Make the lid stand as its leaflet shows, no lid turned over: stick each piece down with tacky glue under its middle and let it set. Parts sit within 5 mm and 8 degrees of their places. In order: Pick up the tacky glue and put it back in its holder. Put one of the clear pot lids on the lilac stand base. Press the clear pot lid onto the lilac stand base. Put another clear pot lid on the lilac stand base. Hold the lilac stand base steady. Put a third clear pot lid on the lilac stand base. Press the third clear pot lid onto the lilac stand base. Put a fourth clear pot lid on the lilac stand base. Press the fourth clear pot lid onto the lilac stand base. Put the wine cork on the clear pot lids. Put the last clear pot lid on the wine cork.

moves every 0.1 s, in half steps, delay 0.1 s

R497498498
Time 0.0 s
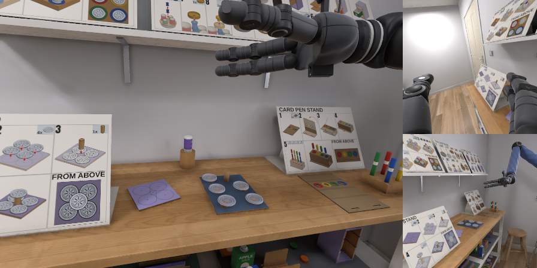C516 R510491337400507503505527596152t500408677i515590678m485590678e664401365

hold
R500500497
R500500497
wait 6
R501498498
R506498499 B500502501
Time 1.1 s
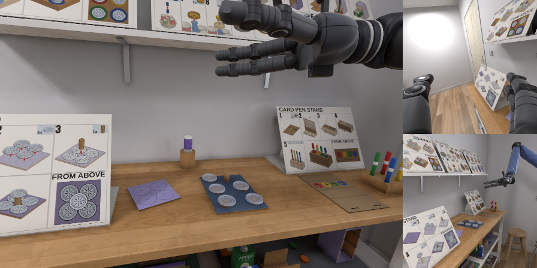C516 R510491337400507503505527596152t500408677i515590678m485590678e664401365

R512498501500502500500 B500504503
R514500505 B501506505
R518500506500502500500 B501507506
R525500507500502500500e525498504 B501509507
R531498506500504500500 B501511508
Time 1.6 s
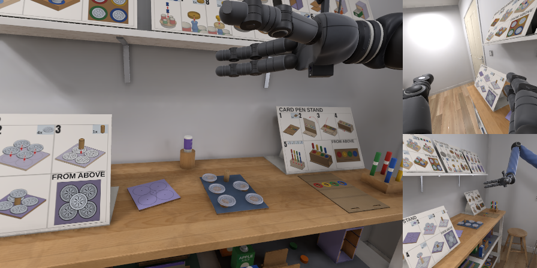C516 R510491337400507503505527596152t500408677i515590678m485590678e664401367

R532498507 B502512509
R538500510501504498500 B502513510
R543500514500504500500e543502507 B502514510
R544498513500504500500 B502515511
R544498510500504500500 B501516512
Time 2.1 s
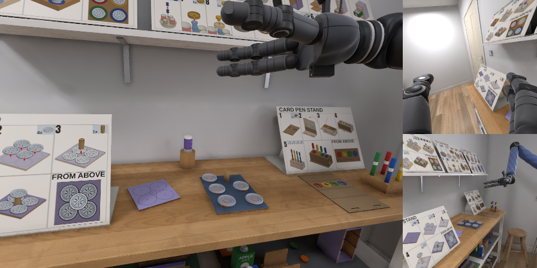C516 R511491338400507503505526596152t500408677i515590678m485590678e662401370

R545498512500506500500e550506508 B501516512
R546500511500506500500e549506508 B502516512
R546498514500504500500e552506508 B502516512
R546500514500504500500e551508508 B502516512
R543500512500504500500 B502515512
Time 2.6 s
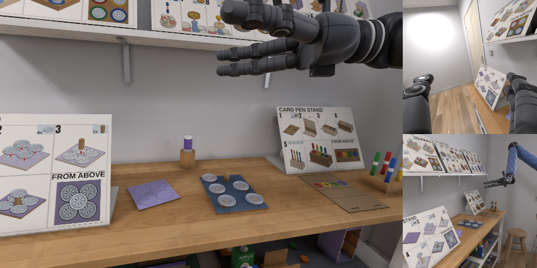C516 R511491337400507503505527596152t500408677i515590678m485590678e660401374

R540498510500504500500 B502514511
R537498510500504500500 B501514510
R536500509501504499500e541506503 B501513509
R530500507e537502499 B501511508
R525498505500502500500e533504501 B501509507
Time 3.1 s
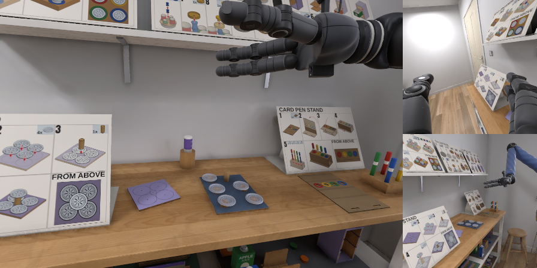C516 R510491337400507503505526596152t500408677i515590678m485590678e659403377

R521498504 B501508506
R516498504500502500500 B501506505
R510500501 B501504503
R504498499
hold
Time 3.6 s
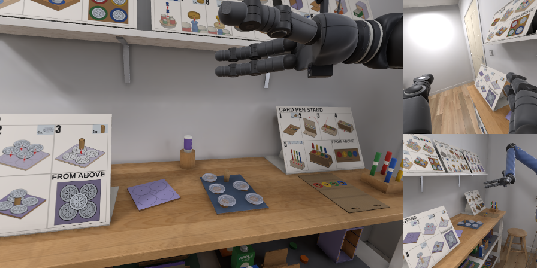C516 R510491337400507503504526596152t500408677i515590678m485590678e659404378

hold
hold
hold
B500504503
B502515511
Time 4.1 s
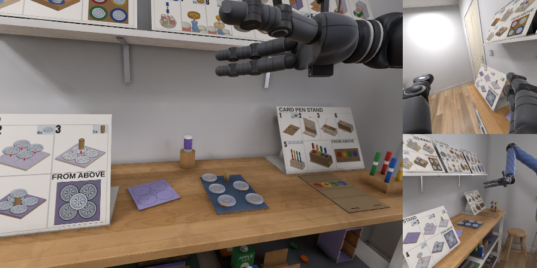C516 R510491337400507502504526596152t500408677i515590678m485590678e659404378

B504530521
B504540529
B504542530
B504534524
B503519514
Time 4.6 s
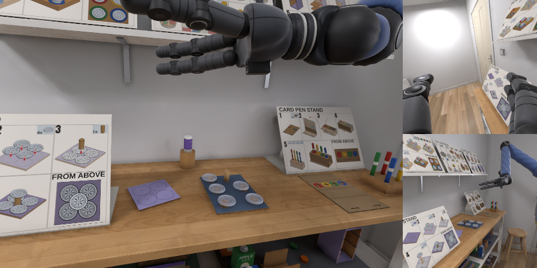C516 R481491327401508494496526596152t500408677i515590678m485590678e630403381

hold
hold
hold
hold
hold
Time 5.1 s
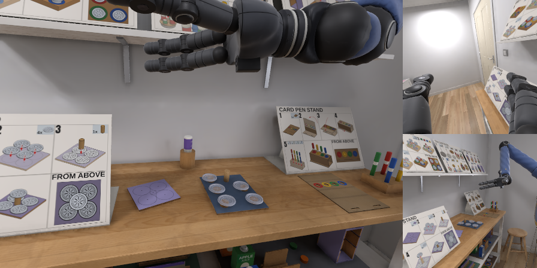C516 R481490326401507492494526596152t500408677i515590678m485590678e623404382

hold
hold
hold
hold
hold
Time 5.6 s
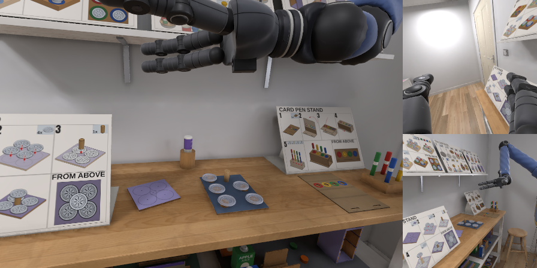C516 R480491325401507492494526596152t500408677i515590678m485590678e623404382

hold
R498498497
Re509500495
hold
Re511498489
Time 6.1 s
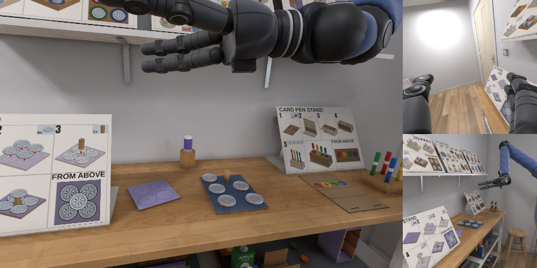C516 R479491325401507492494526596152t500408677i515590678m485590678e623403381

R498496497e513496484
Re514496482
Re514496482
Re517498479
Re517498476
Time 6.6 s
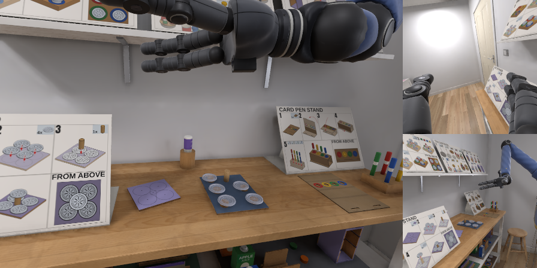C516 R479491325401507492494526596152t500408677i515590678m485590678e625402377

Re519496472
Re519498470
Re521498468
R499496496e523500464
Re524502463
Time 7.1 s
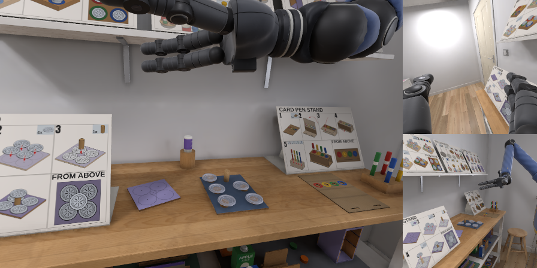C516 R479491326401507492494527596152t500408677i515590678m485590678e629401369

Re524504463
Re524506463
R498498497e524508463
Re526510462
Re526512462
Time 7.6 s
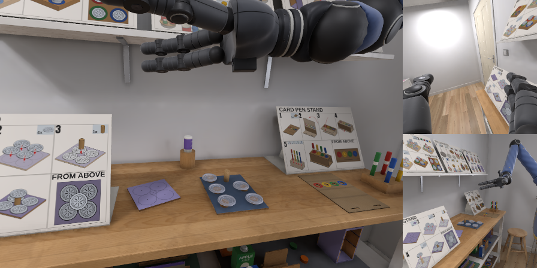C516 R479491325401507492494526596152t500408677i515590678m485590678e635401358

Re527514463
Re526516465
Re526516465
R498498497e524518466
Re525520467
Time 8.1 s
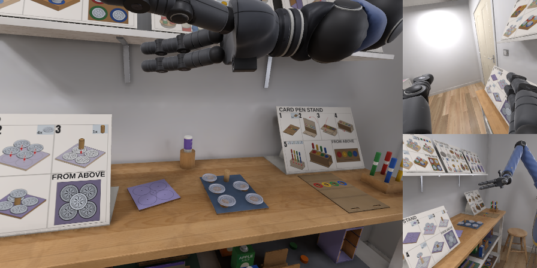C516 R479491326401507492494526596152t500408677i515590678m485590678e641404347

Re525522467
Re525524467
Re525524467
Re524526469
Re522528470
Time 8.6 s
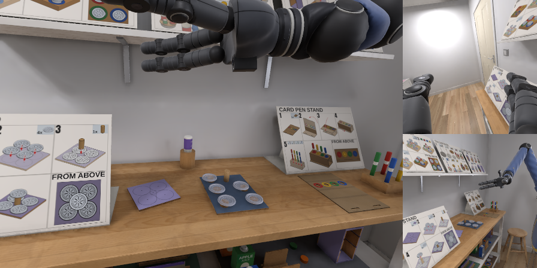C516 R479490325401507492494527596152t500408677i515590678m485590678e647410337

Re522528470
Re523530471
R499498496e523532471
Re522532473
Re520532474
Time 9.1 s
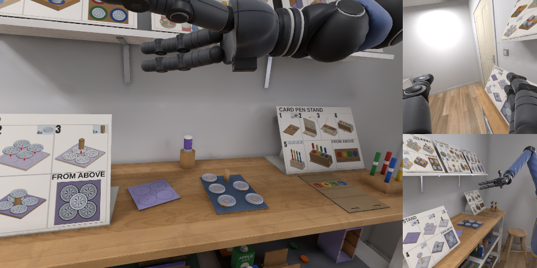C516 R479491325401507492494526596152t500408677i515590678m485590678e653417328

Re520534477
Re518534478
Re515530480
Re512526486
R498500497e511522489
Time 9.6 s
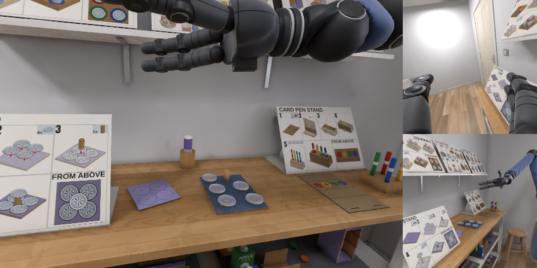C516 R479491325401507492495526596152t500408677i515590678m485590678e657425321

Re509520493
Re511518494
hold
R499500496e508514497
Re508512497
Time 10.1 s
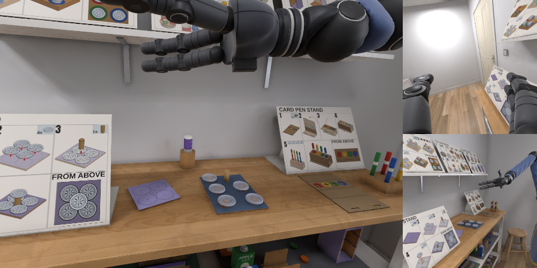C516 R479490326401507492495526596152t500408677i515590678m485590678e659429318

hold
hold
hold
hold
hold
R501508514500504497500t500506500i500494500m500494500e513514520
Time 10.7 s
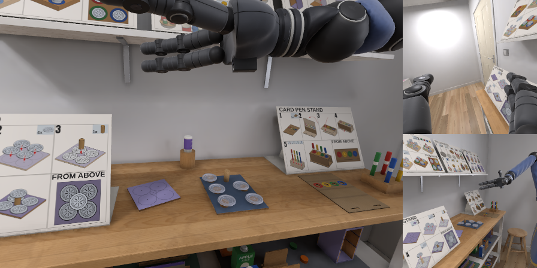C516 R479491325401507492495526596152t500408677i515590678m485590678e660431317

R504520535502508493500t500512500i500488500m500488500e525526541
R507534558501514489500t500511500i500489500m500489500e532538564
R510542574499520486500t500510499i500490499m500490499e534546578
R510548584499522483500t500507499i500490499m500490499e532552582
R510550587501522482500t500506500i500489500m500489500e525554580
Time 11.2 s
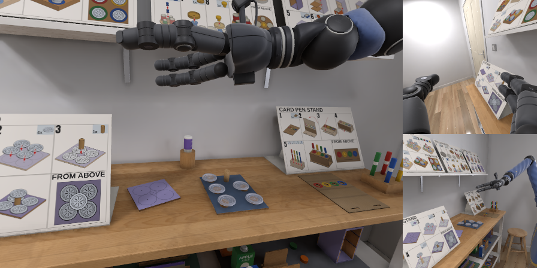C516 R481499340401516504508526596130t500422677i515575678m485575678e665438330

R510550587501524482500t500506500i500488500m500488500e518556578
R511550588501524482500t500507500i500487500m500487500e507552571
R511550588501524482500t500508500i500488500m500488500e497528541
R510550587499524483500t500508500i500488500m500488500e482500509
R509550585499524483500t500508500i500488500m500488500
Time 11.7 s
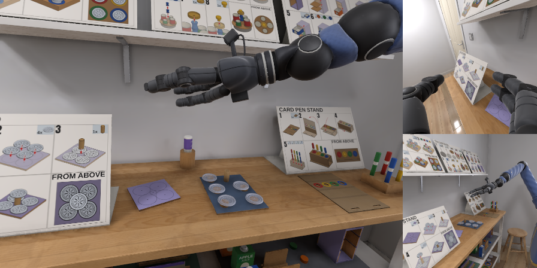C516 R485514366408531524531523592102t500433677i515557678m485557678e668451348

R511552588501524482500t500509500i500488496m500488496
R511552591498524481500t500509500i500488490m500488490e462486497
R511552591498524481500t500510500i500493493m500493493e455484498
R509548589499524483500t500509500i500496493m500496493e459504522
R508550588499524483500t500511494i500498496m500498496e463522540
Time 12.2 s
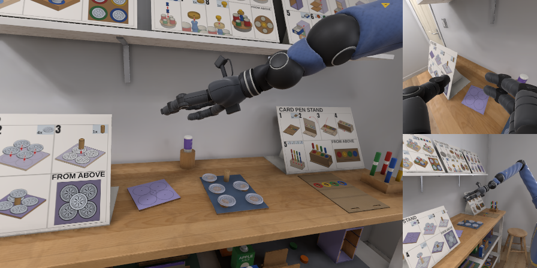C516 R488529391421545541553518583071t500446677i515540670m485540670e659449349

R511552591498524484500t500512489e455516530
R509550589498522484500t500506498i500498498m500498498e447502517
R508548588499522483500t500506503i500495498m500495498e440498514
R508550591499522483500t500500498i500501500m500501500e437504517
R508550591498522484500t500503496i500499500m500499500e435508518
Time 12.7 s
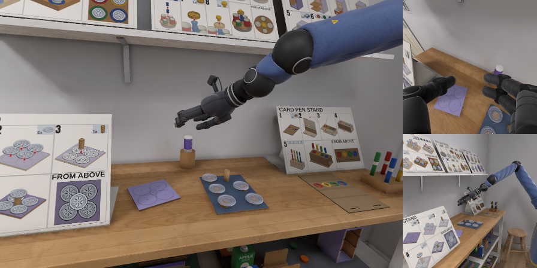C516 R492543417438557553570510571054t500459673i515536665m485536665e647452356

R509550589499522486500t500505495i500498500m500498500e434510519
R509546585499520486500t500500496i500501500m500501500e444528536
R508542578499518486500i500502500m500502500e454544549
R507534563500516490500e460534537
R503522543501512492500
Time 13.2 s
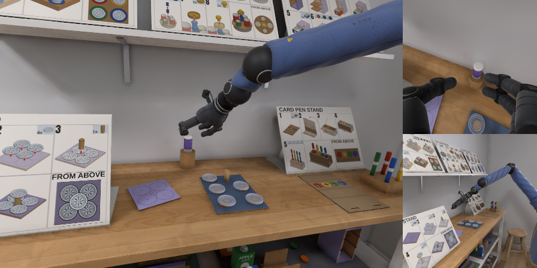C516 R495557440456566561582503557054t500461665i515537666m485537666e633458365

R501508520t500499499
hold
hold
hold
hold
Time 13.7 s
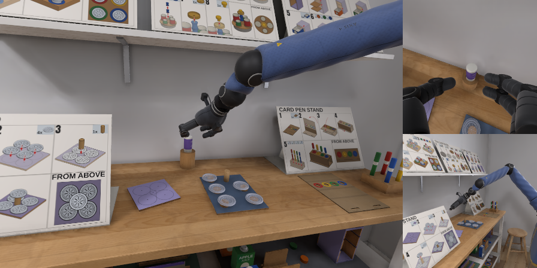C516 R496560445460567562584500554055t500460664i515538666m485538666e629460367

hold
R496496495
R495494497
R495494497
R498496497
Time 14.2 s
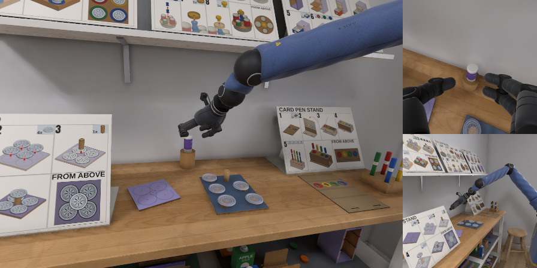C516 R495559444460567563584500554056t500460664i515538666m485538666e628460366

hold
hold
R495510509t500503497i500498496m500498496
R489524521t500503500i500499500m500499500
R483538536t500505499i500497500m500497500e483542539
R479546545t500503496i500496497m500496497e490566559
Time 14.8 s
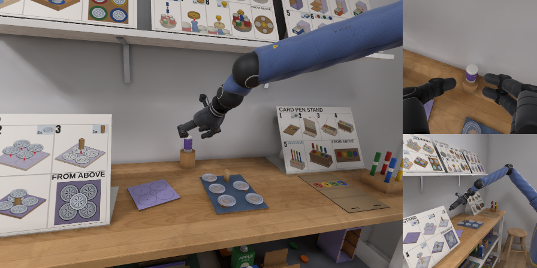C516 R494562447460567563584500554052t500462663i515536664m485536664e626462368

R481544543i500496495m500496495e489564554
R483538536t500501496
R481526525t500499502i500502501m500502501
R484518518t500499500i500500499m500500499
R492510509t500499502i500498499m500498499
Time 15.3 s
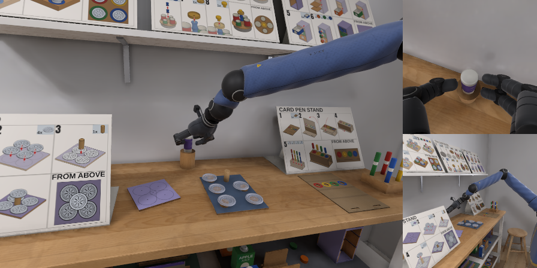C516 R489573458460567562584500554045t500465659i515533660m485533660e622474378

Rt500502500i500496498m500496498
Rt500502499i500501500m500501500
Ri500499500m500499500
Ri500497501m500497501
Rt500509499i500488500m500488500
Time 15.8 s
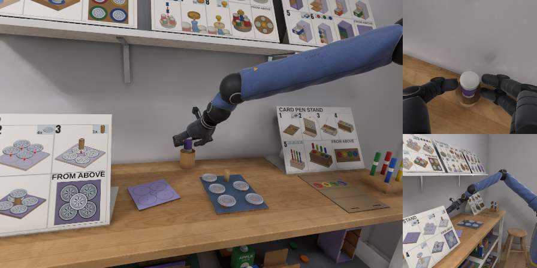C516 R488575459460567563584500554043t500466659i515532660m485532660e621475379

Rt500513499i500488500m500488500
Rt500512500i500495500m500495500
Rt500497500m500499500
Rt500498498i500497498m500497498
Rt500500497i500494497m500495497
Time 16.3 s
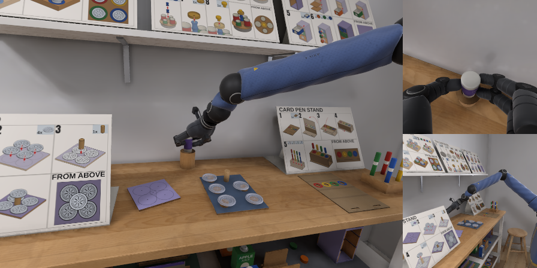C516 R488574459460567563584500554028t500474660i515525661m485524661e621475379

Rt500505497i500494497m500495498
R498498497m500496499
Rt500507498i500495499m500495499
hold
Rm500494498
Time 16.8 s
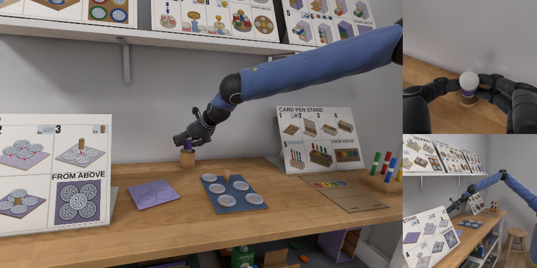C516 R488575459460567563584500554027t500472658i515522660m485522660e621475379

R499494498i500494498
R499482498
R498464497
R499444496
R499432496
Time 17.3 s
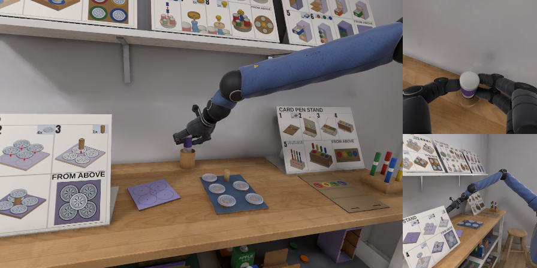C516 R488571459460567563584500554027t500473658i515522660m485522660e621474378

R496428495
R494432489e499476480
R482450471500498500500e492478481
R466468448500494500500e486482483
R455496426500492500500
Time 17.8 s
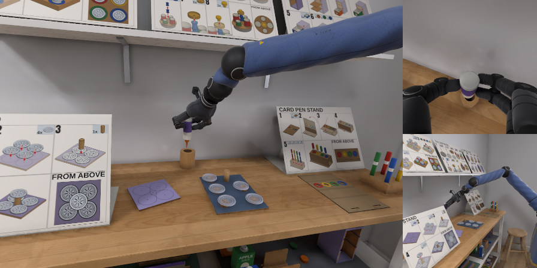C516 R486555456459567562584500555027t500473658i515522660m485522660e622467373

R448516418500490500500
R447526414500490500500
R447526414500488500500
R446524413500488500500e462500494
R447524414500488500500
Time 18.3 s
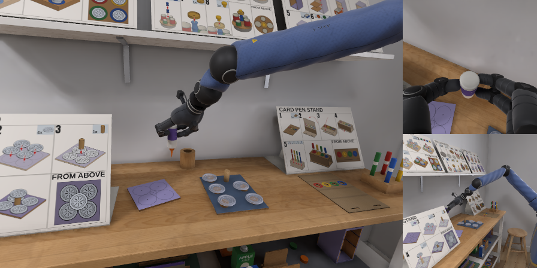C516 R473559435454567558578500562027t500473658i515522660m485522660e615465370

R445524414500488500500
R449526416499488498500
R451524422500490500500
R457520429500490500500e462504494
R467516445500492500500t500505499e471502495
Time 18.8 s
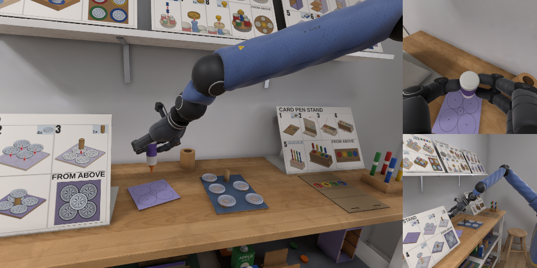C516 R459566413448567554572500570027t500473658i515522660m485522660e604464368

R479508463500494500500
R489504480
hold
hold
hold
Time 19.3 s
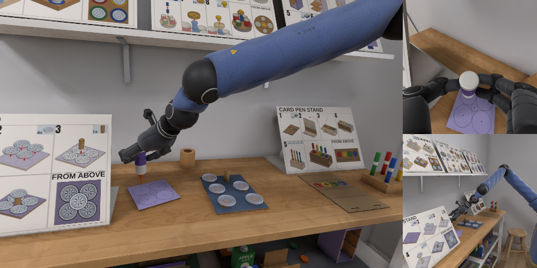C516 R454569404446567551569500573027t500472659i515522660m485522660e599464366

R497516502497500500500
R497534505496500501500
R498534504
R498520501
R499510496
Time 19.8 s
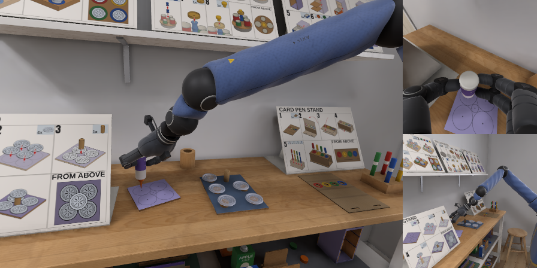C516 R454574405446568550569502573027t500472659i515522660m485522660e599468369

R499504496
R499490498
R502478496
R516478475
R528486452e518478484
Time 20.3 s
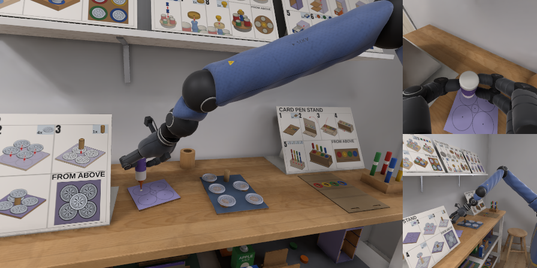C516 R454574405446567550569502573027t500472659i515522660m485522660e599468369

R533494441
R531502445
R520512467
R506518488
R499516498
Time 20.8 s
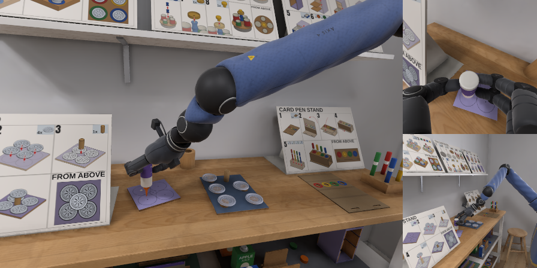C516 R462574393445567550569502573027t500472659i515522660m485522660e603463366

hold
R498488497
R500478503
R509482537
R514494566e531518524
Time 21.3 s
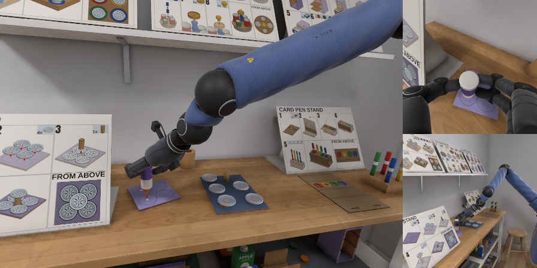C516 R462574394446567550569502573027t500472659i515522660m485522660e603463366

R510508551
R504514518
R499512498
hold
R499490496
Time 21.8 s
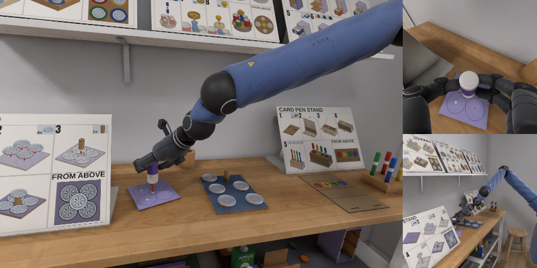C516 R464576403446568550569502573027t500472659i515522660m485522660e607466370

R502478503
R509482537
R514494566
R510508551
R502514516
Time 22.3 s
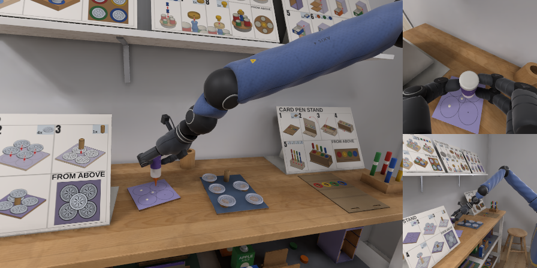C516 R466574411446568550569501573027t500472659i515522660m485522660e611468372

R498510497e492504503
Re496500501
R499488498
R503480495
R515478473
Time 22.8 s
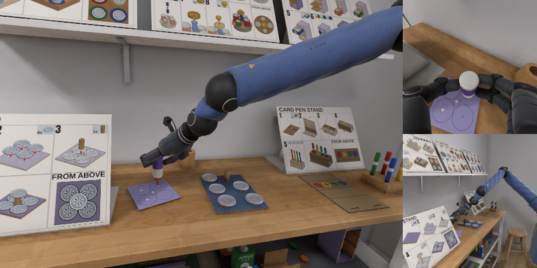C516 R466575413446568550569502573027t500472659i515522660m485522660e611469373

R528486452
R534494443
R531504445
R518514465e505496496
R506518488e494504502
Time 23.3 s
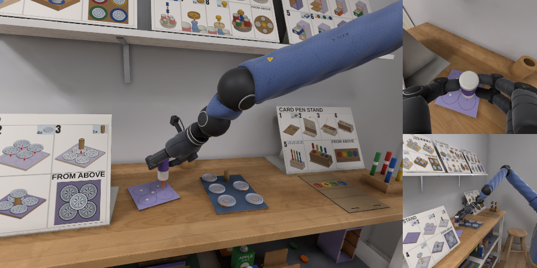C516 R473573402445567550569502573027t500472659i515522660m485522660e616464370

R499512498
R499506498m500493497
hold
hold
R498500497
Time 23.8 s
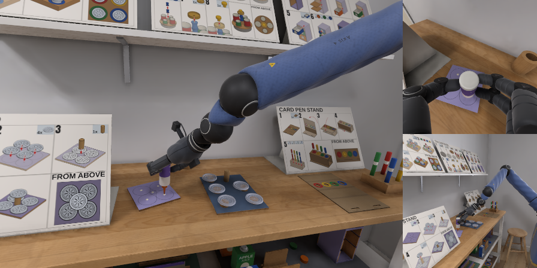C516 R474576401446567550569502573027t500472659i515521660m485521660e616465370

hold
R499498498
R499486498499500498500
R504472502
R524460514502504499500
R547460527502510499500
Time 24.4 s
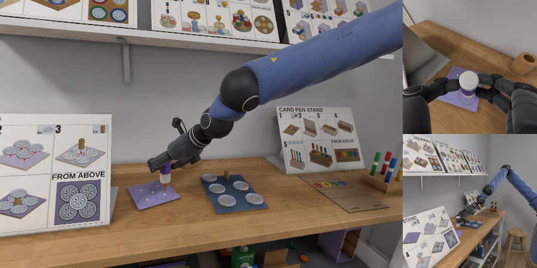C516 R475573402446568550569501572027t500472659i515521660m485521660e617464369

R567468539500514500500e554486491
R577476546500516500500e559490491
R583478547500518500500e559494494
R584480548500518500500e558496495
R582478550502518499500e556496494
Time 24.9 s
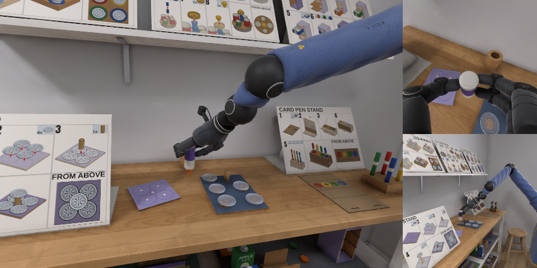C516 R495565414453568557578502562027t500472659i515521660m485521660e632460366

R581480548500518497500e552498492
R575482543499518498500e548500493
R565482538500516500500e542500495
R549486530502512499500e529500495
R533490520502508499500
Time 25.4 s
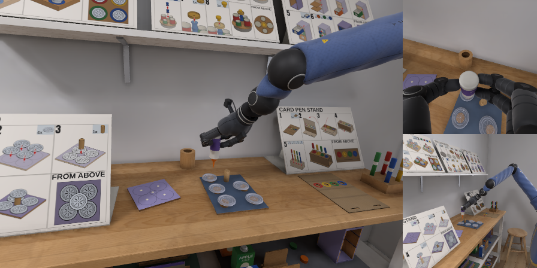C516 R516561427462568563587502550027t500472659i515521660m485521660e647459364

R513494507
R503494500
hold
hold
R519502498
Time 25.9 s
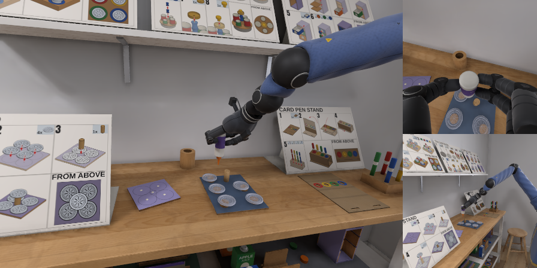C516 R519560429464568564588501548027t500472659i515521660m485521660e649459363

R537506499
R540508499499500498500
R532508498
R516510498
R503512498
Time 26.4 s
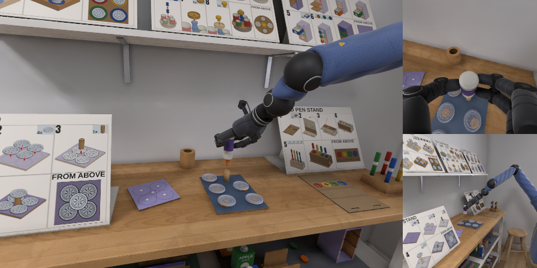C516 R527563429465568564588501548027t500472659i515521660m485521660e657461363

R499510498
hold
R497484500e499494496
R489466506e497490490
R466462524e480498503
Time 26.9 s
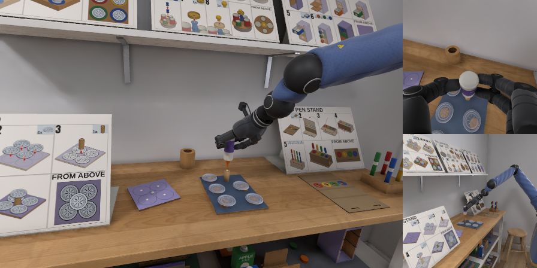C516 R527563430465568564588501548027t500472659i515521660m485521660e657461364

R442470549500496500500e459508519
R425482567e444516529
R419488572501494502500e435524534
R416490571503494500500e430526535
R417488573503494500500e428528534
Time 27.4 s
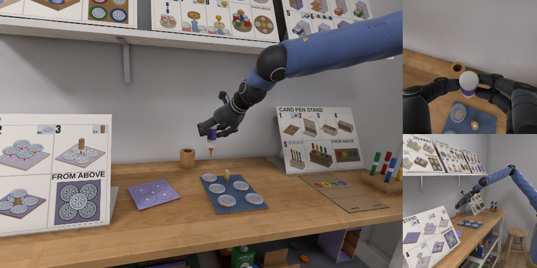C516 R510557445463569562586501551027t500472659i515521660m485521660e644462368

R419490569e430528530
R427490563501496502500e434528526
R445492546e451524521
R464494531e468520515
R481494515e485514510
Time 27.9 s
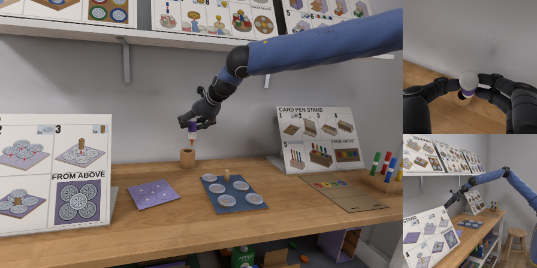C516 R491556462461569561585501553027t500472659i515521660m485521660e626468374

Re497508505
hold
hold
R494500487501498502500
R490506477502498503500
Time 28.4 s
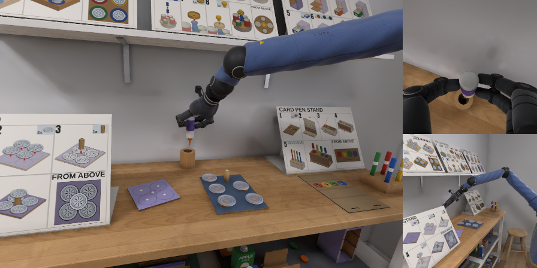C516 R490556463460569561584501554027t500472659i515521660m485521660e624469374

R490522477
R492536483
R495536491
R499526496
R500512497
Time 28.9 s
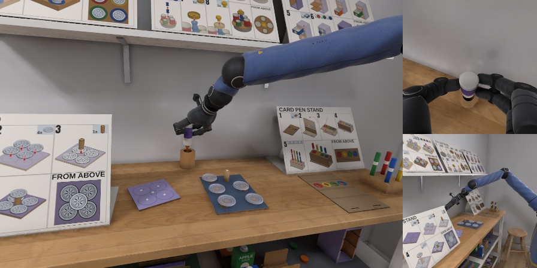C516 R488563459459567562584501554027t500472659i515521660m485521660e623471376

hold
hold
R500504497
R500514497
R499524498
R499526498e492512509
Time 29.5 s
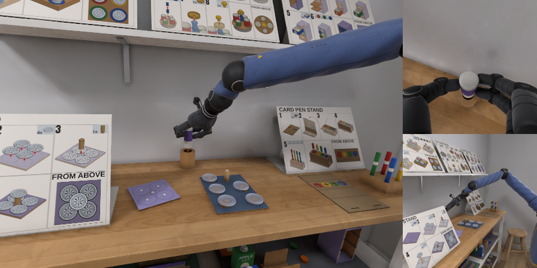C516 R488566459459567561584502554027t500472659i515521660m485521660e623473378

R499528498
R499524496
R499520496499500498500
R499510498t500504499i500497499m500495497
R499502498500500500500t500501500i500499500m500498499
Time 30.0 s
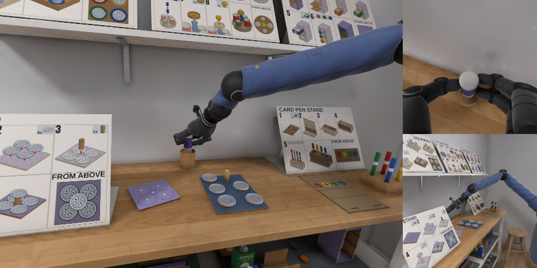C516 R488574459459568561584501554027t500472659i515521660m485521660e622475379

Rt500499500i500501500m500501500
Rt500498500i500502500m500502500
Rt500497500i500503500m500504500
Rt500496500i500504499m500505500
Rt500494500i500509499m500510500
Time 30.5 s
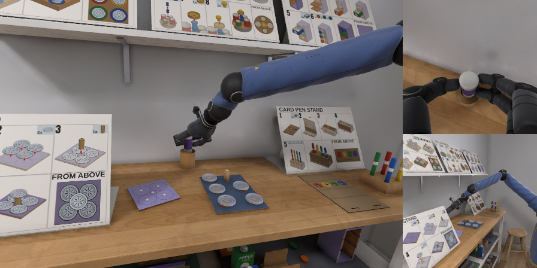C516 R489574459459568561584502554031t500470659i515524661m485523660e622476380

Rt500497500m500508500
Rt500499499
hold
hold
R504486486
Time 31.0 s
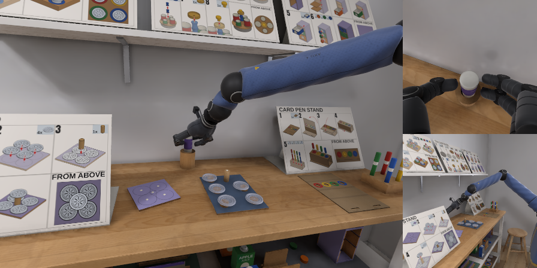C516 R489574459459568561584502554044t500465658i515532660m485533661e622476380

R513474474t500497503i500505505m500505504
R523468461499500498500
R530474454496500495500t500497503
R527488456489496489500
R521504463480494481500
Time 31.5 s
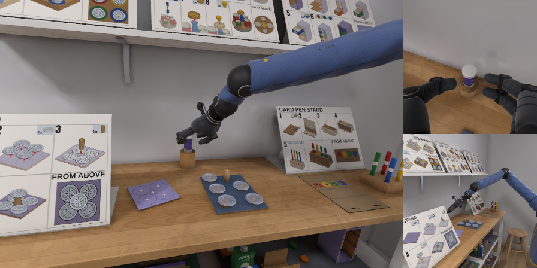C516 R493569452460569561584501554052t500463661i515537665m485537664e627471376

R521516468476492476500
R521522465473492473500
R524528463472492474500e471496495
R524528463473490475500
R524530466473490475500
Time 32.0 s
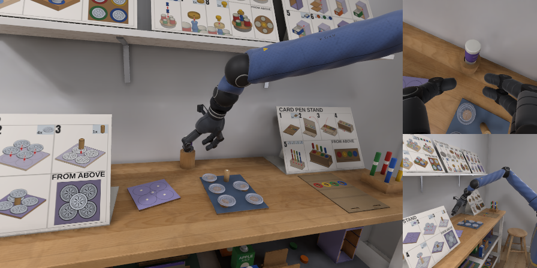C516 R500574442472587542580496560053t500462662i515538665m485537664e624468374

R523530464470490475500
R521532463470490475500
R523530464471490477500
R522528467473492478500
R519526470475492481500
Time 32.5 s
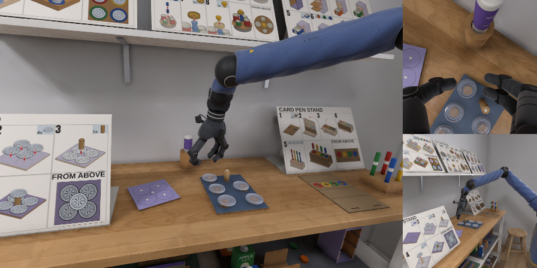C516 R508583432489598516573497569053t500462662i515538665m485537664e616469374

R514520476479492486500
R508512484484496490500
R504506492
hold
R500498497
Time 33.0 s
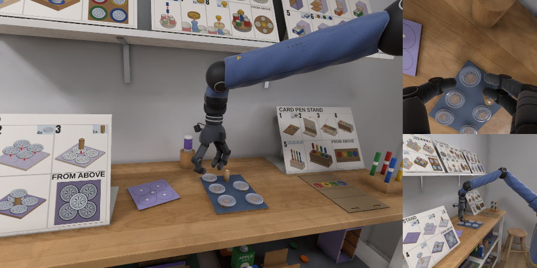C516 R512588427499600500569500572053t500462662i515538665m485537664e608471374

hold
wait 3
R500498497
hold
R499498498
R499498498
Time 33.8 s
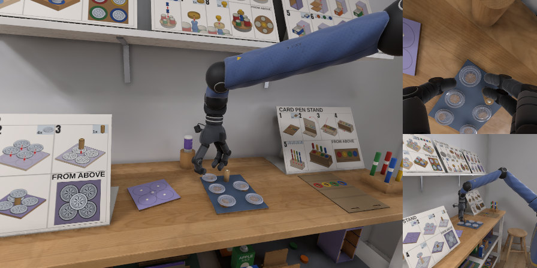C516 R512588427500600500569500572053t500462662i515538665m485537664e608471374

hold
R499504498500498500500
R497516500
R496524501
R496524501
R497520500
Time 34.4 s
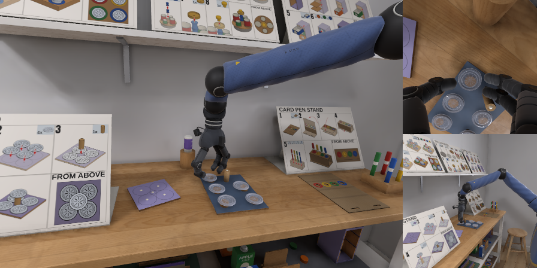C516 R511592427500600500568500573053t500462662i515538665m485537664e608473375

R499516498
R500510497
hold
hold
R499498498t500503498i500496495m500496495
R499498498t500505497i500495496m500495496
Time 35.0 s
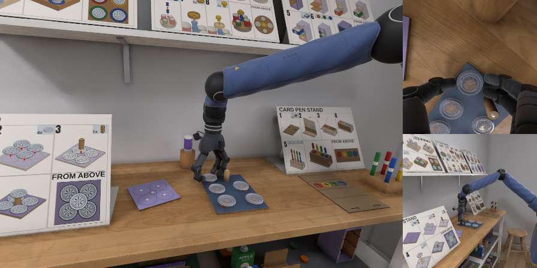C516 R511596427500600500568500573053t500462662i515538665m485537664e608475377

Ri500495496
Rt500499500i500496499m500501500
Rt500496502i500496499
Rt500498503i500499500m500500499
Rt500502501i500499499m500498499
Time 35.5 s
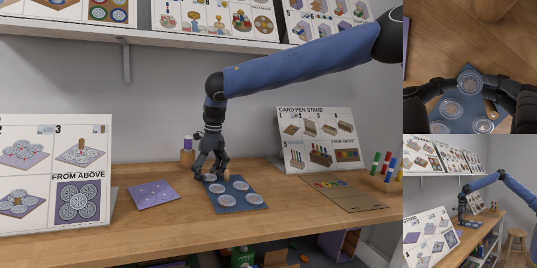C516 R511596427500600500568500573047t500464660i515532660m485534661e608475377

Rt500504498i500498499m500497498
Ri500497499m500497499
hold
hold
R498482497t500503499i500497500m500497500
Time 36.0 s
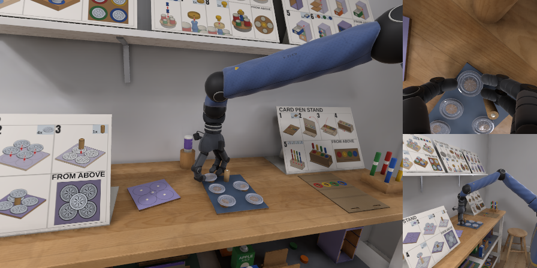C516 R511596427500600500568500573044t500465660i515530660m485533659e608475377

R488468494t500504498i500497499
R460468485i500496499m500497499
R432480475500498497500m500496499
R410494467
R400502464
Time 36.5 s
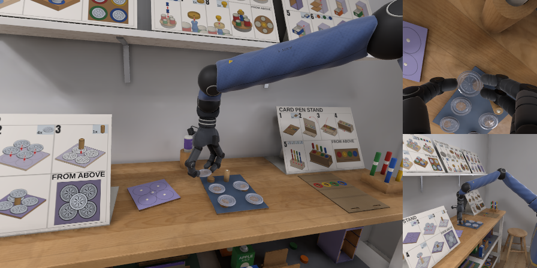C516 R504590425500600500568500573044t500465660i515530660m485532660e600473374

R399506465t500505497m500497499
R400504464
R404504466501502502500
R415504470
R436504477
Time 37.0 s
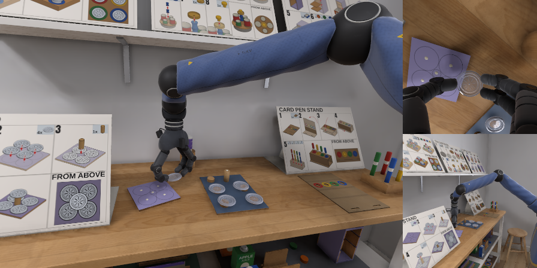C516 R477592416501600500568499573044t500464659i515529660m485532660e577478369

R459502484
R481498492
R495498497
hold
hold
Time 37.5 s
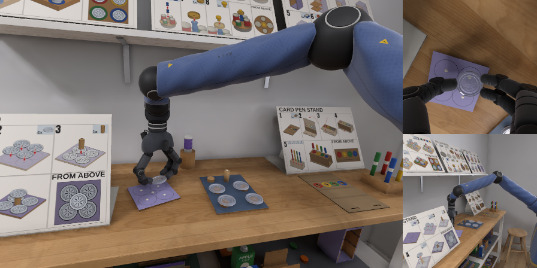C516 R467593412501600500568500573044t500464659i515529660m485532660e568481366

hold
hold
R499506498
R498514501
R498518501
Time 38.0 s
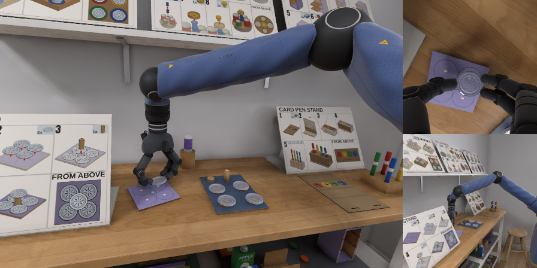C516 R467594412500600500568500573044t500464659i515529660m485532660e568481367

R499514498
R500512497t500504499i500496498
R499508498
R500504500
Rt500504499i500497499
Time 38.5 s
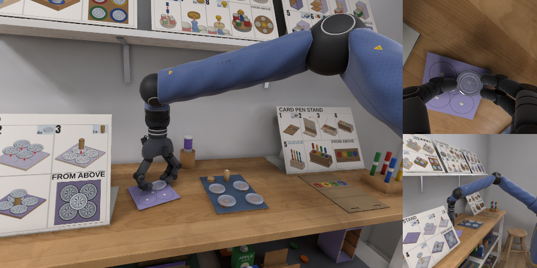C516 R466598413500600500568500573043t500464660i515529659m485531659e568484368

Rt500501500i500499500m500499500
Rt500499501i500501500m500501500
Rt500498503i500503500m500503500
Rt500498504m500503501
hold
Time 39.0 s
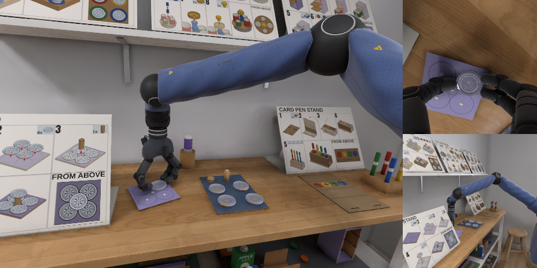C516 R467598413500600500568500573046t500462661i515530659m485533660e568484368

Rt500498503
Rt500496502
hold
Rt500498500
Rt500496501
R499498496t500499498
R502484496t500498499
R512468496500502500500i500503502m500503504
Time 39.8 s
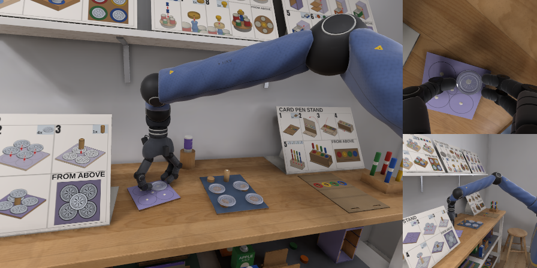C516 R467598413500600500568500573050t500461663i515532659m485534660e568483368

R543464494500512500500t500502499i500506505
R577472490500522500500t500502500
R599482490500526500500
R609488490500528500500
R613492488500530500500e611484527
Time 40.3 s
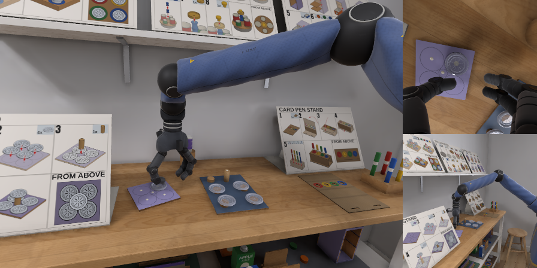C516 R481591411500600500578500563053t500462661i515537664m485537664e584477372

R611494486499532498500e607488523
R604494487499530498500e599494519
R595494491499528498500e591498515
R573494493499522498500
R548496493499514498500
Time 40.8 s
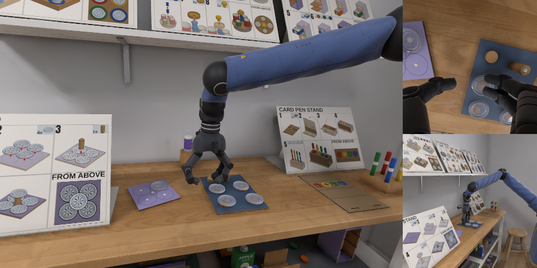C516 R511590409499600501592500539053t500462662i515537664m485537664e614473377

R521498494499506498500
hold
R499498498499500498500
hold
R500500497
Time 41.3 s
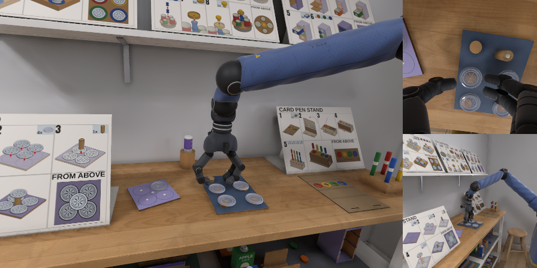C516 R517589408500600500595500533053t500462662i515537664m485537664e621473378

R502508499
R501516502499500498500
R501520502
R500518500
R499514498
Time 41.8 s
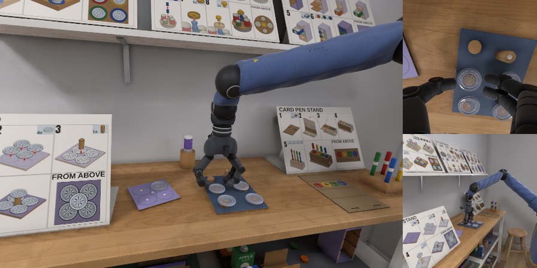C516 R518593409500600499595500533053t500462662i515537664m485537664e620475379

R499512498
hold
R500502497
Rt500503498i500496496m500496496
Rt500506497i500495496m500495496
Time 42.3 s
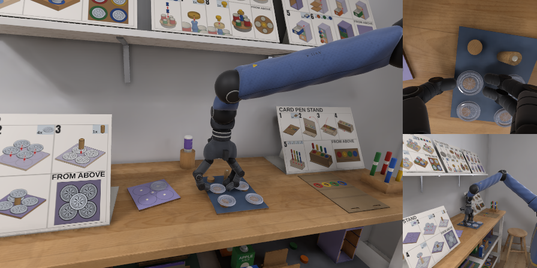C516 R518596409500600500595500533053t500462662i515537664m485537664e620477380

Ri500495497
Rt500498501i500496499m500501500
Rt500497502i500501500m500501500
Rt500500502i500499500m500499500
Rt500502500i500501500
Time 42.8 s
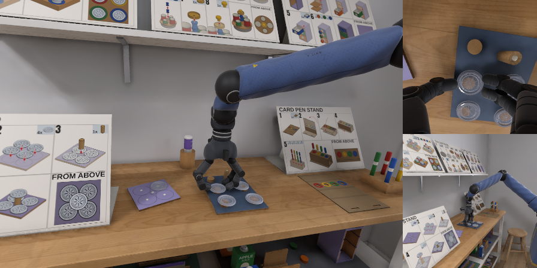C516 R518596409500600500595500533047t500464660i515532660m485534661e620477380

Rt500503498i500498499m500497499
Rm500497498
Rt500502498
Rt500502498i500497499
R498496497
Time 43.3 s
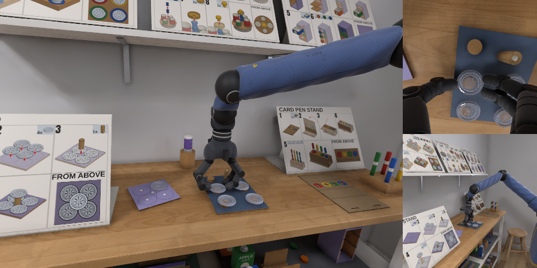C516 R518596409500600500595500533045t500465660i515533660m485532660e620477380

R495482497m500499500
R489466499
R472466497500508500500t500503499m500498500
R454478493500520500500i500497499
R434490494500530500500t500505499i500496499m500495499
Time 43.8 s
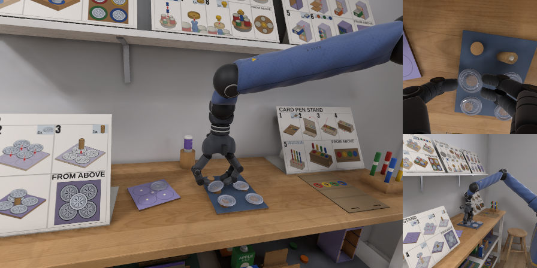C516 R515591409500600499595500530042t500467658i515531659m485532660e618475379

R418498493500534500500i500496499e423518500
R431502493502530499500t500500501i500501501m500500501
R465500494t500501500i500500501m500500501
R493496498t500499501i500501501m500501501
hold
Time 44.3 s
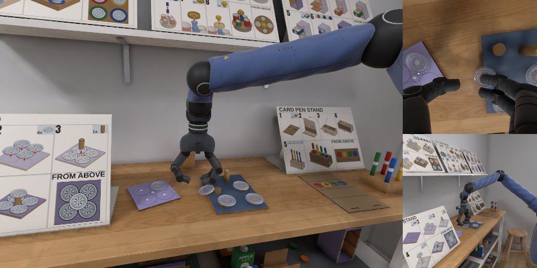C516 R499591408501600500600499506036t500470658i515529659m485529660e603478378

hold
R499498498500490497500t500498500i500502500m500502500
R502498499501480494500t500492503i500509505m500509505
R504498499498468491500t500492504
R507500499499456488500
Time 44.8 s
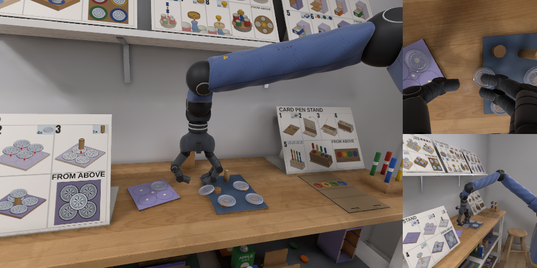C516 R500590408503600500599498514041t500468659i515531661m485531661e602476377

R507500499496446485500
R509498498495442484500
R510498500493442485500
R511500501490442485500
R508498501488442484500
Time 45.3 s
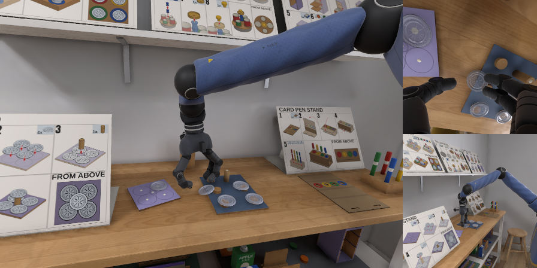C516 R503591408515599499579488560053t500462663i515537664m485537665e590470368

R507500499488444484500
R508498501489448486500
R508498501489454489500
R507498499490466490500
R503500498494478492500
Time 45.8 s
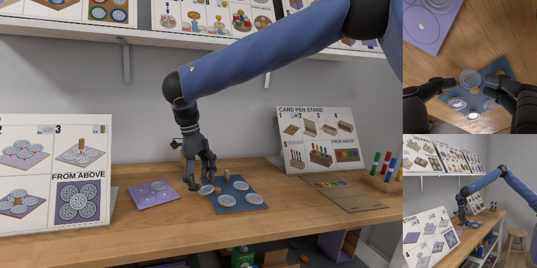C516 R505591409528596499539490592053t500462663i515537665m485537665e575466358

R500498497498488497500
hold
hold
hold
R499498498
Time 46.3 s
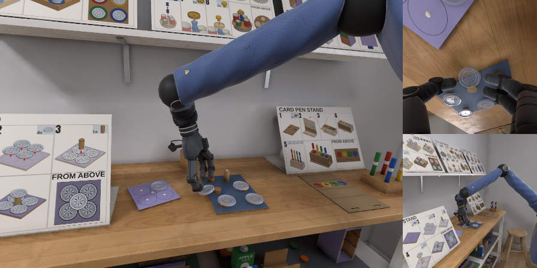C516 R506591409531595499528492596053t500462663i515537665m485537665e572466354

R499500498
R503510498500500497500
R506520498
R505524496500502497500
R505520496
R506516498
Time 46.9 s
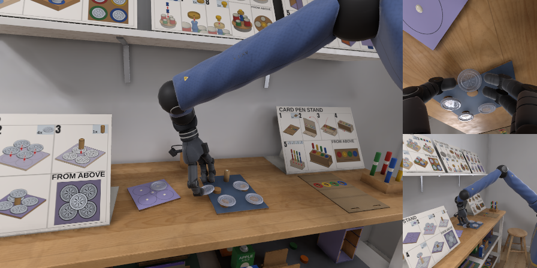C516 R507596409533595499529492595053t500462663i515537665m485537665e571468356

R506512498
hold
hold
Rt500506496i500495497m500495495
hold
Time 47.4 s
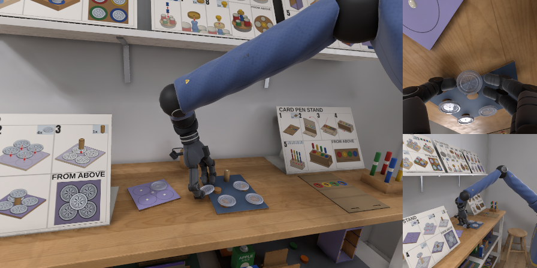C516 R508597409532595500529491595053t500462662i515537663m485537665e571468357

hold
Rt500497501i500497499m500502500
Rt500498501m500500499
Rt500501501i500497499m500498499
Rt500504499i500496499m500496498
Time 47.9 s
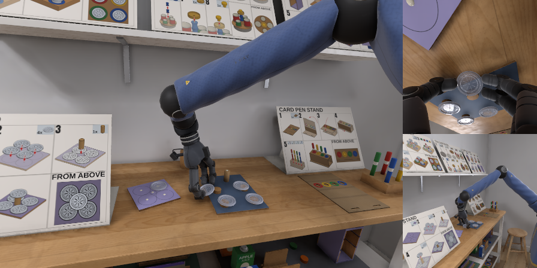C516 R508598409533595499529491595046t500464660i515531660m485534660e571469357

Rt500505498i500496499m500496499
Ri500496499
Rt500504497
hold
hold
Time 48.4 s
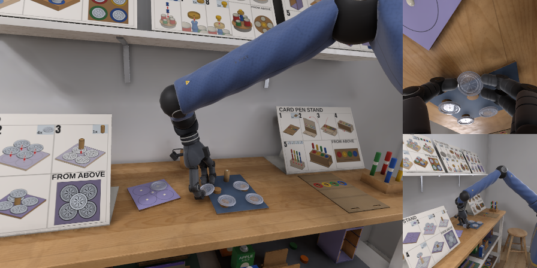C516 R508598409533595499529491595044t500465660i515530660m485532659e571469357

hold
hold
R502498499
hold
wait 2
R498482497
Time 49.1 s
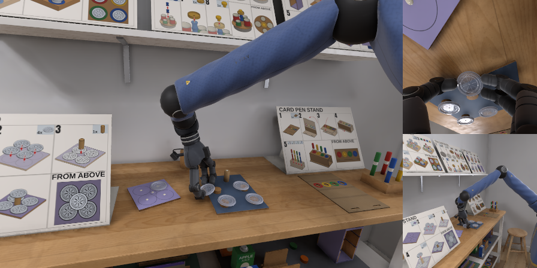C516 R508598409533595499529491595044t500465659i515530660m485532659e572469358

R495466497500502500500
R481464495505514503500
R468474495511528504500
R455486495515544506500
R444494493519556511500
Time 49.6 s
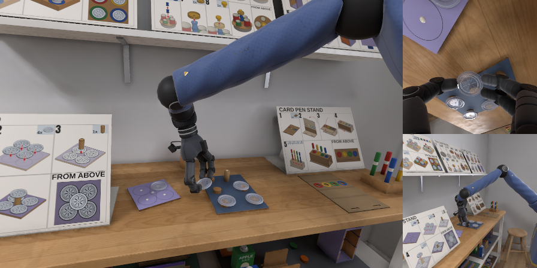C516 R505592408531595499539488591044t500465659i515530660m485532659e571467356

R441498493519560511500
R438500493517562512500
R435500492517562512500
R438500493514562512500
R437500491513562513500e482536519
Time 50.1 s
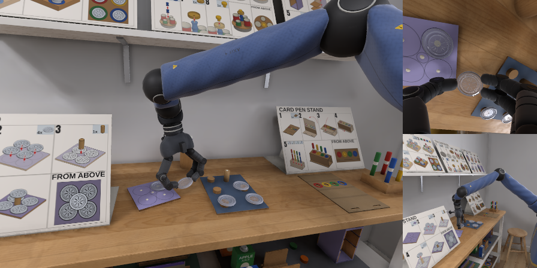C516 R488592407521598501583482553044t500465659i515530660m485532659e570475363

R438500493511562511500e478524505
R438500493510562513500e477524506
R437500494508564514500e481534515
R437502494506564513500e480532511
R438502493504562512500e477526503
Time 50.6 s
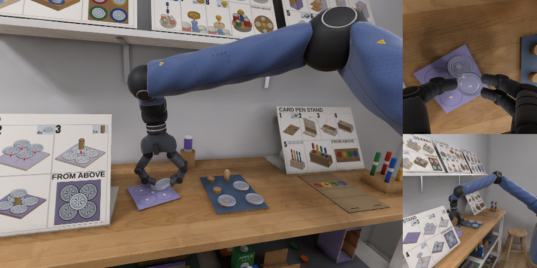C516 R471592406511599501599489495044t500465659i515530660m485532659e564483365

R443498492504558512500e481530508
R448498493501552512500e484536515
R461500495500540510500e487530513
R475498497501528507500e488514504
R488498497500514503500e492508499
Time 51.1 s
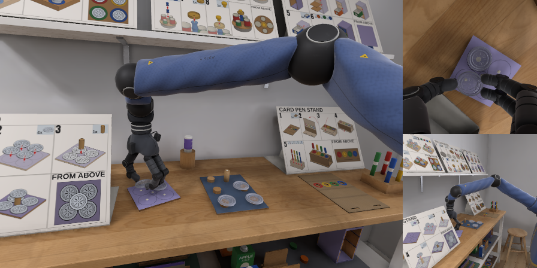C516 R456593404502600500585498447044t500465659i515530660m485532659e559489366

R496496498501504502500
hold
hold
hold
hold
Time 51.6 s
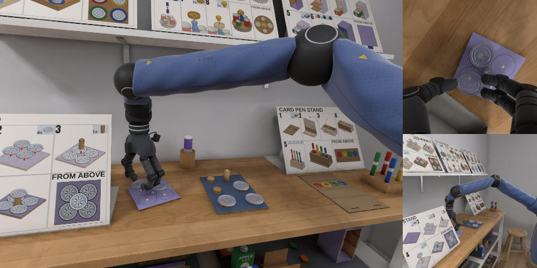C516 R454593404500600500581500442044t500465659i515530660m485532659e559489366

R503508498
R504516499
R504518499
R502514499
R500512497
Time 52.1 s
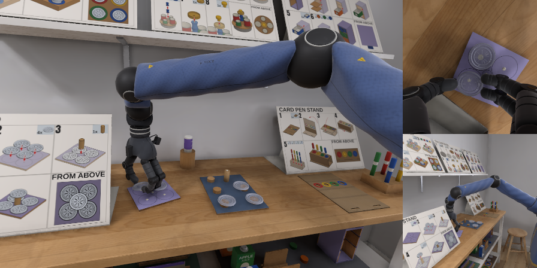C516 R455596404500600500581500442044t500465659i515530660m485532659e559491368

R500510497
hold
Rt500503499i500497499
Rt500501500i500499500m500499500
Rt500500501i500501500m500501500
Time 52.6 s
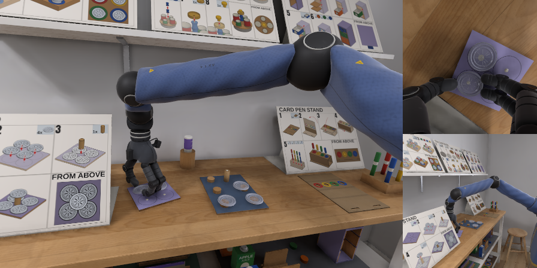C516 R455598404500600500581500442044t500464659i515530660m485532660e560492369

Rt500498504i500502500m500502501
Rt500496506i500504500m500504504
Rt500496507i500504502m500502504
Rt500493507m500503505
Rt500494505i500502502
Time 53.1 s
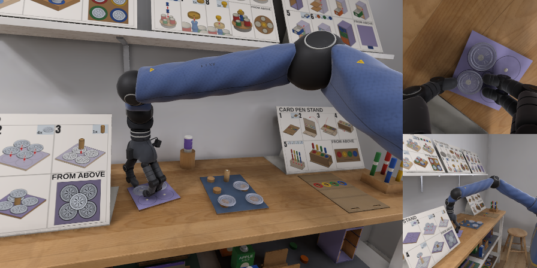C516 R455598404500600500581500442049t500463664i515534661m485536663e560492369

Rt500490504
Rt500493501
Rt500494499
Rt500496498
Rt500496499
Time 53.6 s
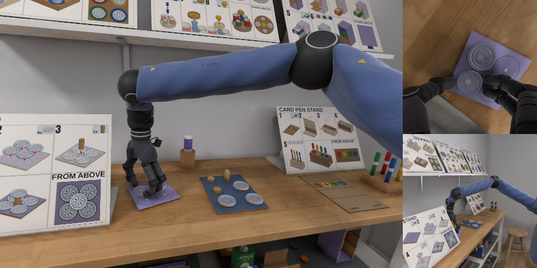C516 R455597404500600500581501442053t500461664i515535662m485538665e560492369

R499506498t500498498m500501501
Rt500499499
Rt500501499
Rt500503501
Rt500503502
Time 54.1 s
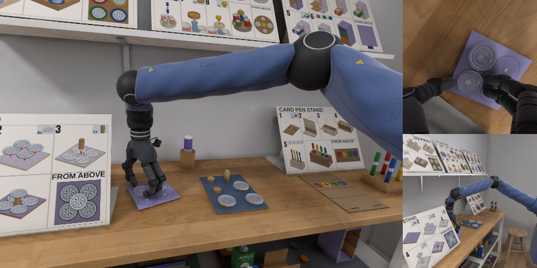C516 R455598404500600500581499442055t500459662i515535662m485538665e559492368

Rm500500502
R500502497
R503488498t500501501m500500502
R512474499t500502500i500499498m500498500
R542468502500488500500t500501499i500502502m500499498
R573470506500474500500t500500499m500499498
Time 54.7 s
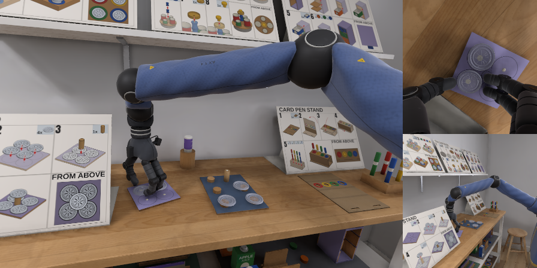C516 R456595405500600500581500442052t500462664i515535662m485538666e561490368

R597482510500466500500
R607490512500462500500t500499500
R610496513500462500500i500500501
R608494511499464498500e598470517
R608494511499464498500e594470510
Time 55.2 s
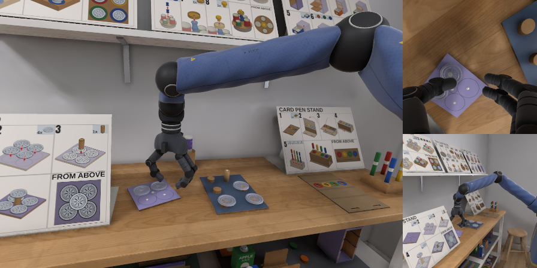C516 R481591408499600501595501470053t500462663i515537664m485537665e586480374

R608496511499466498500e595474507
R607496513499466498500e592478504
R607496513499466498500e590478501
R606494511499466498500
R606494511500466500500
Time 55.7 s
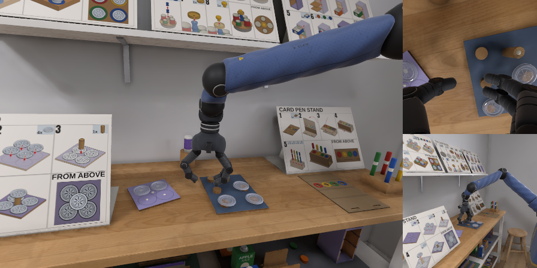C516 R511591411499600500600501503053t500461663i515537665m485537665e613472376

R600496510500468500500
R591496509500472497500
R569496507500480497500
R547496504500486497500
R524496501
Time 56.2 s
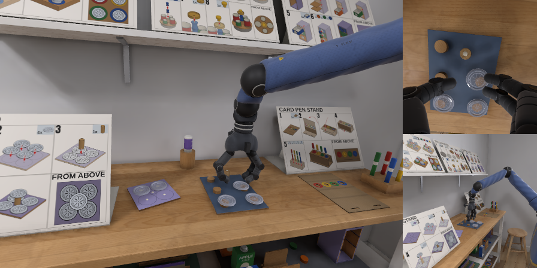C516 R536590415499600501595501530053t500461663i515537665m485537665e635468374

hold
R499498498
R499498498500500500500
R499500498
R499506498e492504503
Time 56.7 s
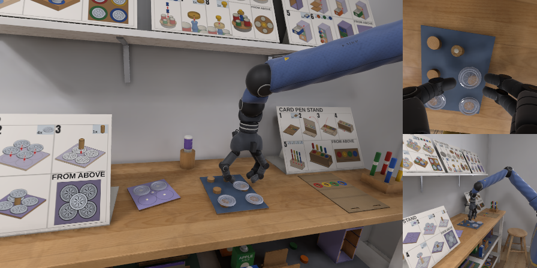C516 R539590415500600500595500533053t500461663i515537665m485537665e638467373

R498514501499500498500
R498518501
R497518500
R499514498
R499510498
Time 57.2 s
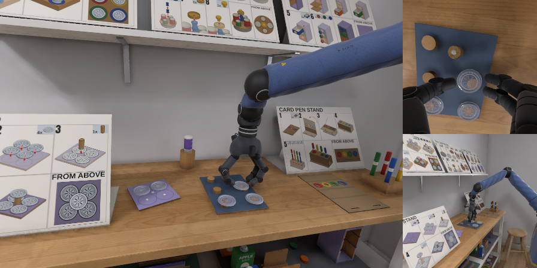C516 R539594416500600500595500533053t500461663i515537665m485537665e636469374

hold
hold
R499498496t500502497i500496495m500496495
Rt500505495i500495495
R499498498t500504496m500496497
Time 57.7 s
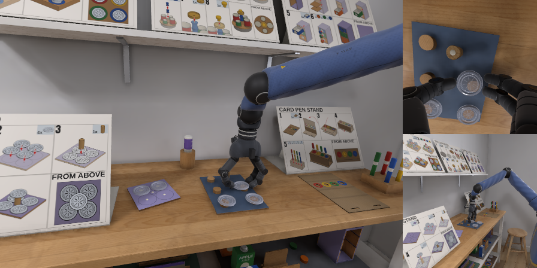C516 R539596416500600500595500533052t500462663i515536664m485536664e636470375

Ri500496499m500496499
Ri500496500m500495500
Rt500499502i500500501m500499500
Ri500500499
Rt500503501i500499499m500499499
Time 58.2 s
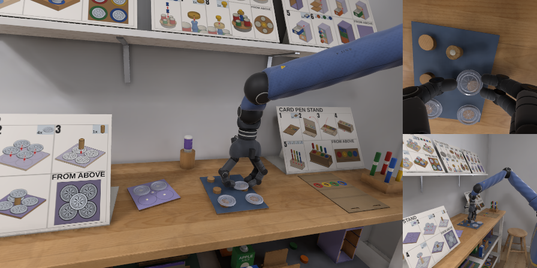C516 R539596416500600500595500533044t500464660i515531660m485531660e636470375

Rt500504500i500497499m500497499
Rt500504499
Rt500505496i500496499m500497499
hold
hold
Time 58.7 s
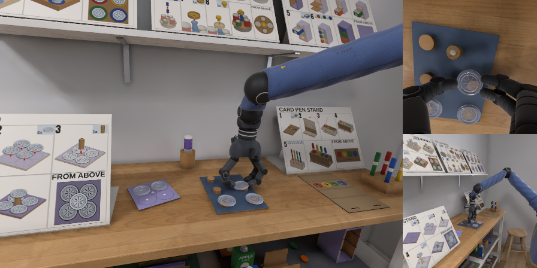C516 R539596416500600500595500533043t500465661i515530660m485531660e636470375

R498482497
R491468495500498500500
R463466486500492500500
R433474476500486500500
R411488471500482500500e422494495
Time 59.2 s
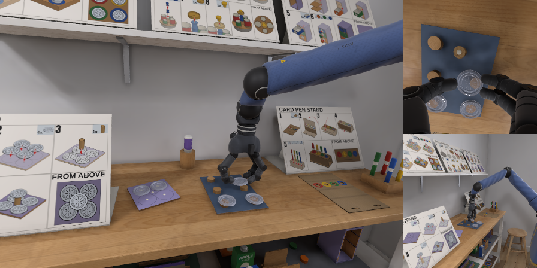C516 R536591415500600500594500535044t500464659i515530660m485531660e634468373

R402498470500482500500
R400502467500482500500
R400502467501480502500
R400502467501480502500
R400502467501482502500
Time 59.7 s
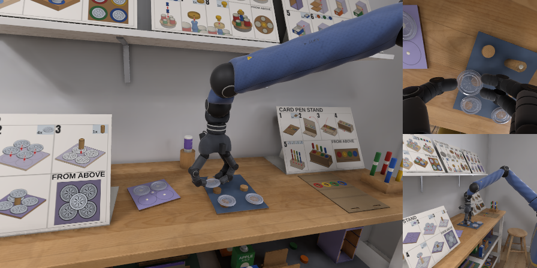C516 R510591407500600499586500551044t500464659i515530660m485531660e611467371

R400502467501482502500
R400502467500482500500
R400502467500484500500e406512475
R400502467501484502500
R407500469501484502500
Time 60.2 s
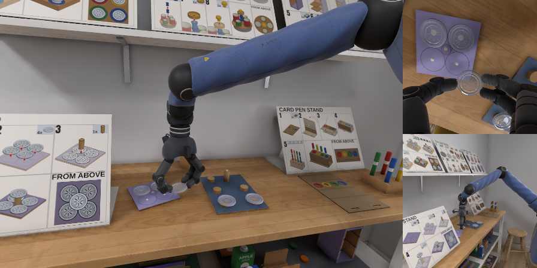C516 R483592398501600499576500565044t500464659i515530660m485531660e586470366

R416500472501486502500
R435500480501490502500
R456500486501494502500
R478500492
hold
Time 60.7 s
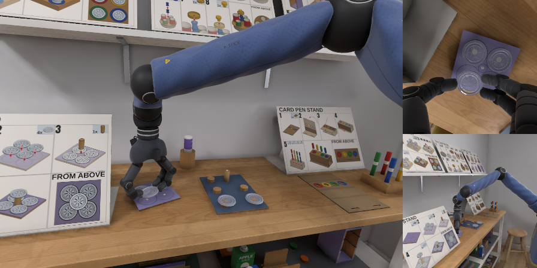C516 R463593392501600500569500573044t500464659i515530660m485531660e568473359

hold
hold
R500508497
R502518499
R502518499
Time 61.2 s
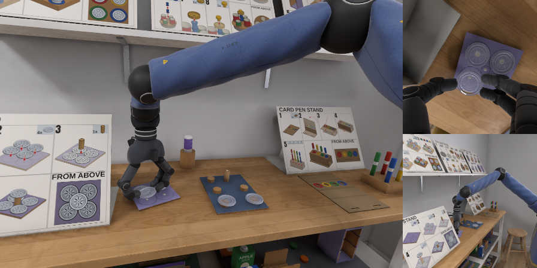C516 R462593392500600500569500573044t500464659i515530660m485531660e568473360

R502514499
R499512498
R499510498
hold
R502500499t500504498i500498500m500498500
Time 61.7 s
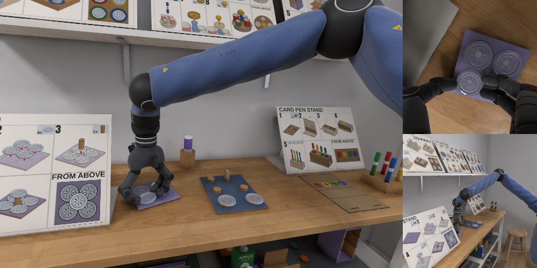C516 R463598392500600500569500573044t500464659i515530660m485531660e567476361

Rt500501500i500499500m500499500
Rt500499501i500501500m500501500
Rt500498504i500502500m500502500
Rt500499503i500502500
hold
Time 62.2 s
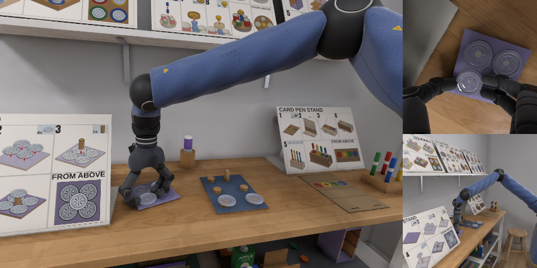C516 R463598392500600500569500573046t500463660i515531660m485532660e568476362

Rt500499501
Rt500498501
hold
hold
R503484498500500500500t500498501
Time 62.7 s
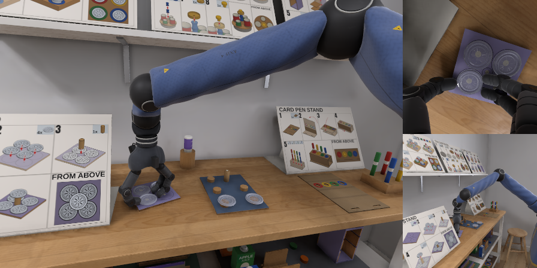C516 R463598392500600500569500573047t500463662i515533660m485533660e568476362

R510468497t500497501i500502501m500502501
R542464498t500499500i500504505m500504505
R574470497500502500500t500501499i500504504m500504504
R597480500500504500500i500503503
R607490500499506498500
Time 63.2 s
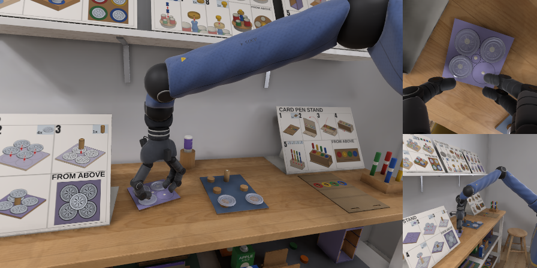C516 R474591392499600500569500572053t500461662i515537664m485537664e577470362

R611494499499506498500
R611492499499506498500
R611492499499508498500
R608494499499508498500
R601494499499508498500e589486503
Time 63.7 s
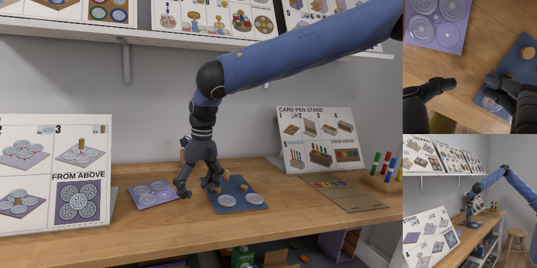C516 R504590392499600500574501567052t500462662i515537664m485537664e606464368

R592494497499506498500
R569496497500506497500
R547496498
R522496498
R506498498499500498500
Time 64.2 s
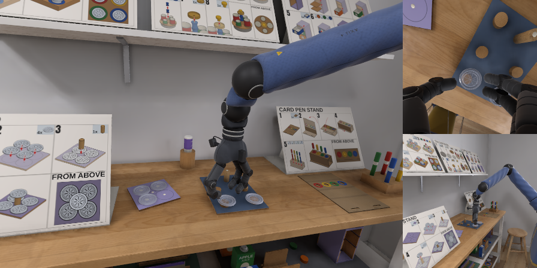C516 R524589392499600500577500564052t500462662i515537664m485537664e626461368

hold
R499498498
R499498498
R499508498500502500500
R496518498
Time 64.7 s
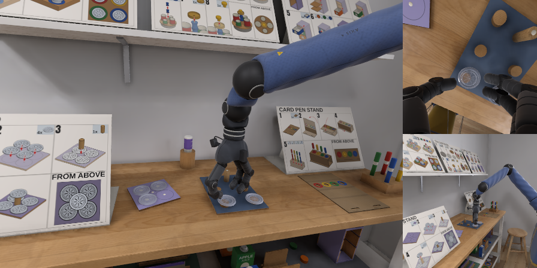C516 R524590392500600500577500564052t500462662i515537664m485537664e626461368

R496520498
R498516497502500499500
R500514497
R500512497
R499508498
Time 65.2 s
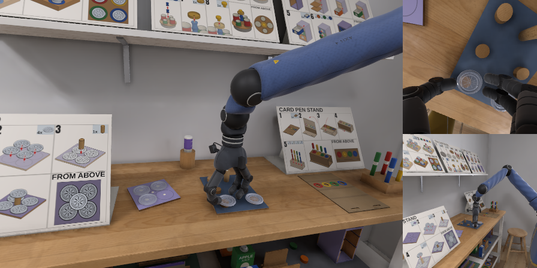C516 R524595392500600500578500563052t500462662i515537664m485537664e625464370

hold
hold
Rt500503499i500496496m500496496
Rt500505497i500495496m500495496
hold
Rt500497500i500497498m500501500
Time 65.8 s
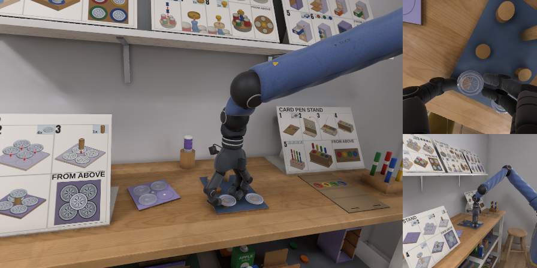C516 R524596392500600500578500563047t500465661i515534661m485534661e625464371

Rt500497502i500498499m500501500
Rt500499502i500497499m500499500
Rt500504499i500496499m500497498
Rt500506498i500495499m500496498
Rt500505497m500496498
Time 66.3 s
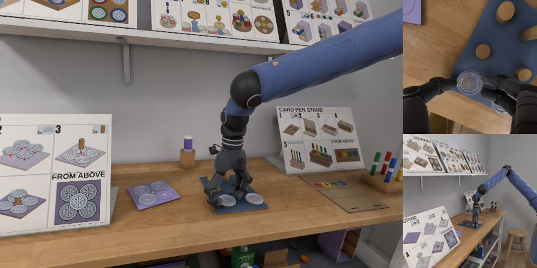C516 R524596392500600500578500563045t500464661i515531660m485533660e625464371

Ri500495499
hold
hold
R498482497
R493468498
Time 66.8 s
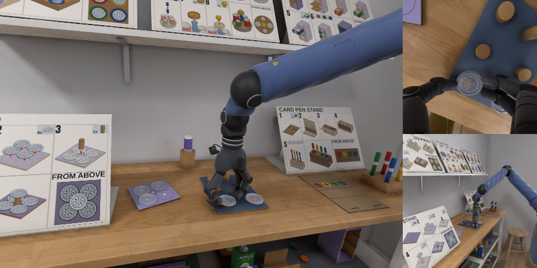C516 R524596392500600500578500563044t500465660i515531660m485532660e625464371

R480468501500508500500
R464478506500516500500
R449488507500526500500e454508503
R439496507500532500500
R434500506500534500500
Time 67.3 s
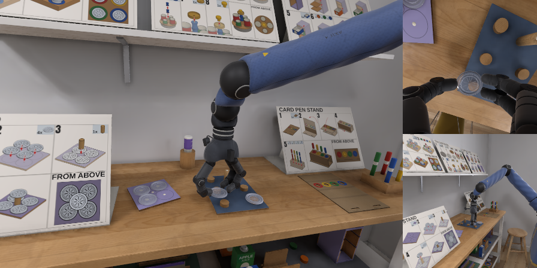C516 R515590394500600500586500551044t500465660i515531660m485532660e619463369

R432502508500534500500
R433504509501534502500
R433504509501532502500
R432502508501532502500
R432502508502534499500i500494498
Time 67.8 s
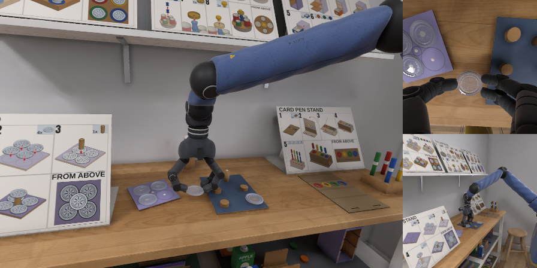C516 R497591397500600499598500521044t500465660i515531660m485532660e603470372

R433502509503534500500
R435504508501534502500
R439502507501532502500
R447502507501528502500
R458500505501520502500
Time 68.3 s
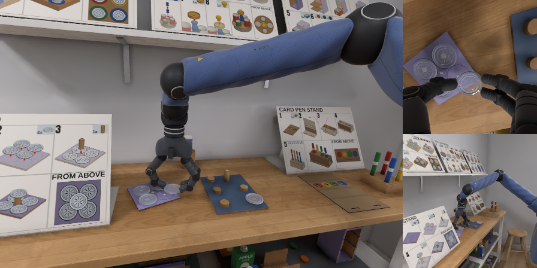C516 R480592399500600499599500490044t500464660i515530660m485532660e587477373

R471498502500514500500
R484498500
Re492500496
R500498497503500500500
hold
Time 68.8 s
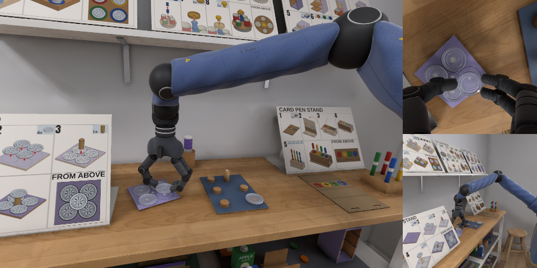C516 R475593400500600499598500481044t500464660i515530660m485532660e580479372

hold
R500510500
R501520502498498501500
R500520500
R500514500
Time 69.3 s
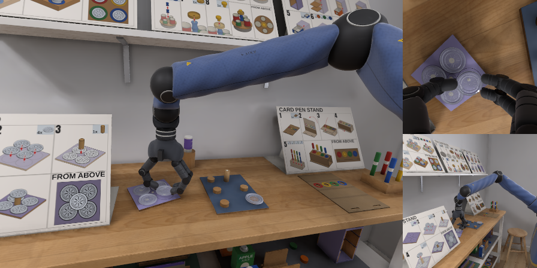C516 R475595400500600499598500482044t500464660i515530660m485532660e581480372

R499512498
R500510497t500504499i500494497
R500506497
Rt500503499i500495497
Rt500501500i500499500m500499500
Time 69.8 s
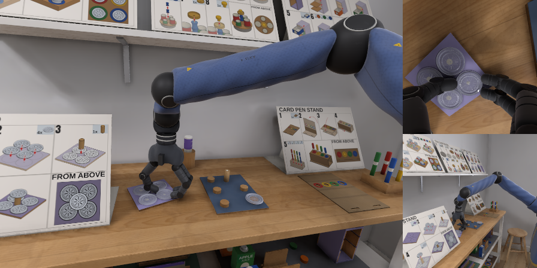C516 R475598400500600499598500482044t500464660i515530660m485532659e581482374

Rt500500501i500501500m500501500
R499498498t500498503i500503501m500503501
Rt500499502
Rt500499502
hold
Rt500498501
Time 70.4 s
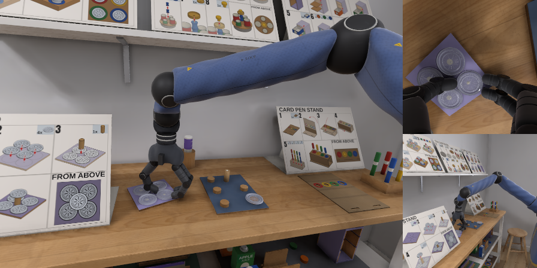C516 R475598400499600500598501482047t500464662i515533660m485534660e581482374

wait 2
R500482500
R504466502502500499500t500502499i500495500m500496500
R512458509504494502500t500506497m500495500
R520458515509486505500i500495500m500495500
R531460526515480509500m500495500
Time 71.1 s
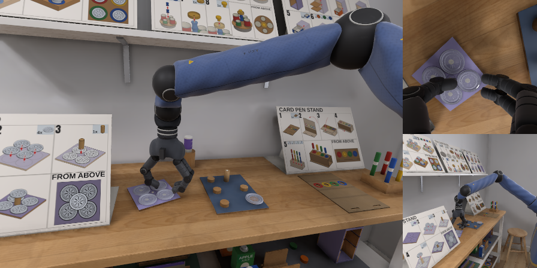C516 R476593402499600501599501484043t500465661i515530660m485532660e583479372

R539462530516474510500t500502499i500499500m500499500
R549468533519470511500t500503498i500498499m500499499
R554472533522472508500t500503500i500499500m500499500
R552480527523472507500t500501499i500499499
R546486520522472505500t500502499i500498499m500497499
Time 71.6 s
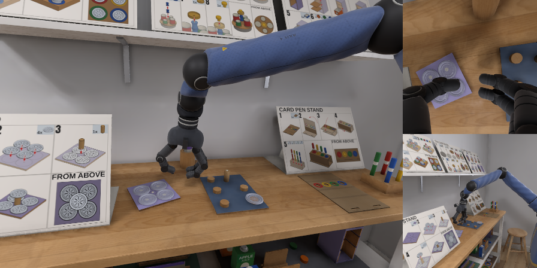C516 R488584411488598515599511508034t500470658i515526660m485528660e602470372

R542492515524472504500t500501500i500501500m500499500e561480493
R545494515525472503500e558480490
R548496513526474500500e558482490
R552498515526474500500e557486491
R552500515526474497500e555488492
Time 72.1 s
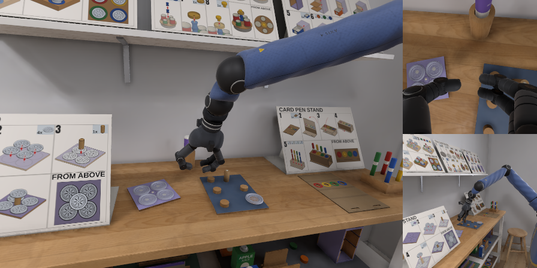C516 R500582417478592533593509536033t500472658i515527660m485527660e620463369

R552498515528476496500
R551498513528478493500
R551498513528478493500
R551498513529478492500e551508506
R550500512528480490500e552522517
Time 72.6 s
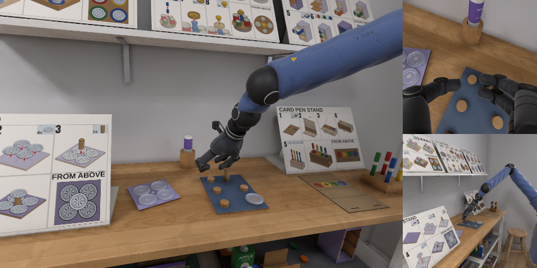C516 R515582422472583549582493557033t500472658i515527660m485527660e634460366

R546502512527484489500e543518512
R540500512525486490500e530508502
R529496508519488492500e520500497
R521496504512492493500e513500500
Re505504503
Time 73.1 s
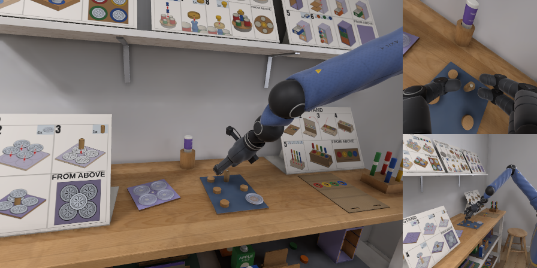C516 R526582426470572563570473566033t500472658i515527660m485527660e644462367

hold
hold
hold
R495510507e505530526
R491522512e508552545
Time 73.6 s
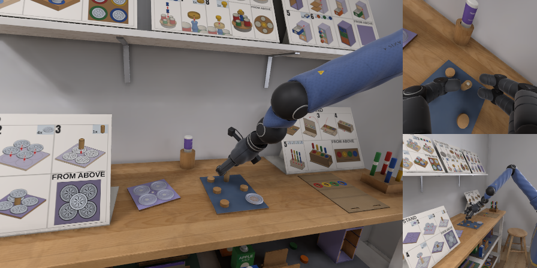C516 R528582426470571564569470566033t500472658i515527660m485527660e645462367

R491530515t500502500i500499500m500498500e502548542
R490526510t500499500i500500501m500500501
R492522506503500500500t500502500i500498500m500499500
R495518504t500499500i500500501
R497512500t500502499i500498499m500498499
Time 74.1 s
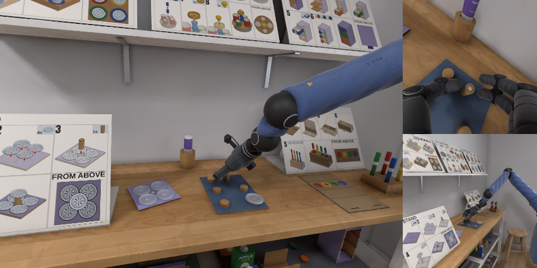C516 R526590430470571564569469566031t500472658i515526660m485526660e644470375

Rt500501500i500499500m500499500
hold
Rt500503500i500496500m500496500
Rt500511500i500488500m500488500
Rt500511500
Rt500499500i500500499m500500499
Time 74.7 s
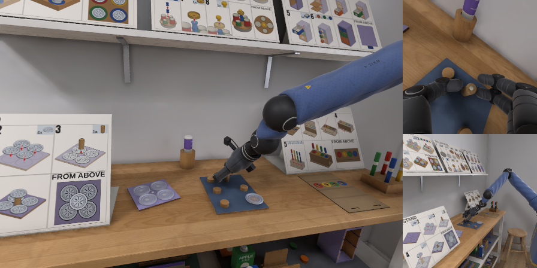C516 R525591430470571564569469566022t500477658i515522660m485521660e643472376

Rt500498499i500501499m500500499
Rt500501497i500500498m500498497
Rt500506497i500496498m500495498
Ri500496499
Rt500504499i500497499m500495499
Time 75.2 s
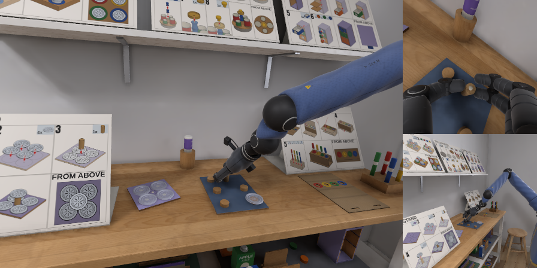C516 R525591430470571564569469566014t500481657i515517658m485517659e643472376

Ri500498500
Rt500504499i500498500
R499494498i500498500m500494498
R498480497
R489468493500498500500t500505498i500498500m500493498
R464468483500494500500
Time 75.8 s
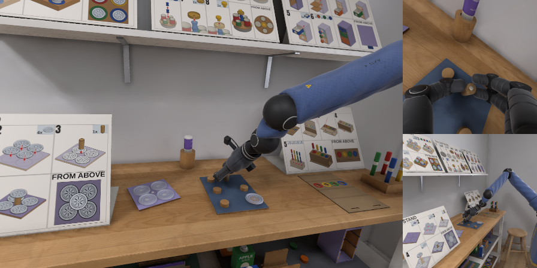C516 R525590430470571564569469566010t500482658i515512658m485517660e644471375

R438474473500490500500e463490496
R417486466500488500500e446494499
R405494460500486500500t500506498i500499500m500492497e438500506
R404500459500484500500e437506507
R404498459500484500500e437508507
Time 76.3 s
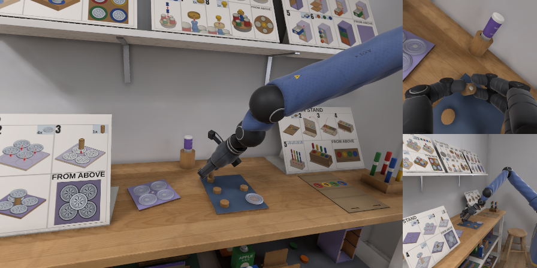C516 R508585423464571561563470572009t500482658i515511658m485517660e632468374

R404500456500484503500e438510506
R404498459500486503500
R404498459500486500500
R404498459500486500500
R409500459501486502500
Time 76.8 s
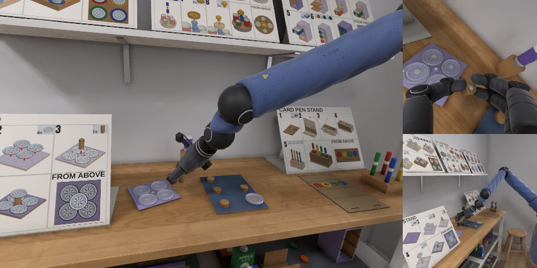C516 R482585412456571555552470580009t500483658i515510658m485517661e613469374

R421500465501488502500e446514499
R439498474500490503500e460510498
R457498481e474508500
R479496489500496500500e488508504
Re499508506
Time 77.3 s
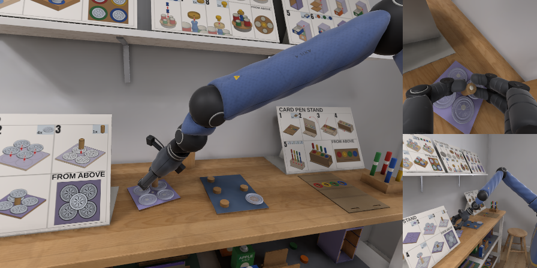C516 R463585404451571551545471584009t500483658i515510658m485517661e600471372

hold
hold
R500510497501500502500
R500520497
R499522498
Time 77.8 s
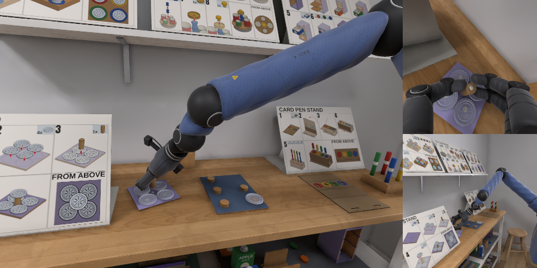C516 R462586403450571551544470585009t500483658i515510658m485517661e599472373

R499516498
R500512497
R500510497
hold
Rt500504498m500493497
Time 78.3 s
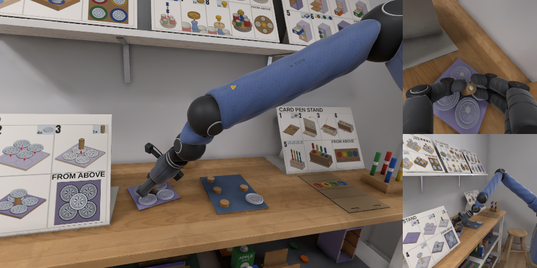C516 R462591403450570551544470585009t500483658i515510658m485517661e598475375

Rt500501499m500498499
Rt500499500i500501500m500501500
Rt500498500i500502500m500502500
Rt500496500i500504500m500503500
Rt500495500i500505500m500504500
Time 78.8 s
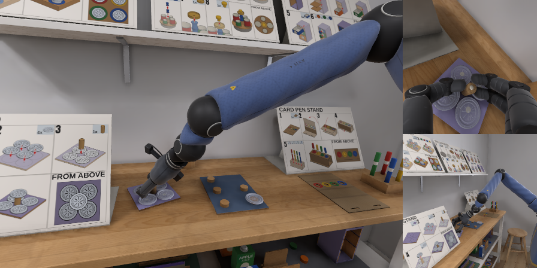C516 R462591403450570551544470585012t500481658i515511658m485519661e598475375

Rt500493500i500510501m500506499
Rt500496500i500509502m500503500
Ri500507502m500501500
hold
hold
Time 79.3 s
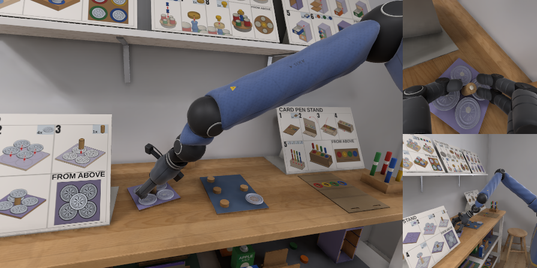C516 R462591403450570551544470585026t500475658i515522660m485524660e598475375

Ri500501500
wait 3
R502482493
R511464489499502498500t500496500i500505500m500504499
R533456487496504495500t500488502i500513503m500512502
R556462487490504490500t500488504i500514505m500513504e546468487
R581480490483506485500e559474491
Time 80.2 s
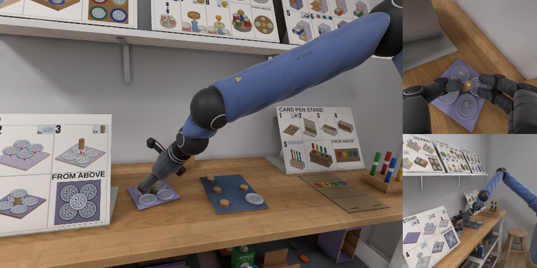C516 R466586402452572550545471584034t500470659i515528660m485527660e602471373

R599496490478510482500e564482498
R609506493475512479500m500502501e565490502
R609506493475512479500e562492502
R609506493474512480500e562496502
R609506493473512478500t500499500
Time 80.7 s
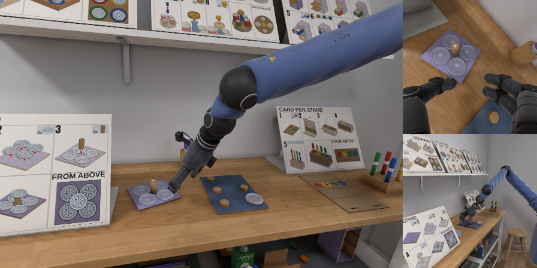C516 R492584400467586539548480585053t500462663i515538665m485537665e620465371

R609508493473514478500t500499501
R608508491473516478500
R609506493472516481500e554504501
R609506493472516481500
R605508494474514483500
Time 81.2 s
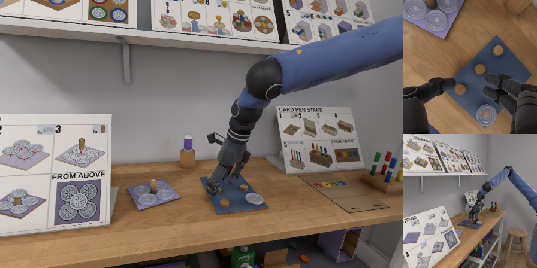C516 R523587398487597520557491582054t500461664i515538665m485537665e637465371

R595508494475514484500
R573506496479512486500
R549504494485508491500
R525500496492504493500
Re495498497
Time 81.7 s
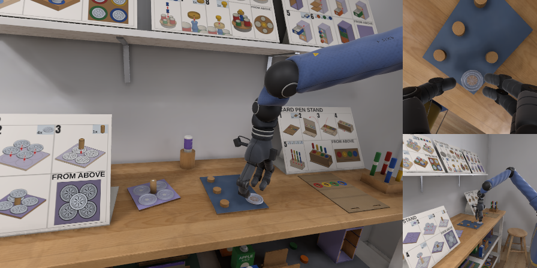C516 R545589396498600501565500576054t500461664i515538665m485537665e650468372

hold
hold
R500508500
R500520503
R498522501
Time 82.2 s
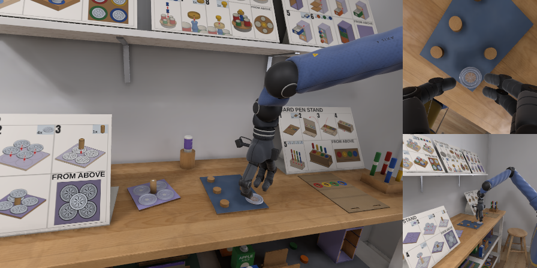C516 R546590396500600500566500575054t500461664i515538665m485537665e649468372

R499518498
R500516497
R499514498
R499506498
hold
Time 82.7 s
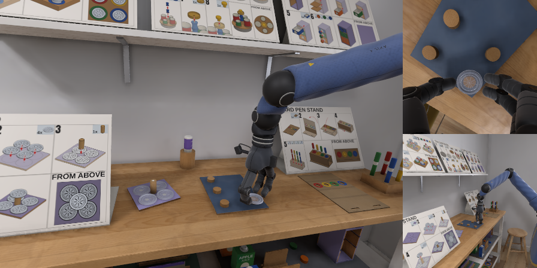C516 R547595397500600500566500576054t500461664i515538665m485537665e648471374

Rt500502497i500496496m500496496
Rt500505495i500495495m500495495
R499498498i500495496
Ri500496499m500497499
Rt500500501i500499500m500499500
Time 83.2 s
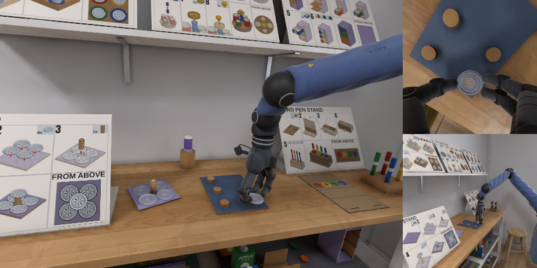C516 R547596397500600500566500576045t500465659i515533660m485533660e648471374

Rt500498504i500499499m500498499
Rt500500504i500498499m500497499
hold
Rt500503498i500497500
Rm500497500
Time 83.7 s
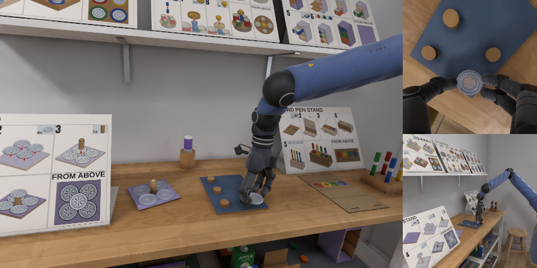C516 R547595397500600500566500576045t500464662i515531660m485532660e649471374

Rt500503497
R499496498
R496482498
R488468497t500504498i500496499m500496499
R462464500502498499500
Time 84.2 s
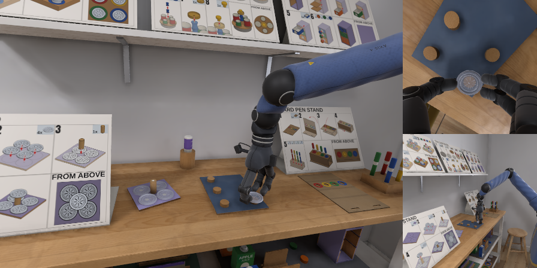C516 R546593397500600500566500575045t500464660i515531660m485532661e648470374

R431468503t500506497e436484497
R407478505500498500500e414490501
R396484503500496500500
R394488505
R393488506
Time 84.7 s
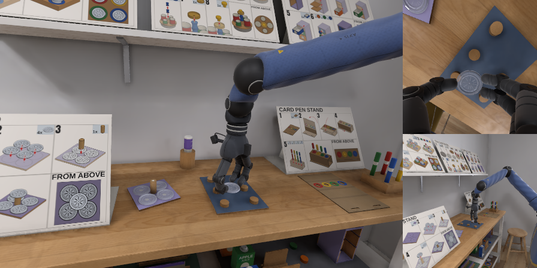C516 R524587398501600500564500577044t500464660i515531661m485532661e630467373

R393490506
R394490505
R394488505
R394488505e400510483
R393488506
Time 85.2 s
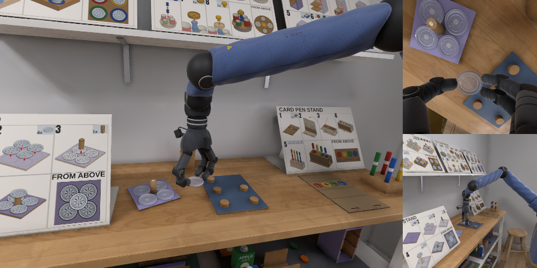C516 R495585400501600499564500577044t500464660i515531661m485532661e603469371

R394488505503502500500
R400490505
R410490505501502502500
R431490503502502503500
R453494502
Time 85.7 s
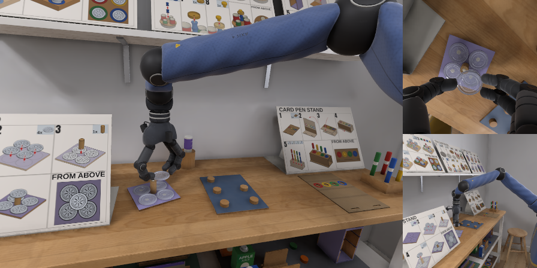C516 R469582402501600500565500576044t500464660i515531661m485532661e575473364

R476496499t500505498i500495498m500495498
hold
hold
hold
R502508499500502500500
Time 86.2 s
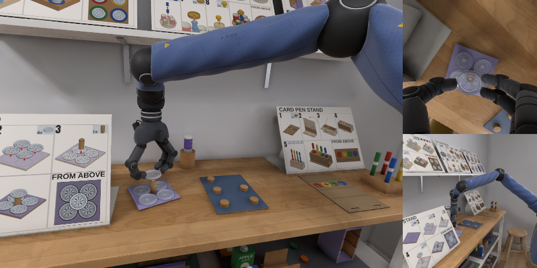C516 R464582402500600501565499576044t500464660i515531660m485532661e569475361

R503518500498502501500
R503520500
R503514500
R500510497
R500510497
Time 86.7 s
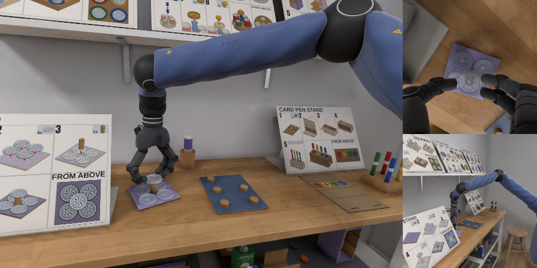C516 R465586402500600500566500575044t500464660i515531660m485532661e570477364

hold
Rt500504498i500496498m500497499
Rt500501500i500499500m500499500
Rt500499501i500501500m500501500
Rt500498503i500503500m500503500
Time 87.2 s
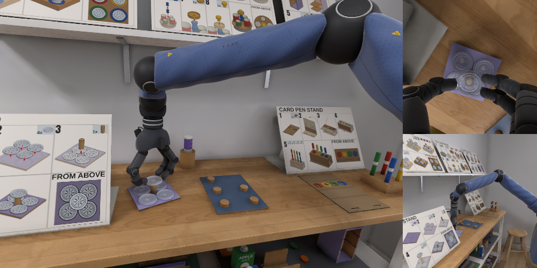C516 R465588402500600500566500575045t500464660i515530660m485532661e570478365

Rt500498504
hold
hold
Rt500501498i500503502m500502502
Rt500501497
Rt500501497m500501501
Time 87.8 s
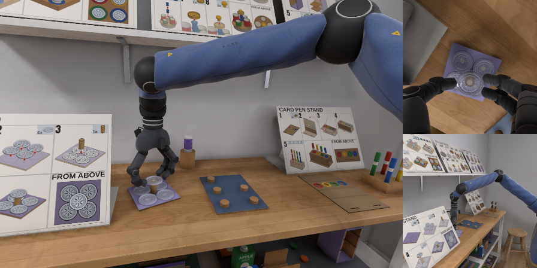C516 R465588402500600500566500575050t500462662i515535662m485536662e570478365

Ri500501500
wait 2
R500482497
R502468496t500498503i500504506m500504506
R507458489505500503500t500492512i500512516m500512516
R512458486510502510500t500481515i500514513m500514513
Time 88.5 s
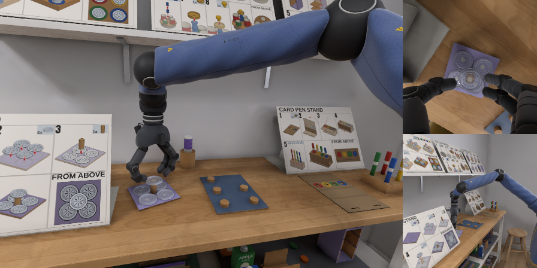C516 R465584402499600500566500575054t500462662i515539665m485538666e571476364

R518464484516502518500t500483512
R519470482520502522500i500508503m500508503
R521468478523502525500t500495502m500506502
R521468475523502525500t500499499
R523468474523502525500
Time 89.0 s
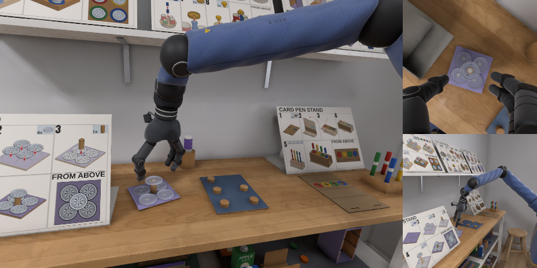C516 R470575398481597518567499574090t500442677i515555678m485555678e591468367

R521470475523502525500
R520470474523500525500
R521472475523502525500
R520472477521502524500
R518474478519500521500
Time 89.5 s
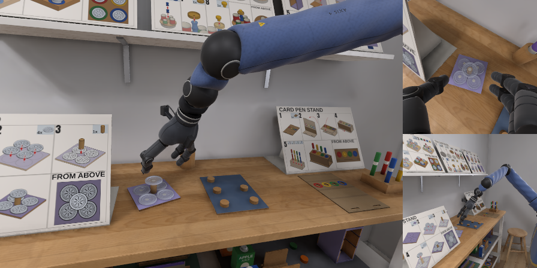C516 R475567392460583539569499573090t500443676i515555678m485555678e612463367

R512482483512500516500
R509488488509500511500
hold
hold
R499498498
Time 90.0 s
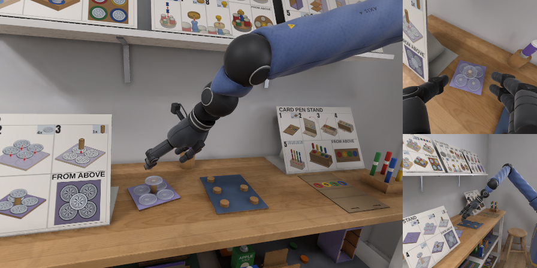C516 R478563390452575546569500573090t500443676i515555678m485555678e620461367

hold
hold
hold
hold
hold
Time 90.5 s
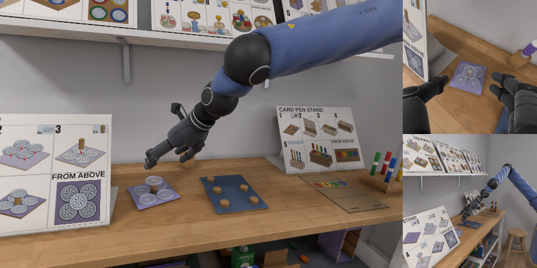C516 R478563390452575546569500573090t500443676i515555678m485555678e620461367

hold
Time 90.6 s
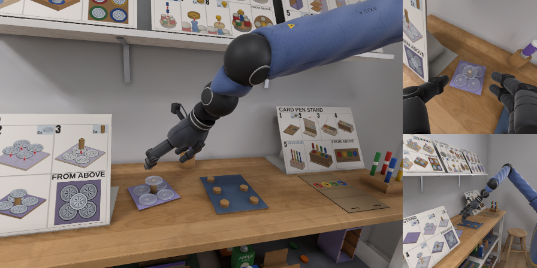C516 R478563390452575546569500573090t500443676i515555678m485555678e620461367

hold
hold
hold
hold
hold
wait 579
done
